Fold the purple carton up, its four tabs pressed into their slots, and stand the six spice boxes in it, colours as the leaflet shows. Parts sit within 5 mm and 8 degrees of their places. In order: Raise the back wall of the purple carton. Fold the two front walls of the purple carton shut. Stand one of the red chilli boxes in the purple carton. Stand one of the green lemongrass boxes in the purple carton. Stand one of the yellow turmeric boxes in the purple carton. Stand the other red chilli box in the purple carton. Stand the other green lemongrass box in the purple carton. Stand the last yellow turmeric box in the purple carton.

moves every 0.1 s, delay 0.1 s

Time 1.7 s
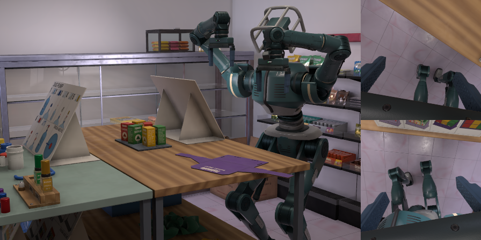C509 R548532808499600500426500567110e526496877 L591554709500600500426500567110e660512733

hold
B501501500
B502503500
B504506500
B507510501
B510514501
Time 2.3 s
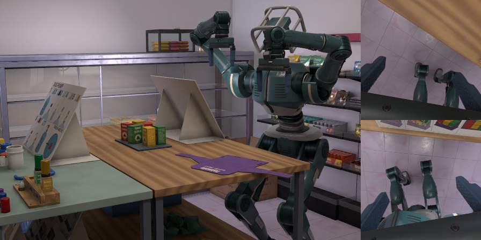C509 R548532806499600500426500567110e526496876 L591554707500600500426500567110e661512731

B512517501
B514519501
B516522501
B518524501
B519527501
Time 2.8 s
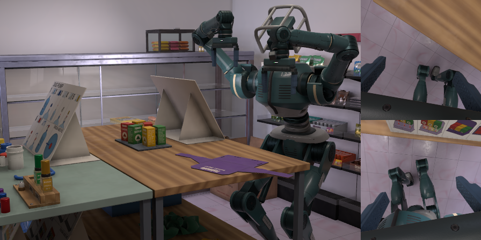C509 R551532793499600500425500566110e529496864 L595554695500600500425500567110e664512720

B521529501
B522531501
B524534502
B525535502
B526537502
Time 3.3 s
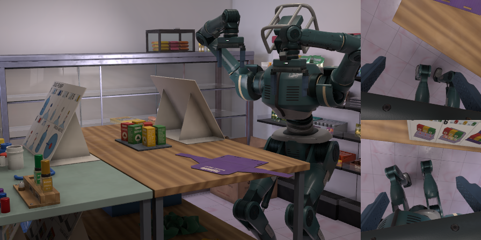C509 R555532775500600500425500566110e533496844 L599554677500600500425500566110e669512701

B527538502
B528538502
B528539502
B528539501
B528539501
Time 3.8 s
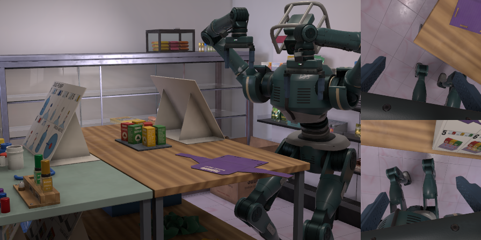C509 R562532747500600500424500566110e539496818 L607554649500600500424500566110e675512676

B528539502
B528539502
B527538502
B526537502
B525535502
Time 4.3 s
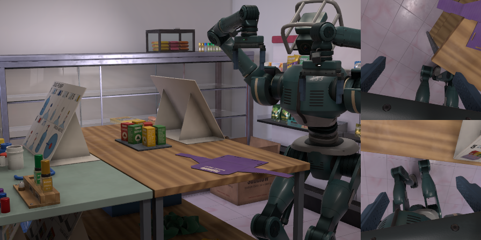C509 R569532721499600500424500565110e545496792 L614554624500600500424500565110e682512651

B524534502
B523532501
B522530501
B520528501
B518525501
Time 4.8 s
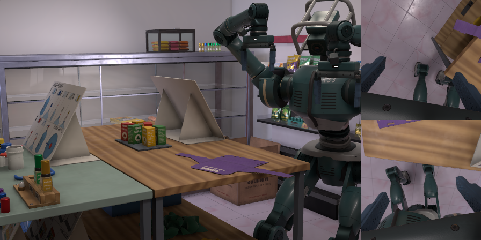C509 R574532699499600500424500565110e550496770 L620554602500600500424500565110e688512630

B516522501
B515520501
B512517501
B510514501
B508511501
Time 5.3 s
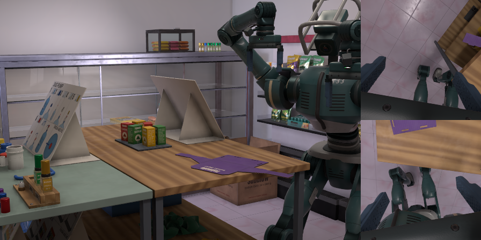C509 R578532686499600500423500564110e553496756 L624554589500600501423500564110e692512616

B506508500
B503504500
hold
hold
hold
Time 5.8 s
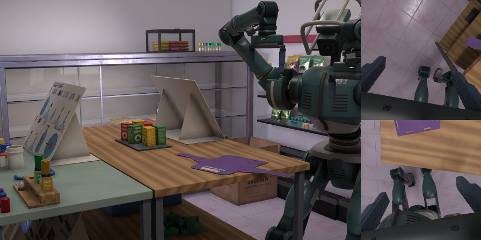C509 R578532682499600500423500564110e554496751 L625554586500600500423500564110e694512612

hold
R484517487501513500460 L484512518498500502460
R468534474501526500460 L469523536496501504460
R461542469501531500460e493508481 L462529542495501504460e485497502
R462541469501530500460e495507479 L463527542496501504460e480496504
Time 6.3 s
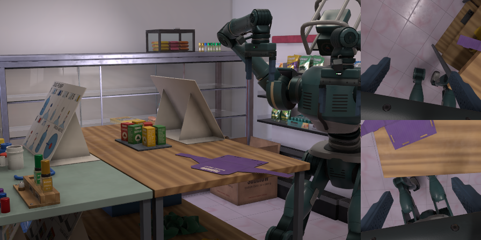C509 R570542675500600501441499581092e552498748 L616560595497600496424500565092e692512612

R462541469501531500468e494509475 L463527544496501505460e476496505
R462541469501531500500e494511472 L463528543496501505462e472497506
R462541469501531501500e489520469 L463528543495501505500e468498508
R462541469501531501500e487526468 L463527543495502505500e464498511
R462542468501531500500e487532467 L462527544496502505500e460499515
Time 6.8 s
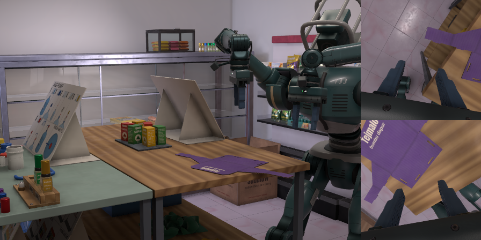C509 R549564659501600504495496600055e549504734 L596575618489599487425500566047e678510615

R461542468501531500500e491532466 L463528543496501505500e458501518
R462541468501531501500e494535465 L463528542496501505500e457503521
R462541468501531501500e498538463 L463527543496501505500
R463541469501531500500 L464527542495501504500
R466541471501529500500 L463527542495501505500
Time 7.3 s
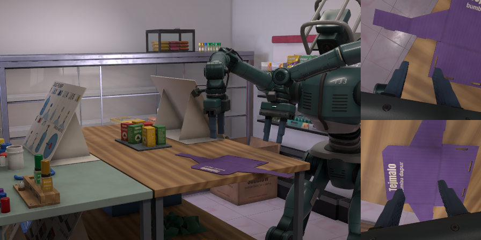C509 R529586642504600506551493586055e545522714 L576590641481596479426500568040e655511625

R475540478500518501500 L463527542496501505500
R484536485499507501500 L466525540496501505500
R491522492499502501500 L479515525497501503500
L492505508
L499499499
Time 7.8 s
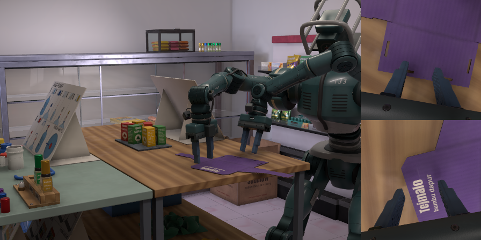C509 R519602634505600505569493572055e549541698 L560601659475593473428500569040e634519642

hold
hold
hold
R500511499 L498510497496500503500
R500521500501499499500 L497520496493500506500e493509503
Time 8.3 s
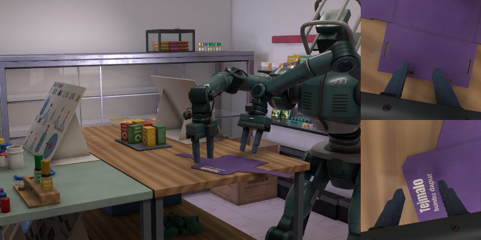C509 R519602634504600505569494572055e549541699 L560601659474592472428500569040e634519642

R500520501 L497519498494500505500e494512499
R501511501 L499511498e496511496
R504504503e493501508
R506504506e491497510 L501505500
R505502505e495496507
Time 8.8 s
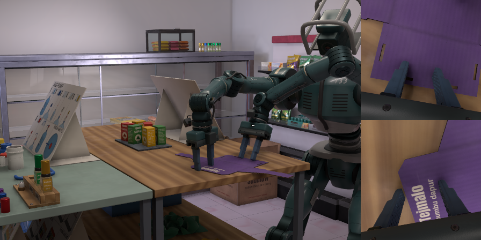C509 R519609634504600505568494573057e548544699 L559607658468588466428501569040e632523642

R503500503
R503496502 L500505499
R503492502
R503487502501500499500
R504483503
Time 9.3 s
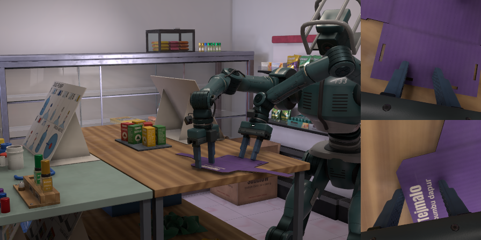C509 R520606635504600505568494573057e547542701 L559607658468588466428501569040e632522642

R506478505
R508475507
R510473509 L500504499500499500500
R513471511
R515472514
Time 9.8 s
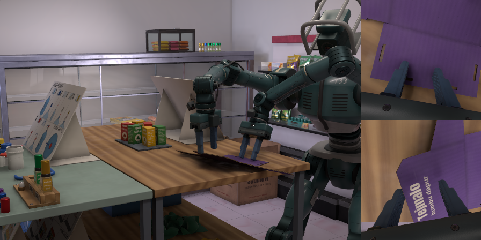C509 R523593638503600505569494572057e546534705 L560607658468588466427501569040e632522642

R517475516
R518477518
R520480520
R520484520
R520488521e498484520
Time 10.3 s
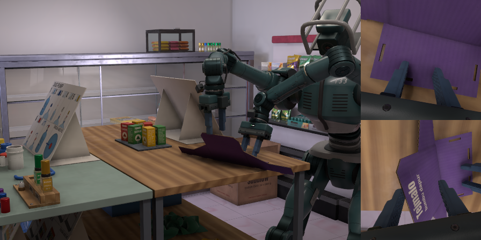C509 R531580646503600504569495572056e543523716 L560607658468588465427501569040e632522642

R520491520
R518495519
R517497517
R514500515
R511502512
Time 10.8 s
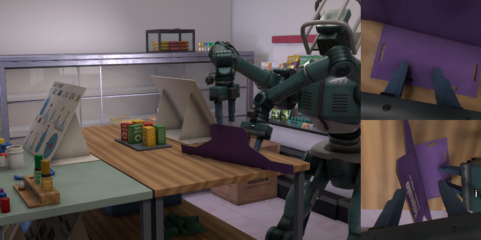C509 R540574655503600504569495572056e542516727 L560607658468588465427501569040e632522642

R508503509
hold
R502504502
R501504501502500499500
hold
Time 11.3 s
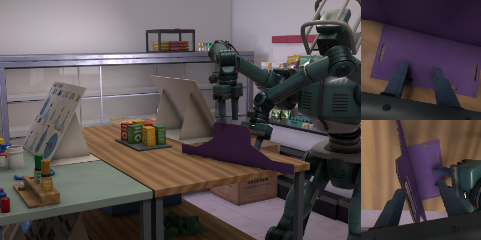C509 R542574658504600504569494573055e541515730 L560607658468588465427501569040e632522642

L500504498501500499490
L504498495e504503490
L510492490501497499500e510502483
L518487482504485500500e514497481
L526486475508472499500e517493481
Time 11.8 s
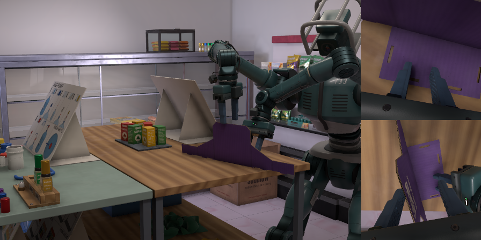C509 R542574658504600505569494572055e541515730 L563605655470589466424500566030e634523638

L529486472510467498500e519492481
L530487471511466498500e521493481
L529488472511466498500
L528488471511465497500
L521490471510466497500
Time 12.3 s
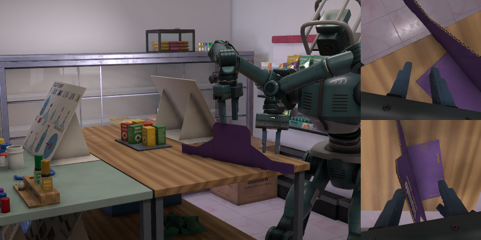C509 R542574658504600505569494572055e541515730 L579598640493596472400495508030e645519627

L514492470510466498500
L504494469510466498500
L495496467510466498500
L489499467510466498500
L488503471510469498490
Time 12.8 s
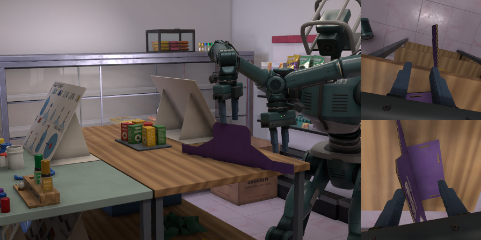C509 R542574658504600505569494572055e541515730 L582594623508599493416503446030e651523620

L492511481506480499500
L497520492e495509500
L499525499
L500524501500500500480
L501516500500500500500
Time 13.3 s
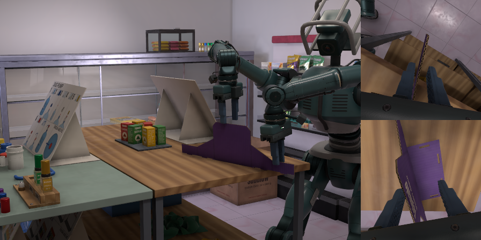C509 R542574658504600505569494572055e541515730 L579602617511599502431509428016e647531620

hold
L500500500
R500503501
R497498500
R491493501
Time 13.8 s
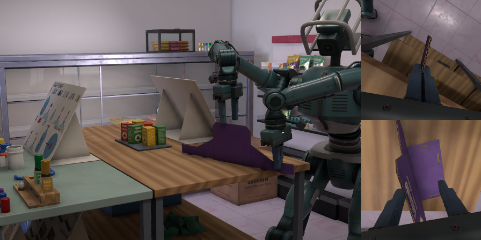C509 R542574658504600505569494573055e541515730 L580605617510599502431509428002e647533619

R477497510
R463506522501500500500
R457513529e489509522
R458516528501500501475
R464522526
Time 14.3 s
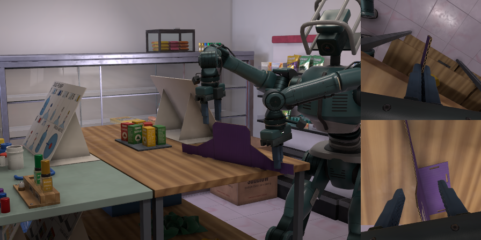C509 R526576668505600507569492572055e538518736 L580605617511599503431509428002e647533619

R469530524502500501500
R475536523502500502500e489523514
R480537520502500502485
R486535515
R493531509501500501500
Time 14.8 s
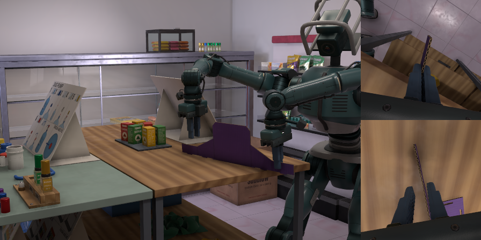C509 R512593680502599510569491572020e533528745 L580605617511599503431509428002e647533619

R498528504e494518503
R501524502500500500480
R501514502
R501505500
R500500499
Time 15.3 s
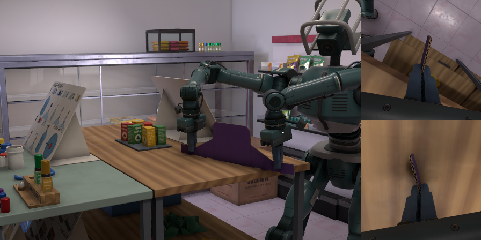C509 R511605682502599511569491572003e530536747 L580605617511599503431509428002e647533619

R500500500500501500500 L500501500499499500500
R502499502500506501500 L502500502499494500500
R505499504501512501500 L504500505499488499500
R508499507502519501500 L506499509499481499500
R511499509502525501500 L508499512498475498500
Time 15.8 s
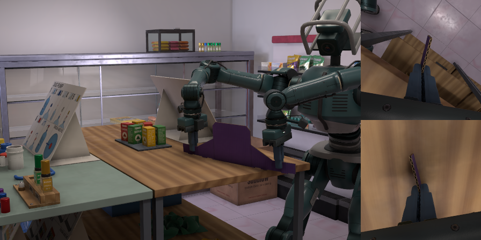C509 R512605683502599511577491563002e530535748 L581605618511599503441509420002e647532619

R515498510502531502500 L508498515498469498500
R518498509503535502500 L508498518498465498500
R520498508503538502500e500502510 L507499520497461498500
R522498507503540502500 L505498522497459497500e499484509
R523498504503542502500 L503498523497459497500
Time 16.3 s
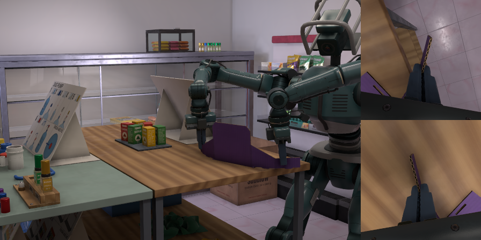C509 R521604688505599512600494505002e530535753 L585604627512599507501506400002e649527619

R523498502504542502500 L501498523497459497500
R522499500504542502500 L498499523497458497500
R522499498503542502500 L496499522497458498500
R521499496503542503500 L494500521496458498500
R520499493504542502500 L492500519496459498500e492492513
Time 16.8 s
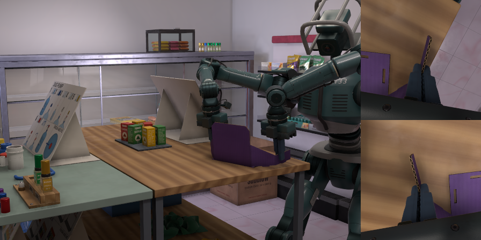C509 R533603688509599511574501433002e531533755 L585603640511599511571500430002e647520625

R519500491504542502500e500500493 L490500518496458497500e491495513
R518500490504541502500 L489500516496459497500e491495514
R516500489503540502500 L488501515496460498500e491498511
R514500489503537501500 L488501513496463498500e492502507
R511500489503533501500 L488501510497467498500e492504506
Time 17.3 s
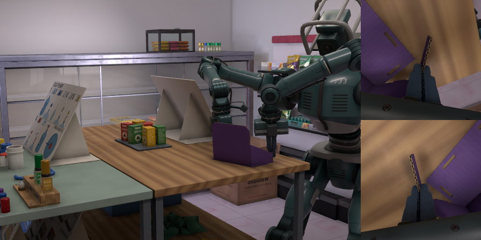C509 R542603683510599508514507401002e531531752 L580603648508599513599493492002e643517632

R508500491503528500500 L490501507497472498500e493504505
R505500494501517500500 L494501504498484499500e496502503
R502500498500506499500 L498501501499495500500e498501501
L500501500
hold
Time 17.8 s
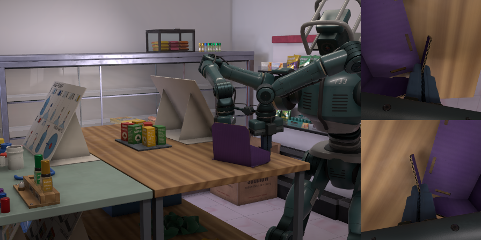C509 R545603680511599506474509404002e532529748 L576603651505599512594491531002e640519633

R500500500500501499500 L500501500499499499500
R502500498500507499500 L498501502499494499500
R503500496501513500500 L495501503498488499500e496502503
R503500494501516500500 L493501504498485499500e495505502
R502500494501516500500 L493502504498484499500e495503504
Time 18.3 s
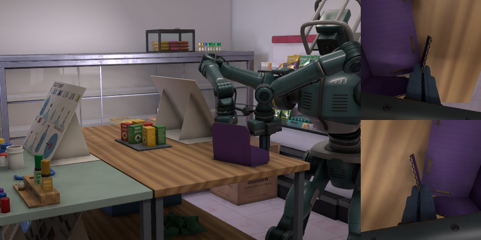C509 R546603679511599506464509407002e532529747 L574603652505599512591491540002e640519634

R502500494501516501500 L493502504498484499500
R503500494501516501500 L493502503498484499500
R502500494501516501500 L493502502498484499500e495503505
R501500495501515501500 L493502502498485499500e496506501
R501501497500509501500 L496502501498491500500
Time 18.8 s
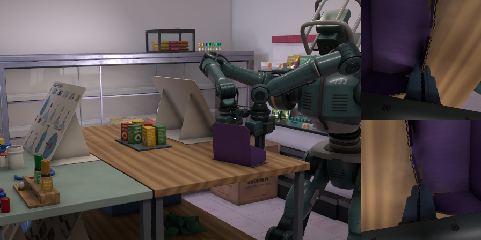C509 R547603675510599504436509424002e533527745 L570603654503599510572491568002e637520636

R501501499499503501500 L499502500498497501500
R501502500498500502500 L501503500498500502500
R501503501497500503500 L501504500497500503500
R501504501497500503500 L501505501496500503500
R500504501497500502500 L500505501497500503500
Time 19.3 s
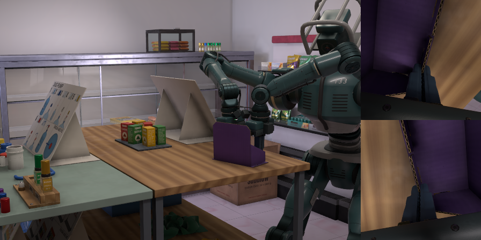C509 R548604675506600499431504427002e533526745 L570604655499600506569496572002e637520637

R500504501 L501505500
R499505501500500500500 L500506500
hold
hold
hold
R499503500500500500522 L500504499500500499522
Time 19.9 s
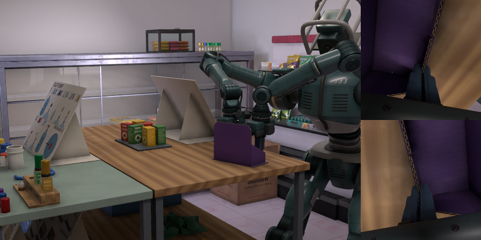C509 R548605675504600497431500427002e533526747 L570605655497600504569500573002e637518638

R499498501 L500499499
R499481501 L500481499
R499460502501500500540 L503461499500501500540
R495452512501500500540 L518463494500500500540
R487457525500500500540 L534476489500500500540
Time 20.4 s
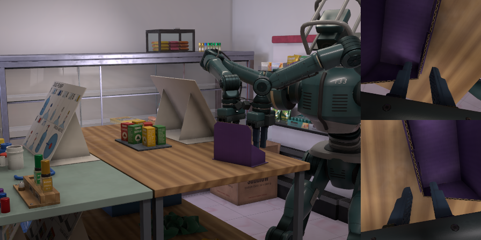C509 R547594676503600497431500427034e534524749 L571595654497600504569499572035e639515638

R479473541500499500540 L548487483500500500540
R475489548500499500540e499526552 L557494480500500500540
R483498533501500500540 L560498479500500500533
R493501513501500500540 L557498481
R499501501501500500535 L536499488
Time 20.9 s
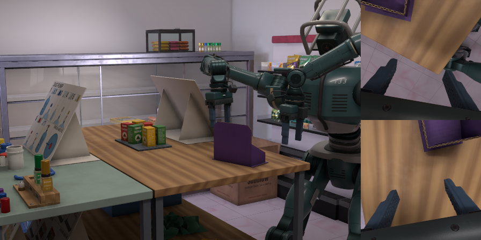C509 R538584694504600497431500427079e535530771 L599590645496600503569500572080e663502628

R500501500
L500501500
hold
hold
R500497500 L500497500
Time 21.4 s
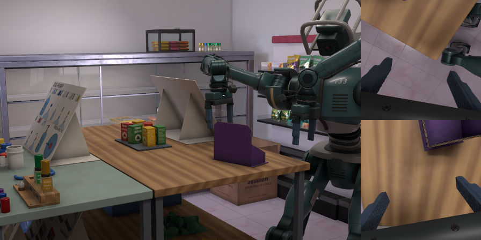C509 R538584694504600497431501427110e535530771 L605590643497600503569500572090e671500626

R500493500e500492500 L500492500e500493500
R500487500e500485500 L500487500e499486500
R500482500e500481500 L500482500e499481500
R500478500e500480500 L500479500e500480500
R500474500e500478500 L500474500e502478500
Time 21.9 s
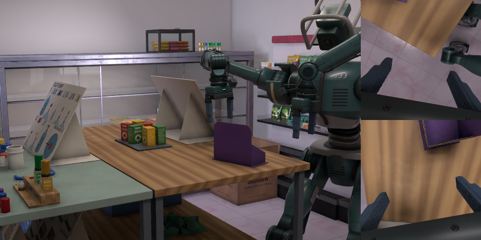C509 R538577694504600497431501427110e535524771 L605583643497600503569500572090e671495626

R500474500e500478500 L500474500e502478500
R500478500e500478500 L500477500e500478500
R499480500e500478500 L500480500e499479500
R499480500e500479500 L500480500e499479500
R500478500e500479500 L500479500e500479500
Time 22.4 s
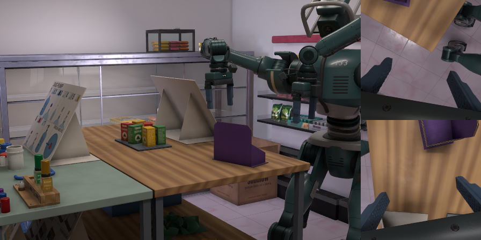C509 R538566694504600497431501427110e535512771 L605571643497600503569500572090e672483626

R500478500e500479500 L500478500e500479500
R500480500e500479500 L500480500e499479500
R500479500e500478500 L500478499e500478500
R500479500e500478500 L500478500e500478500
R500479500e500479500 L500479500e499479500
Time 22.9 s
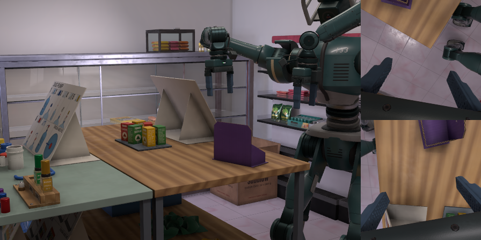C509 R538553694504600497431501427110e535501771 L605558643497600503569500572090e672471626

R500480500e500479500 L500481500e499479500
R500479500e500479501 L500480500e499479500
R500478500e500478500 L500478500e500479500
R500478500e500479500 L500478500e500479500
R500479500e500479500 L500479500e500479500
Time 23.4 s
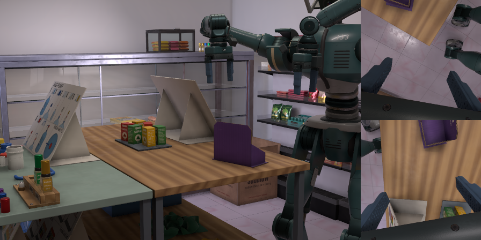C509 R538541694504600497431501427110e535489771 L605547643497600503569500572090e672460626

R500481500e500479501 L500481500e499479500
R500485500e500480501 L500485500e497480500
R500490500e500486500 L500490500e497486500
L500495500e499494500
Le500499500
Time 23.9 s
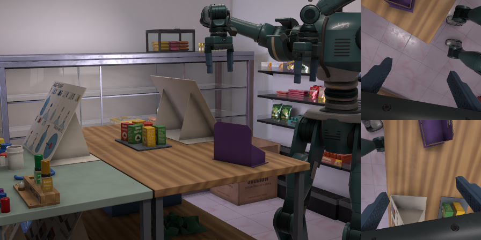C509 R538533694504600497431501427110e535479771 L605539643497600503569500572090e671449626

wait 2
B499499501
R500499500 B498494505
B495487512
B492480520
B489474526
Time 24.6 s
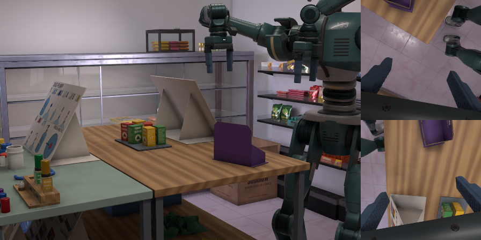C509 R537533694504600498433501426110e533478771 L605539644497600504568500574090e672449628

B488470529
B487467532
B487467533
B488468532
B489471528
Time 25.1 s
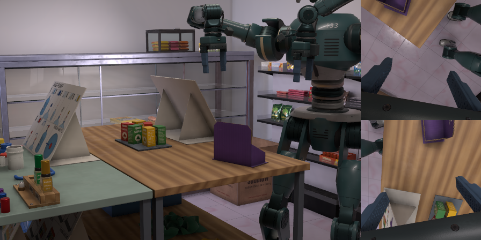C509 R532533696504600498441501419110e519478772 L606539654496600503559500581090e673449646

B491476523
B493482517
B496490511
B498497504
hold
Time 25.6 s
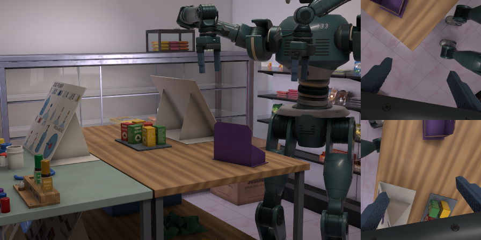C509 R528533698505600498448501415110e510478772 L605539662496600503553500585090e673449658

hold
hold
hold
hold
R488504504500479500500
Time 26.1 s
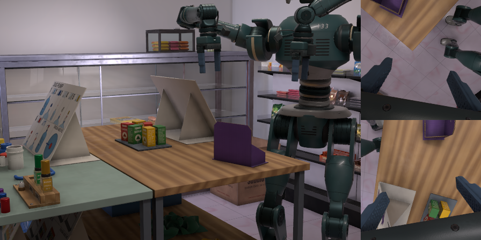C509 R528533697504600498448501415110e510478772 L605539661496600503553500585090e673449658

R476508508500458501500
R470509511499451501500
R470509511499450501500e498512511
R471509510499449501500e499508509
R471509509499449501500e499509508
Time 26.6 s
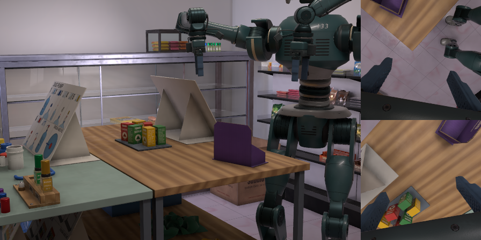C509 R518536701504600500503500400110e509484776 L605539661496600503553500585090e673449658

R471509510499450501500e499510507
R472509511499449501500e500508509
R474509512499449501500
R475509513499450501500
R477509515499449501500
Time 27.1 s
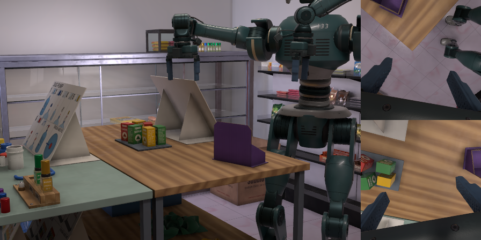C509 R502542707502600503588500453110e508489781 L605539661496600503553500585090e673449658

R480508516499449501500
R483508518499450501500
R485508520499450500500
R488508523499449500500
R492508526499450500500
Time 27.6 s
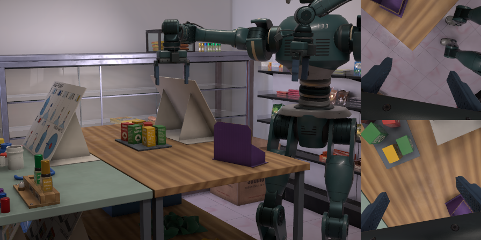C509 R491546717499600501590500544110e509496789 L605539661496600503553500585090e673449658

R495508528499449500500
R497507529500449500500
R498507531500450500500
R499507529500453500500e513520521
R499504518500470500500e508515512
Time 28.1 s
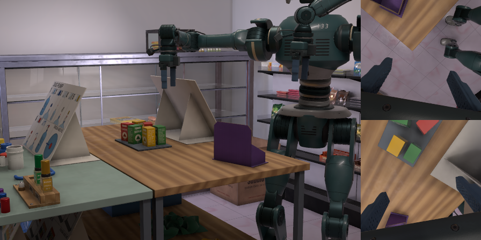C509 R489550732500600500517500599110e514505802 L605539661496600503553500585090e673449658

hold
R500500500
R500501500501500500500
R500500500
R498503501500500500460
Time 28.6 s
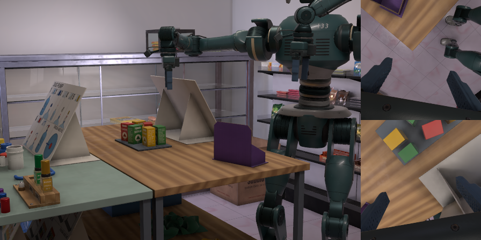C509 R488552737500600500491500600110e516509805 L605539661496600503553500585090e673449658

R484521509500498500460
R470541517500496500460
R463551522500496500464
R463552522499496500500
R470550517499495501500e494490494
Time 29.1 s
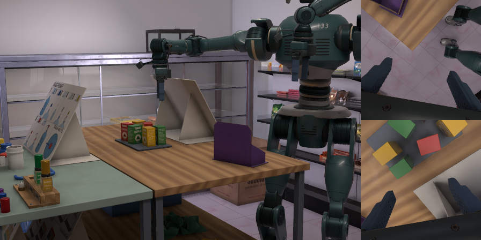C509 R478566743501600500486500599082e517509806 L605539661496600503553500585090e673449658

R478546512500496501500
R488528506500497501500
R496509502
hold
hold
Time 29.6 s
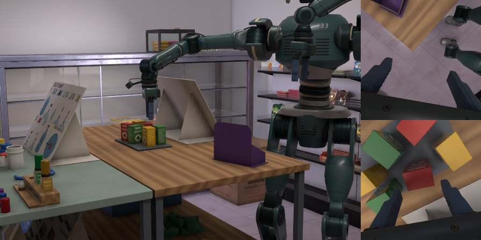C509 R468584749500600500480500598064e515506803 L605539661496600503553500585090e673449658

hold
hold
R491498498500521500500
R481497498500541499500
R478496497500548499500
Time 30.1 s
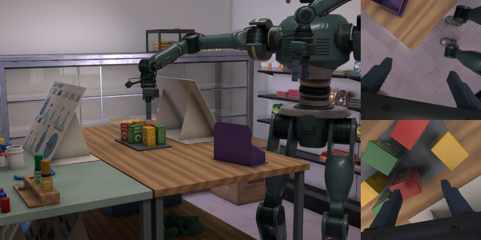C509 R467584749500600500492500600064e514506802 L605539661496600503553500585090e673449658

R478496497500548500500
R478496498500549500500
R478497498500548499500
R478496498500548499500
R478496498501549500500
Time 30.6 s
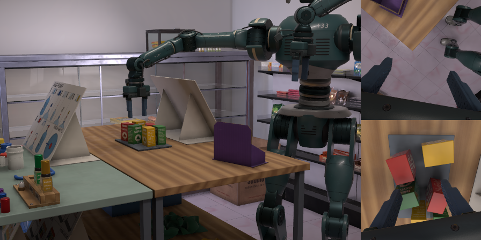C509 R455582747501600500573500568064e510503792 L605539661496600503553500585090e673449658

R479498498501549500500
R481499498500548500500
R484501498500548500500
R486504498500549500500
R492509499500548500500
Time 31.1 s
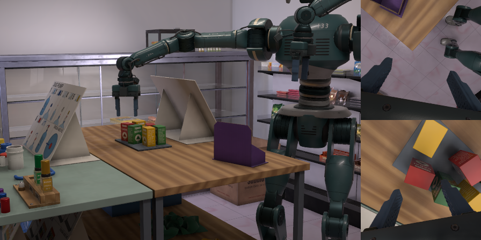C509 R443581746501600500597499474064e507503780 L605539661496600503553500585090e673449658

R497511500501545500500
R499508501501528500500
R500503501500510500500
hold
hold
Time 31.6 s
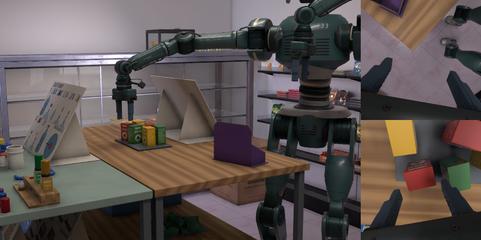C509 R442585746500600500570500429064e506505776 L605539661496600503553500585090e673449658

R501509500
R502517501
R502515502
R501508501
hold
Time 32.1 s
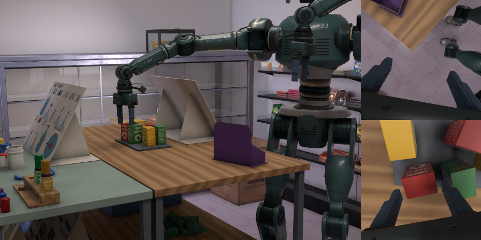C509 R443590747500600500571500429064e506507775 L605539661496600503553500585090e673449658

R500500500500500500478
hold
hold
hold
hold
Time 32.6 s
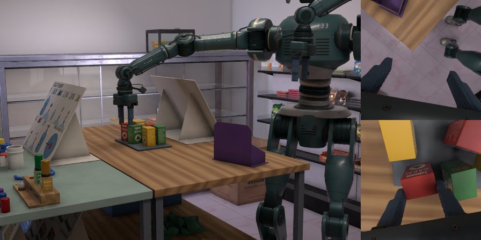C509 R443590747500600500571500429049e506507775 L605539661496600503553500585090e673449658

hold
R500497500500500500492
R500477500
R500456500
R502447499
R507452495500497500500
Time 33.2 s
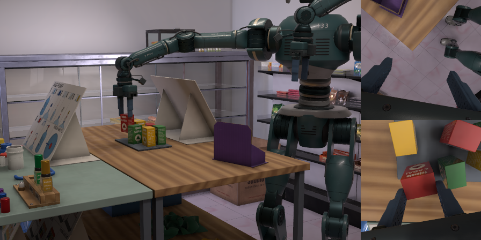C509 R443578747500600500570500429049e507503779 L605539661496600503553500585090e673449658

R525470484500483500500
R543488473500468500500
R554498467500460500500
R557500464500458500500
R559501462500457499500
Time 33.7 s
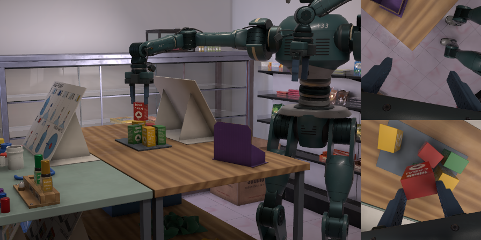C509 R461567735499600500595501469049e510501791 L605539661496600503553500585090e673449658

R559502463500457499500
R559502463500457499500
R559502463500458499500e495491483 Le500500501
R559502464500458499500
R559500463500457499500
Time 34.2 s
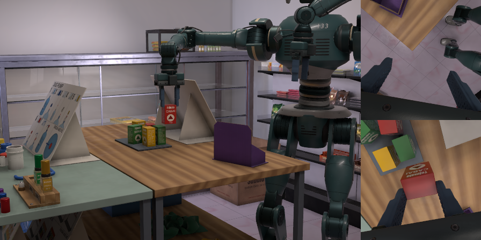C509 R492568715499600500589501546049e509500788 L605539661496600503553500585090e673449658

R560502464500457499500
R559502463500458499500
R557502463500458499500e498486451
R556501463500458499500e501486448
R551501461500458500500
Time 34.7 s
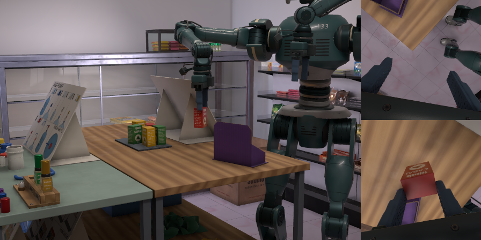C509 R523568695500600500528500596049e506494767 L605539661496600503553500585090e673449658

R546502458499458499500
R541503455499458499500
R537502454499459500500
R536502454499458500500e522501447
R536502454499460499500e525502451
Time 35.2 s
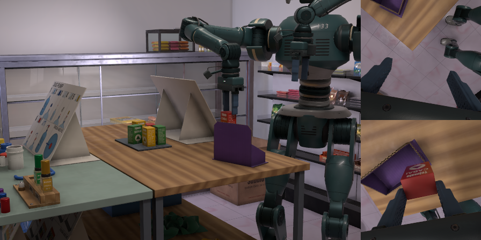C509 R547569671500600500452500587049e512492737 L605539661496600503553500585090e673449658

R536502454499474500500
R534503456
R522502472500499500500
R508500490
hold
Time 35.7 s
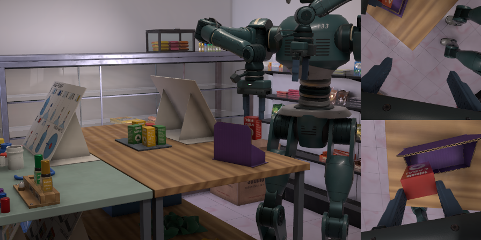C509 R563570651500600501427499568049e527494714 L605539661496600503553500585090e673449658

hold
hold
hold
R496502497
R492504494
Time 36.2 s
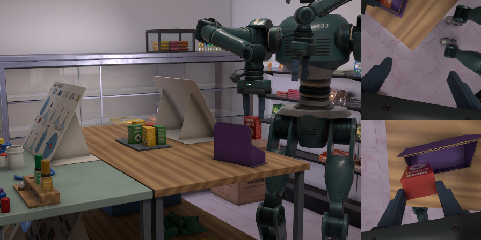C509 R562570651500600500427500568049e527494714 L605539661496600503553500585090e673449658

R491505493500501500500
R492507493
R495519495
R498533497
R500540498
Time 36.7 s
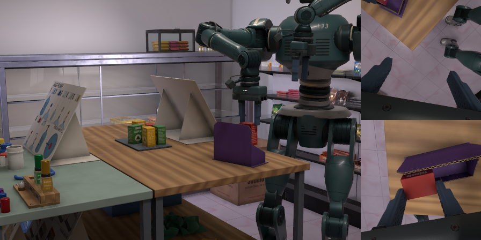C509 R559577648500600501428500569049e528498712 L605539661496600503553500585090e673449658

R499538497
R500527497499500500500
R501513497
R501504497
R500501499
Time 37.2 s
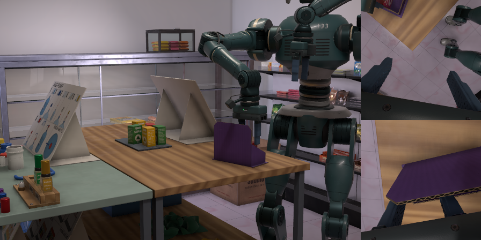C509 R559591646500600500428500569049e530507710 L605539661496600503553500585090e673449658

hold
hold
R500500500500500500510
R500500500500500500508
hold
hold
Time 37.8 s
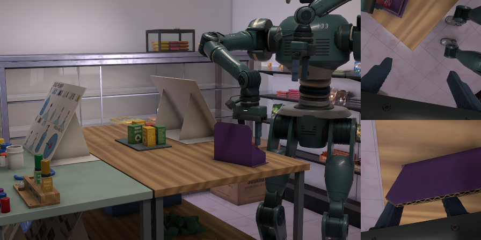C509 R558592646500600500428500569054e531508709 L605539661496600503553500585090e673449658

R499491501
R497477504e494482504
R493462510
R488454519
R481460531501505500500
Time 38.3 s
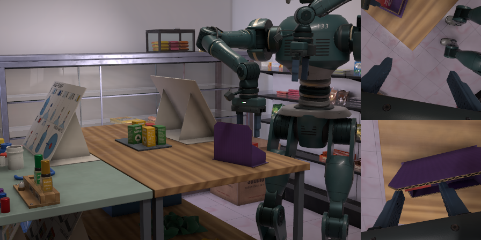C509 R557582648500600499428500569057e528501712 L605539661496600503553500585090e673449658

R474480544501513500500
R469496553501518500500
R468503555501520500500
R466504554501521500500
R463504551501521500500e482499557
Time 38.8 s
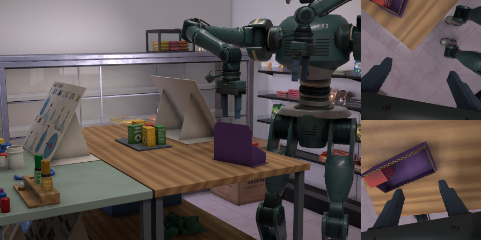C509 R543572671500600500446500584057e513493736 L605539661496600503553500585090e673449658

R459505548501520500500
R456505544500520500500
R453505541500520500500
R450504537501520500500
R448504534501520500500
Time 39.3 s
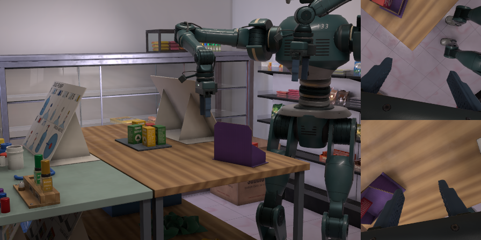C509 R521574697500600499481501598057e506496767 L605539661496600503553500585090e673449658

R445504532501521500500
R444504530500520500500
R443504530500520501500e505503520
R442504529501520501500
R443504528500520500500
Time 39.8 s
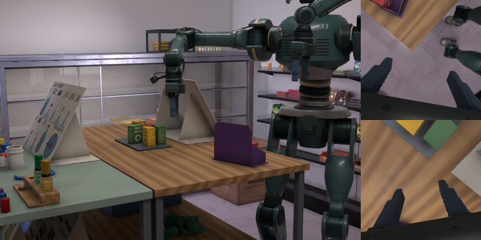C509 R494576713501600500516500599057e508500784 L605539661496600503553500585090e673449658

R443505529500520500500
R442505529500520501500
R450509525500520501500
R461517519501520501500
R476517510501515501500
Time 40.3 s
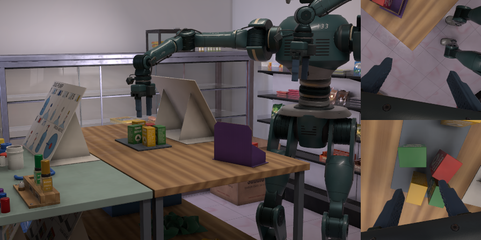C509 R461580730501600500555500584057e508502784 L605539661496600503553500585090e673449658

R490509503500507501500
hold
hold
hold
hold
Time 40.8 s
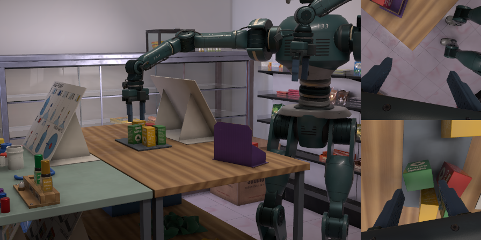C509 R455584733500600500566500575057e507503780 L605539661496600503553500585090e673449658

hold
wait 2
R500510499500502500500
R499518499500504500500
R499516500
R500508501500502500500
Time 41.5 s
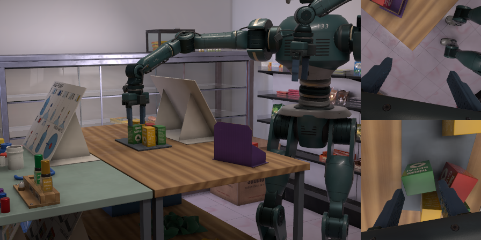C509 R455589733500600500568500573057e507504778 L605539661496600503553500585090e673449658

R500503500
R500501500500500500485
hold
hold
hold
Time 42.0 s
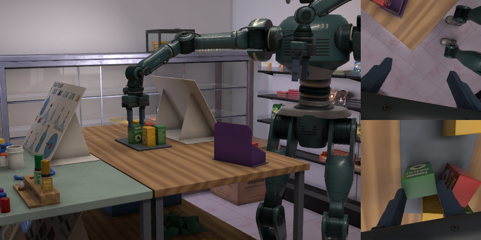C509 R455590733500600500569500573050e506505778 L605539661496600503553500585090e673449658

R500496500
R500477500500500500492
R500456499
R502447499
R508452496500498499500
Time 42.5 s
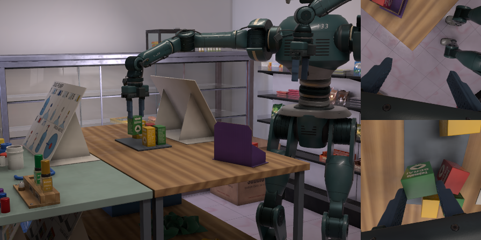C509 R454581732500600500569500573049e507503781 L605539661496600503553500585090e673449658

R527471486500487499500
R547488476501476500500
R557498471501471500500
R561500469500470500500
R561501469500470499500
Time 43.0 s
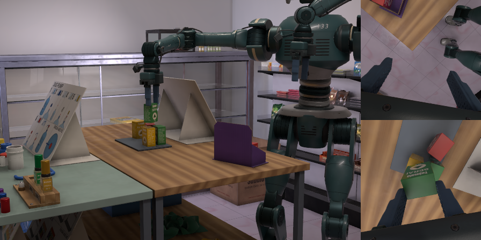C509 R472567723499600500545500589049e509501788 L605539661496600503553500585090e673449658

R561501469500470499500e497494487
R562502469500470499500e496491481
R561501469500471499500
R559501468500471499500
R557501466499470499500
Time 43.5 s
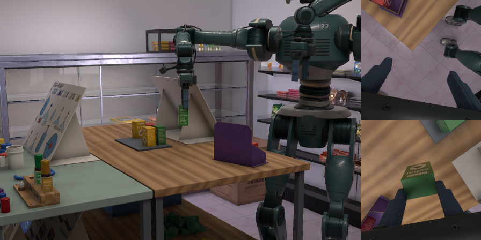C509 R508567705499600501485499599049e507498780 L605539661496600503553500585090e673449658

R550502462500470499500
R543503458500470499500e501491447
R537503454500471500500e506492443
R532503451499473500500e511495442
R531503450499483499500
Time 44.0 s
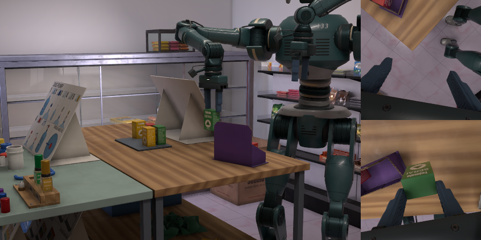C509 R532568682500600501435499576049e507494753 L605539661496600503553500585090e673449658

R529503453
R518502472
R505500491
hold
R499500501
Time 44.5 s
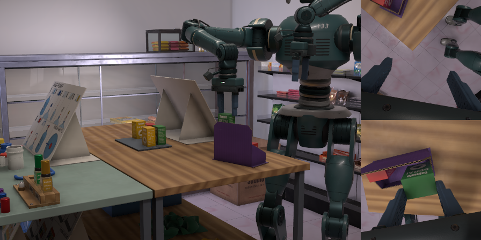C509 R542569667500600500428500569049e514494733 L605539661496600503553500585090e673449658

hold
R500500500
R499502498
R499507495500499500500
R498518494
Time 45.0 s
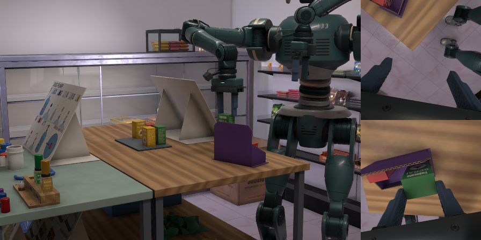C509 R541570666500600500428500569049e514495733 L605539661496600503553500585090e673449658

R498530496
R498538498
R498540499
R498533500
R497520500
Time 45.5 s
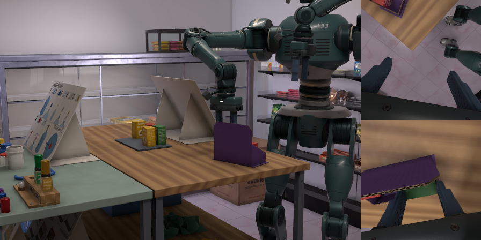C509 R540588665500600500427500568049e515503729 L605539661496600503553500585090e673449658

R497508500
hold
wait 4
R499499500
hold
hold
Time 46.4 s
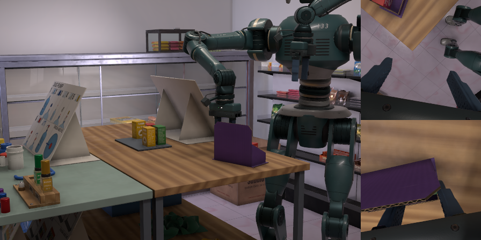C509 R539591665500600500427500568049e515506729 L605539661496600503553500585090e673449658

hold
R500500500500500500510
R500500500500500500508
hold
hold
R499491502500500500507e499492501
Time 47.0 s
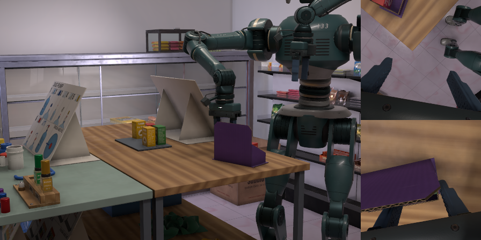C509 R539591665500600500427500568057e515506729 L605539661496600503553500585090e673449658

R497475505
R491461512
R484455521
R471463529500501500500
R458484536500504500500
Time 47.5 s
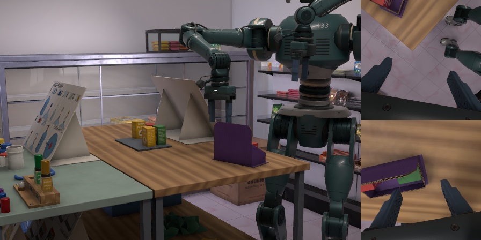C509 R534574671500600499427501569064e512498737 L605539661496600503553500585090e673448658

R449502540501506500500
R445507541501507500500e492503548
R446507541501507500500e496502543
R447506540500507501500
R446506540500507501500
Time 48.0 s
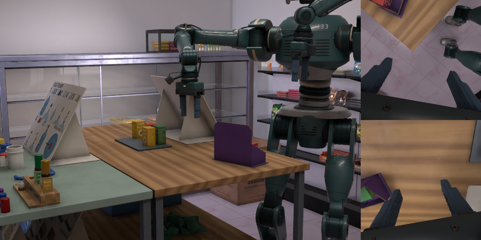C509 R506575693501600500436500577064e506498762 L605539661496600503553500585090e673449658

R446507540500507500500
R445508541500507500500
R446507540500507501500e503503522
R452511536501507501500e502502512
R463519527501507500500e500503503
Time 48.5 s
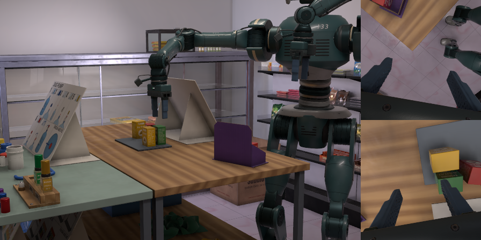C509 R480578713500600499445501584064e507501780 L605539661496600503553500585090e673449658

R477519517500505500500
R490509507500502501500
hold
hold
R500500499
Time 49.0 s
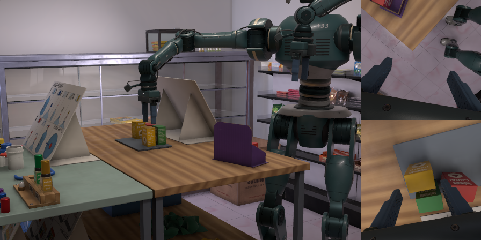C509 R469584721500600500451500587064e507503780 L605539661496600503553500585090e673449658

R499505499
R498513499
R498515499
R499511499
R500505500
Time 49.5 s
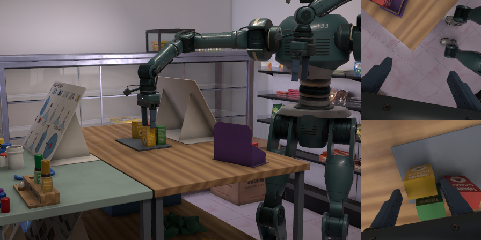C509 R468589721500600500451500587064e507504778 L605539661496600503553500585090e673449658

hold
R500500500500500500478
hold
hold
hold
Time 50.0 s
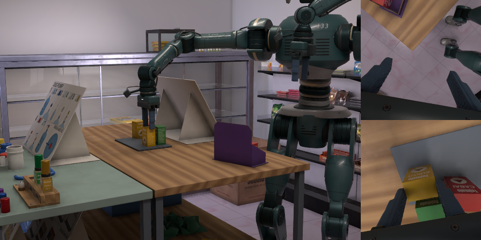C509 R468590721500600500451500587050e506504778 L605539661496600503553500585090e673449658

hold
R500500500500500500492
R500488500
R500467500
R500452499
R502449499
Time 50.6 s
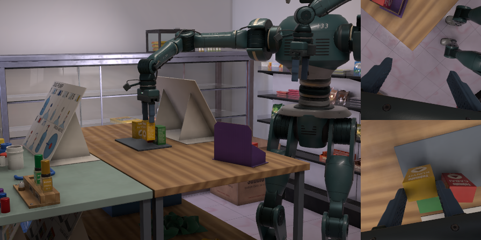C509 R468581721500600500451500587049e507503780 L605539661496600503553500585090e673449658

R514460493500498500500
R534479482500496500500
R549494474501495500500
R556499470501494499500e498495488
R558501469500494499500e497493483
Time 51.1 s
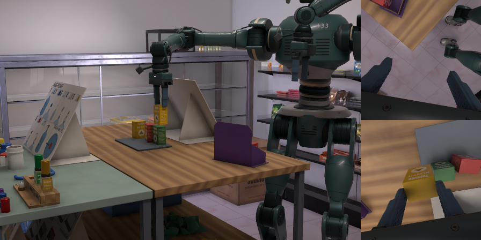C509 R484567712499600500446499584049e508500783 L605539661496600503553500585090e673449658

R558501469500494499500e497492480
R559501469500494499500
R557501469500494499500
R556501469500494499500
R555501467500494500500
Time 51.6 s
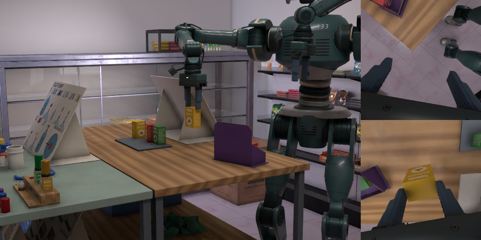C509 R515567695500600501437499578049e506497770 L605539661496600503553500585090e673449658

R549502464500494500500e504493453
R543502460499494499500e509493448
R537503456499495499500
R532503454500495500500
R531502452500495500500
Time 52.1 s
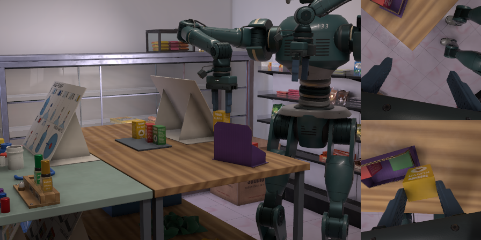C509 R539568674500600500429500571049e510494743 L605539661496600503553500585090e673449658

R530503453
R523503463
R510501483
hold
R499499501
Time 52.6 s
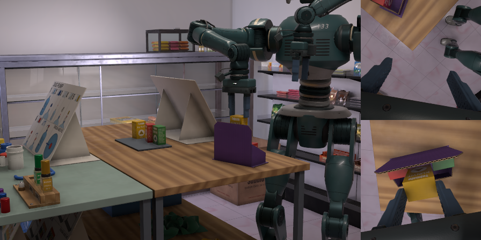C509 R551570656500600501427499568049e520496722 L605539661496600503553500585090e673449658

hold
R498502498
R495506496500501500500
R494516496
R496528497
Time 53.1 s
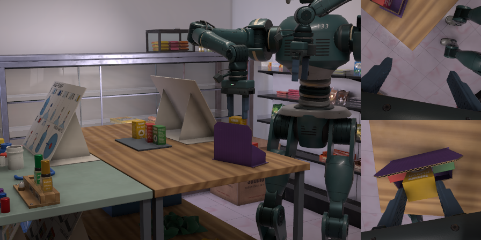C509 R549571655500600500427500569049e520497722 L605539661496600503553500585090e673449658

R498535498e503515495
R499537499e504515493
R498530499
R498519498
R498508498
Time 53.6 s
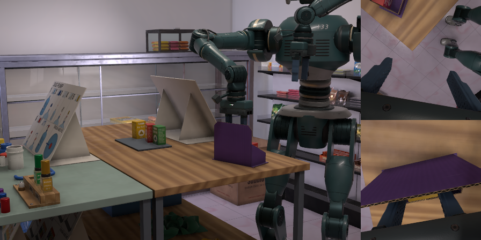C509 R548589655500600500427500569049e522505719 L605539661496600503553500585090e673449659

hold
hold
hold
R500499500500500500510
R500500500500500500508
hold
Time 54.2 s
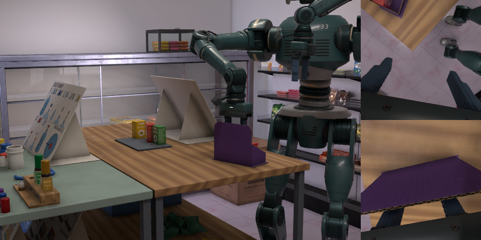C509 R547590654500600500427500569055e522506718 L605539661496600503553500585090e673449659

hold
R500491502500500500507
R498476505
R493463514
R486457526
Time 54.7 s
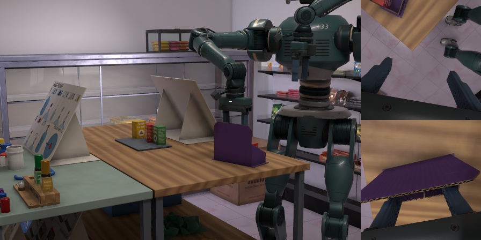C509 R547583656500600500427500569064e521503720 L605539661496600503553500585090e673449658

R475467536500502500500
R463485543500505500500
R455501547501508500500e479498554
R452505548501509500500e484499554
R453505548501509500500
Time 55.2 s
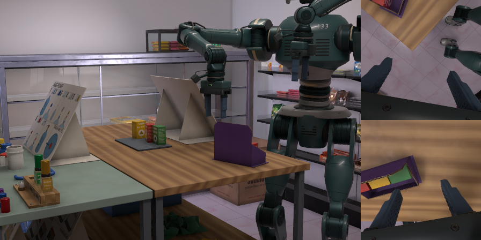C509 R529573677500600500434500575064e509496743 L605538661496600503553500585090e673449658

R454505547500509500500
R453504547500509500500
R453505547501509500500
R453505546501509500500
R453505547500509500500
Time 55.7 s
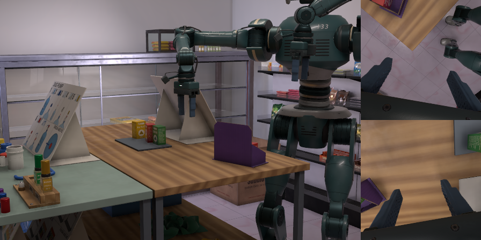C509 R503575703500600500447500585064e506500773 L605539661496600503553500585090e673449658

R453505547500509501500
R453505547500509501500
R453504546500509500500
R452504546501509500500
R458509542501509501500
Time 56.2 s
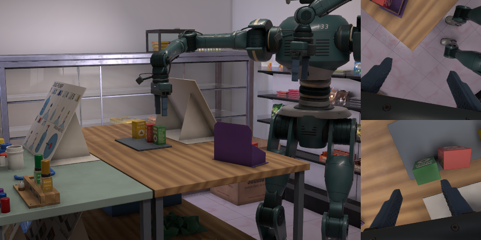C509 R481578726500600499461501592064e510504793 L605539661496600503553500585090e673449658

R468518531500508501500
R480518519500507500500
R491509507
hold
hold
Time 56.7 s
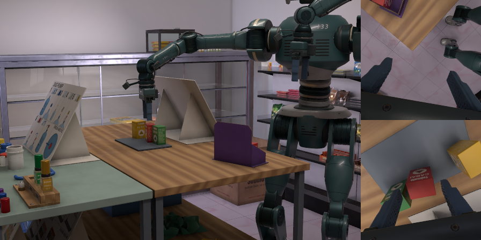C509 R466584741501600500473500596064e511505795 L605539661496600503553500585090e673449658

hold
hold
R501508500
R501516500
R501519500e497499493
R501517499e497499493
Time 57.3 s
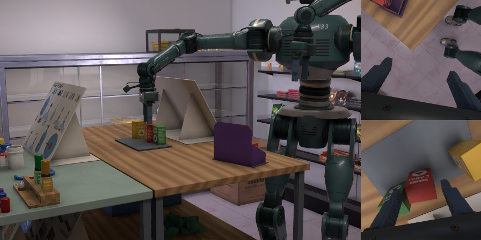C509 R466587741500600500473500596064e511505794 L605539661496600503553500585090e673449658

R501513499e498500495
R500507500e499501498
Re499499499
R500500500500500500478
hold
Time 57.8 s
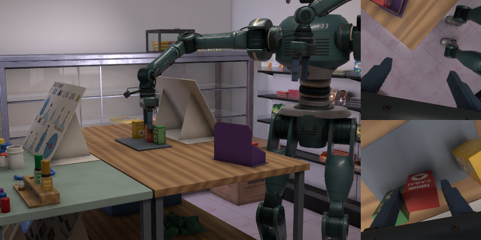C509 R466593741500600500473500596064e510505792 L605539661496600503553500585090e673449658

hold
hold
hold
hold
R500497500500500500492
R500479500
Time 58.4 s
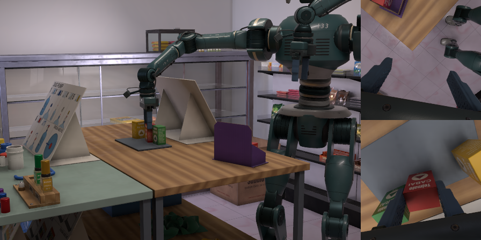C509 R466593741500600500473500596049e510505792 L605539661496600503553500585090e673449658

R500459499
R501450500
R504452497
R515470486500497500500
R529487473500494500500
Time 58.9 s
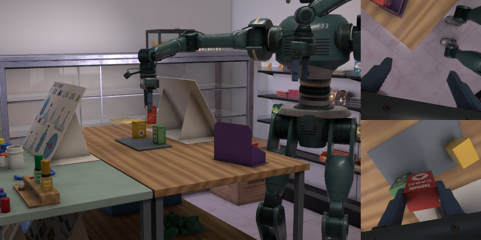C509 R468572739500600500473500596049e512504798 L605539661496600503553500585090e673449658

R538497465501493500500
R540500463501493500500
R541501462500492499500
R541501463499493499500e492493478 Le500501500
R541501463499493499500
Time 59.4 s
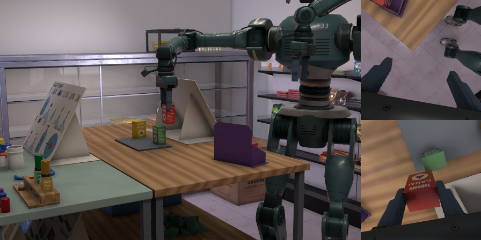C509 R488570720500600501460499592049e510503792 L605539661496600503553500585090e673449658

R541500463500493500500
R541502463500493499500
R541502462500493499500
R541501463500493500500
R541501463500492500500e499492456
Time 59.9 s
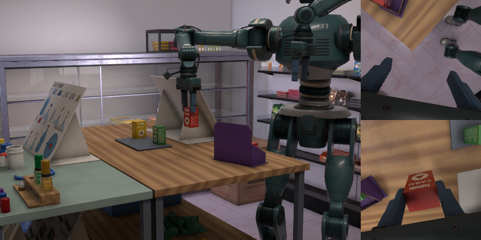C509 R510571700500600501448500586049e506499775 L605539661496600503553500585090e673449658

R541501463499492500500
R540500463500493500500
R541501463500493499500
R541501462499493499500
R540501463499493500500
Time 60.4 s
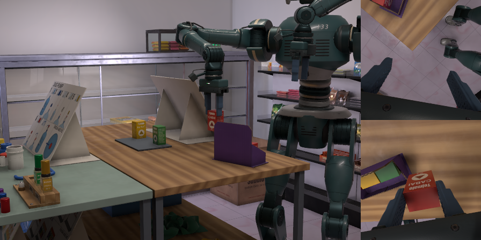C509 R530572681500600501438499578049e508496750 L605539661496600503553500585090e673449658

R540501463500493500500
R541501462500493500500e522499452
R540501462500493500500e525499455
R540501463e528502457
R538501466e528504463
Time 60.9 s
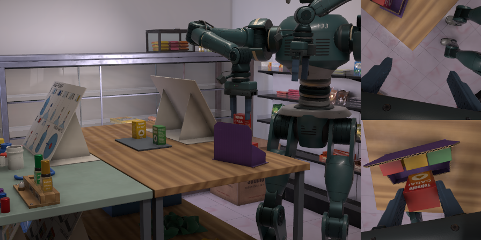C509 R555572659500600501427499569049e519496724 L605539661496600503553500585090e673449658

R523500478
R509500492
R500500500499500499500
hold
hold
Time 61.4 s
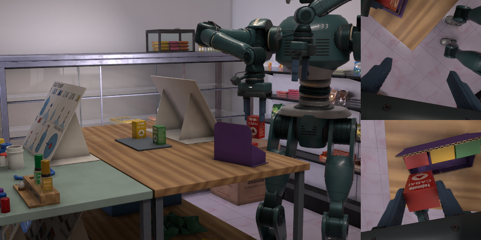C509 R563573651500600500427500569049e527498713 L605539661496600503553500585090e673449658

R498504500
R495509500
R494516499
R496521498
R499525498
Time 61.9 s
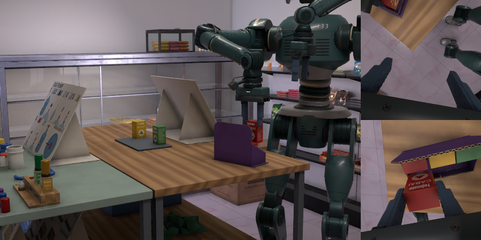C509 R561578651500600500427500569049e526500714 L605539661496600503553500585090e673449658

R500527498
R500528499
R501526500
R502518499
R503513500
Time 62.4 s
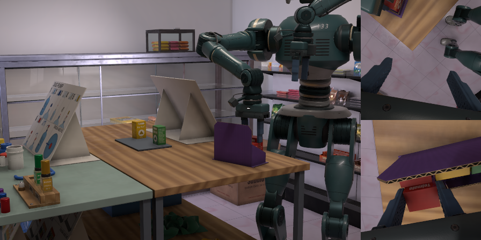C509 R561590650501600499427501569049e528508712 L605538662496600503553500585090e673449658

hold
hold
hold
R500499500
R500500500500500500510
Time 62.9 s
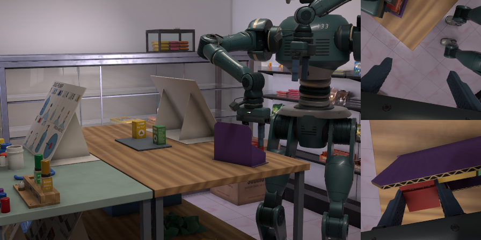C509 R562594650500600500427500569049e529510711 L605539662496600503553500585090e673449658

R500500500500500500508
hold
R500500500
R500498500500500500507
R498485502
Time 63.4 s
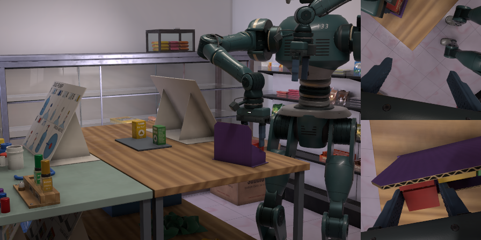C509 R562594650500600500427500569058e529510711 L605539661496600503553500585090e673449658

R495469504
R490455509
R483449517e482468521
R472457527500502500500
R463472535501504500500
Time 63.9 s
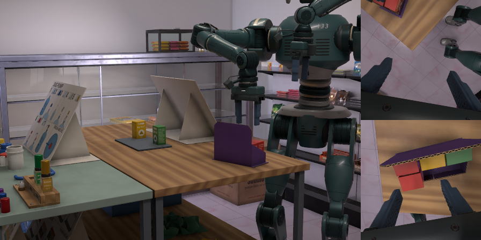C509 R558576654500600500427500569064e523499717 L605539661496600503553500585090e673449658

R457482540501504500500
R455486541500504500500
R454488543500505500500
R454488543501505500500
R455490543501504500500e490498552
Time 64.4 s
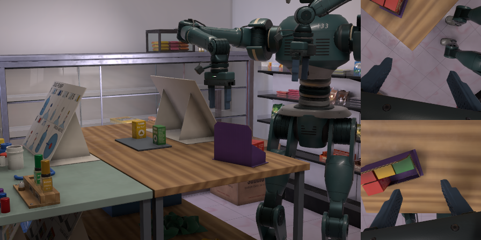C509 R535565675500600499433501574064e509494744 L605539661496600503553500585090e673449658

R455492542501504500500
R455495542501505500500
R455499541500505501500
R456504541500505501500
R458510540501504500500
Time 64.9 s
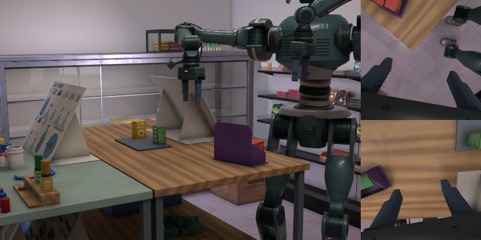C509 R508561700500600499440501580064e506496773 L605539661496600503553500585090e673449658

R458517539501504500500
R458523538500505501500
R460529537500505501500
R461533535500505500500
R469535528500505500500
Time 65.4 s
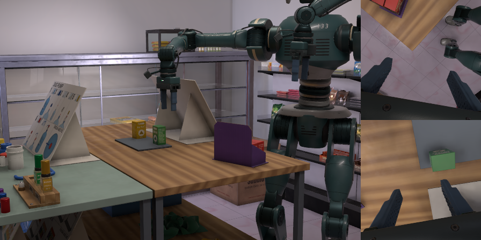C509 R486573721500600500447500585064e509502790 L605539661496600503553500585090e673449658

R478534520500504501500
R489521510500502501500
R497507503
hold
hold
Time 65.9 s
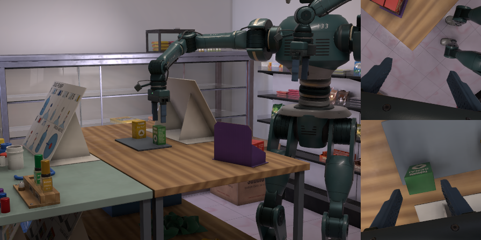C509 R478585729500600500451500587064e510504792 L605539661496600503553500585090e673449658

hold
R500508500
R500516500
R499518500
R499516500
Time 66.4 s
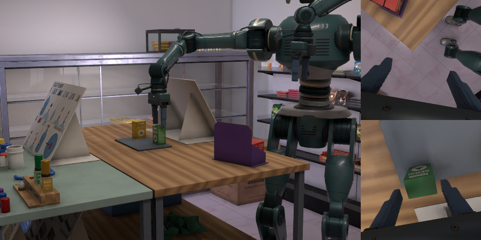C509 R478589729500600500451500587064e510504791 L605539661496600503553500585090e673449658

R500511500
R500506500e498498496
R500503500
R500501500500500500478
R500500500
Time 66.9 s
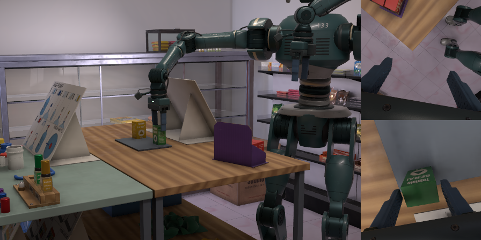C509 R478593729500600500451500587064e509504788 L605538661496600503553500585090e673448658

hold
hold
hold
hold
R500496500500500500492
R500477500
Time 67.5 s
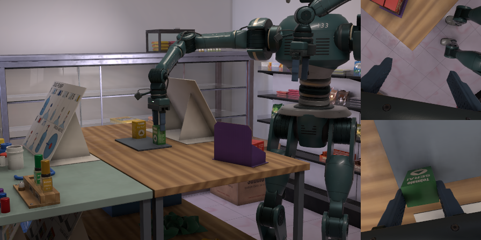C509 R478593729500600500451500587049e509504788 L605539661496600503553500585090e673448658

R500457500
R502448499
R506453496
R519470484501497500500
R534489471501494500500
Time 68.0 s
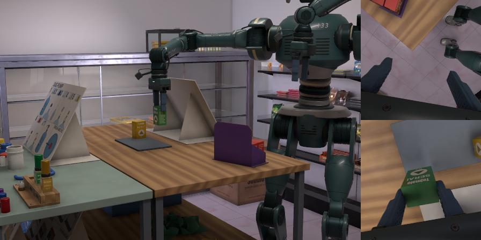C509 R479573728500600500451500587049e511503794 L605539661496600503553500585090e673448658

R543499463500493500500
R545502462500493499500e492493473 Le500500501
R545502462500494499500e492492467
R544501462500494500500e493492464
R545502462500493500500e495491460
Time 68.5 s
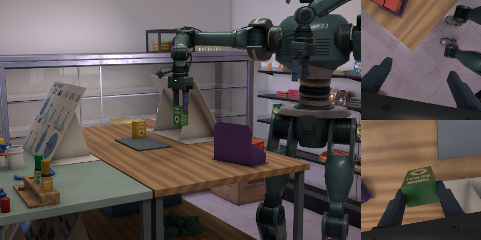C509 R503571707500600501441499581049e507500782 L605539661496600503553500585090e673448658

R544501463499493499500e497493458
R544500463499493499500e499496458
R545502463500493499500e502495453
R544502462500493500500
R543501462500494500500
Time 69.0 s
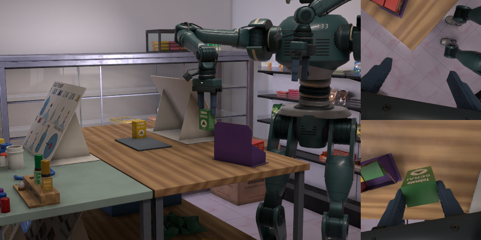C509 R525572689500600500431500573049e506496758 L605539661496600503553500585090e673449659

R544501462
R541501465
R526501479
R509500493
hold
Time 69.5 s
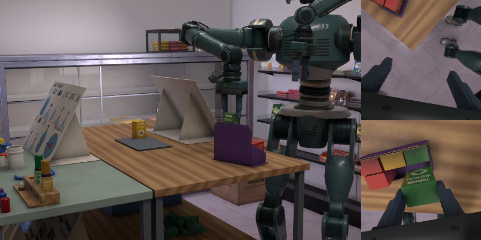C509 R546572671500600501428499569049e513496734 L605539661496600503553500585090e673449659

hold
R500500500
hold
R500503499
R501508498500499500500
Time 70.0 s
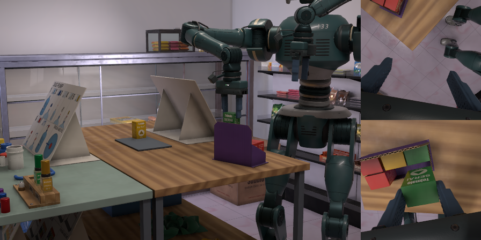C509 R546572671500600500428500569049e513496735 L605539661496600503553500585090e673449659

R501515497
R499520496e503505493
R498524497e502507495
R498526499
R499528500
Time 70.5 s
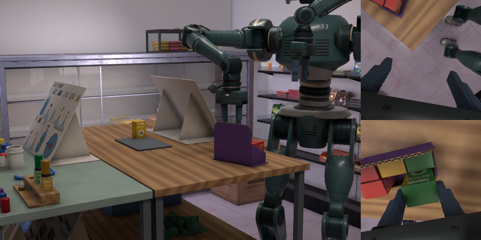C509 R546582669500600500427500568049e514499732 L605539661496600503553500585090e673449659

R499528500
R500523501
R499515503
R499507503
hold
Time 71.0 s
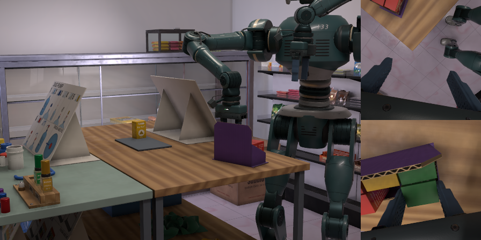C509 R545594670500600500427500568049e515506730 L605539661496600503553500585090e673449659

hold
R500500500
hold
R500500500500500500510
R500500500500500500508
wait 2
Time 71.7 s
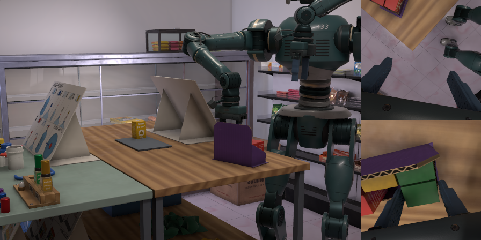C509 R545594670500600500427500568059e515506730 L605539661496600503553500585090e673449659

R499491501500500500505
R497475503
R492459508
R485449514
R475456524500506500500e487479538
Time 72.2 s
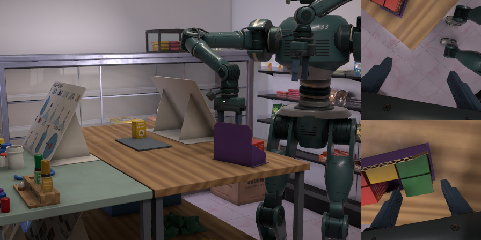C509 R543584672500600500427500568064e513502734 L605539661496600503553500585090e673449659

R465476535500516500500e487487546
R458494543501523500500
R455502546501525500500
R454504547500525500500
R454504547500525500500
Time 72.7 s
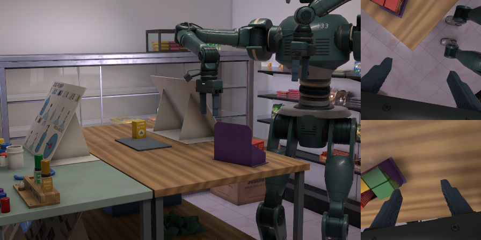C509 R527572688500600500446500584064e506497761 L605539661496600503553500585090e673449658

R453504548501525500500
R453504547501525500500
R452504547501525500500
R453504547500525500500
R453504547500525500500
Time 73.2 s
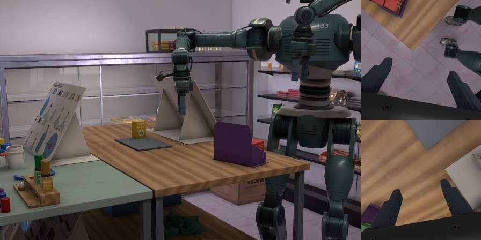C509 R499575717500600500495500600064e509502789 L605539661496600503553500585090e673449658

R453504547500525501500
R454504546501524501500
R454504547501525500500
R453504547500525500500e506504510
R453505547500525501500e503504504
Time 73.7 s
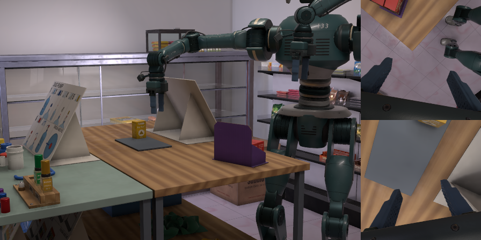C509 R474577743501600500542500591064e515505803 L605539661496600503553500585090e673448658

R458509542500525501500e499501498
R468517532500525500500e496499491
R480518519501519500500e495499489
R491510507501509501500e497500494
hold
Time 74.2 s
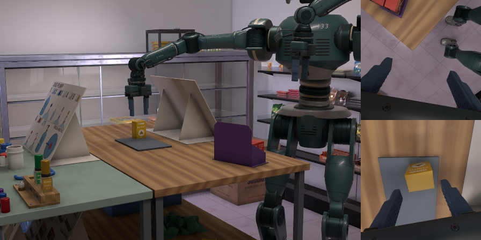C509 R455583762501600500576499564064e514505801 L605539661496600503553500585090e673449659

hold
hold
R502509500500500500500
R503517500
R503515500
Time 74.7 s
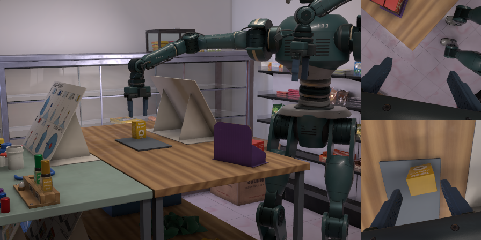C509 R454584762500600500578500563064e514505801 L605539661496600503553500585090e673449659

R501509499
hold
R500501500500500500478
hold
hold
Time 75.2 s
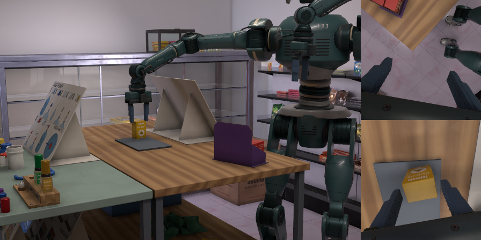C509 R455590762500600500578500563064e513505799 L605539661496600503553500585090e673449659

hold
hold
hold
R500496500500500500492
R500477500
R500456500
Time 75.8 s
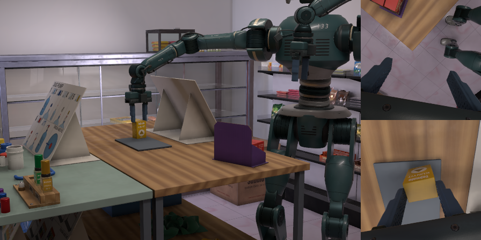C509 R455589762500600500578500563049e513505800 L605539661496600503553500585090e673449659

R502447499
R506452495500498500500
R519471481500490499500
R533489467501482499500
R540499460501478500500
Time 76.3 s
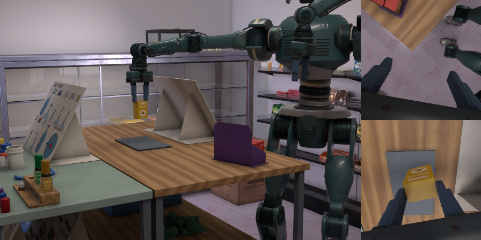C509 R457568760499600499576501565049e517505806 L605539661496600503553500585090e673449659

R542501458500478500500
R543501458499478499500
R543501458499477499500
R542501457500477499500
R542502458500478500500
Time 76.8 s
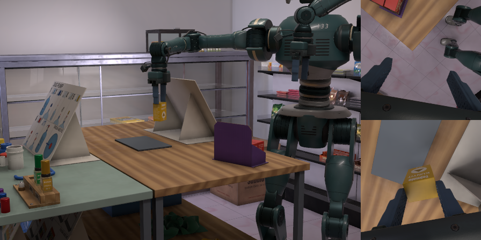C509 R479567739500600500544500590049e515504803 L605539661496600503553500585090e673449659

R543502458500478500500
R542501459500478499500e488492469 Le500500500
R542501458500477499500
R541500458499477500500
R542502459500478500500
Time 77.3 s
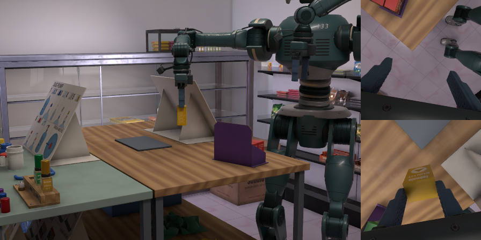C509 R504568713500600500499500600049e508501787 L605539661496600503553500585090e673449659

R542501459500478499500
R542501458499477499500e497490451
R542502459499477500500
R541501459499478500500
R542501459500478499500
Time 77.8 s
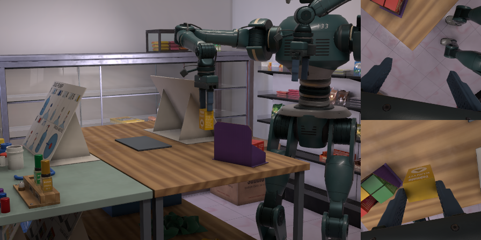C509 R526569691500600500457500590049e506497761 L605539661496600503553500585090e673449659

R541500458500478500500
R541501459499479500500
R542501458499487500500e521500449
R539501461e523500454
R525500475e516498472
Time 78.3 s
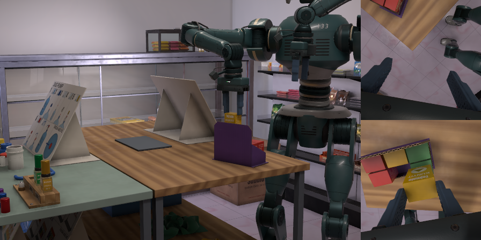C509 R549569668500600500428499569049e514497732 L605539661496600503553500585090e673449659

hold
hold
hold
R500500500
hold
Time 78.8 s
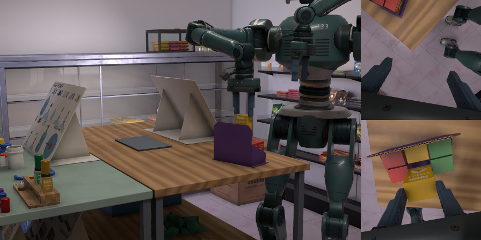C509 R555569662500600500428500569049e518496724 L605539662496600503553500585090e673449659

R499503500
R497507499
R497513498
R497519497
R497523497
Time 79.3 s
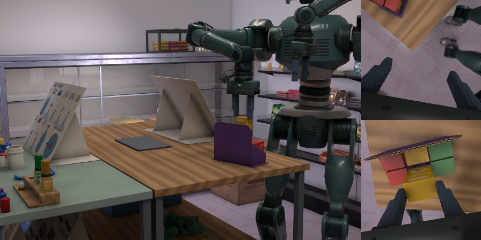C509 R555573661500600500428500569049e518498724 L605539661496600503553500585090e673449659

R498525498
R500525499
R500524500
R500520501
R501514502
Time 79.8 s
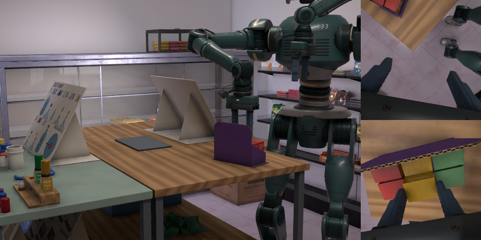C509 R554586660500600500428500569049e520505722 L605539661496600503553500585090e673449659

R502507501
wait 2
R500500500
hold
R500500500500500499510
R500500500500500499508
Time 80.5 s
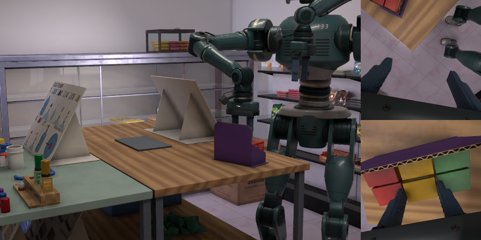C509 R554590661500600500427500569049e520507721 L605539661496600503553500585090e673449659

R499500500500500500500
hold
R500493501500500500533
R501481501
R503469503
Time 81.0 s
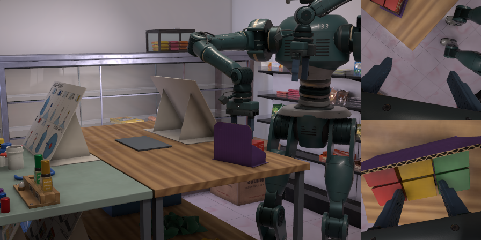C509 R554589661500600500427500569061e520507722 L605539661496600503553500585090e673449659

R507462507
R509459509
R509458510e498476506
R507467508
R503485504
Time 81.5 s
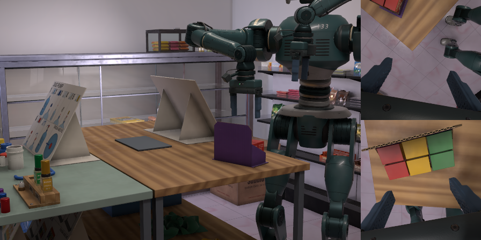C509 R558569665500600499428501569090e518496726 L605539661496600503553500585090e673449659

hold
hold
R500500500
hold
hold
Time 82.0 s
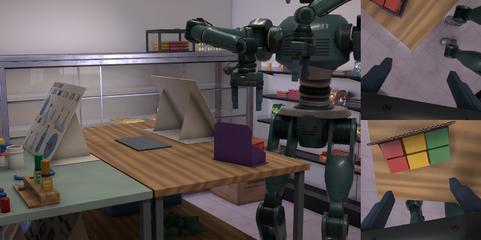C509 R559565665501600500428501569090e517494726 L605539661496600503553500585090e673449659

hold
hold
hold
hold
hold
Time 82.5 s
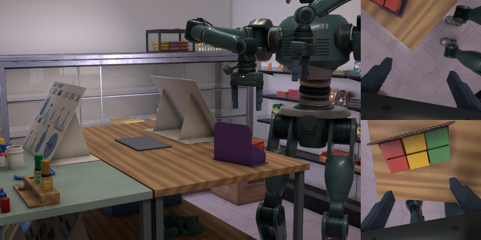C509 R559565666501600500428501569090e517494726 L605539661496600503553500585090e673449659

done
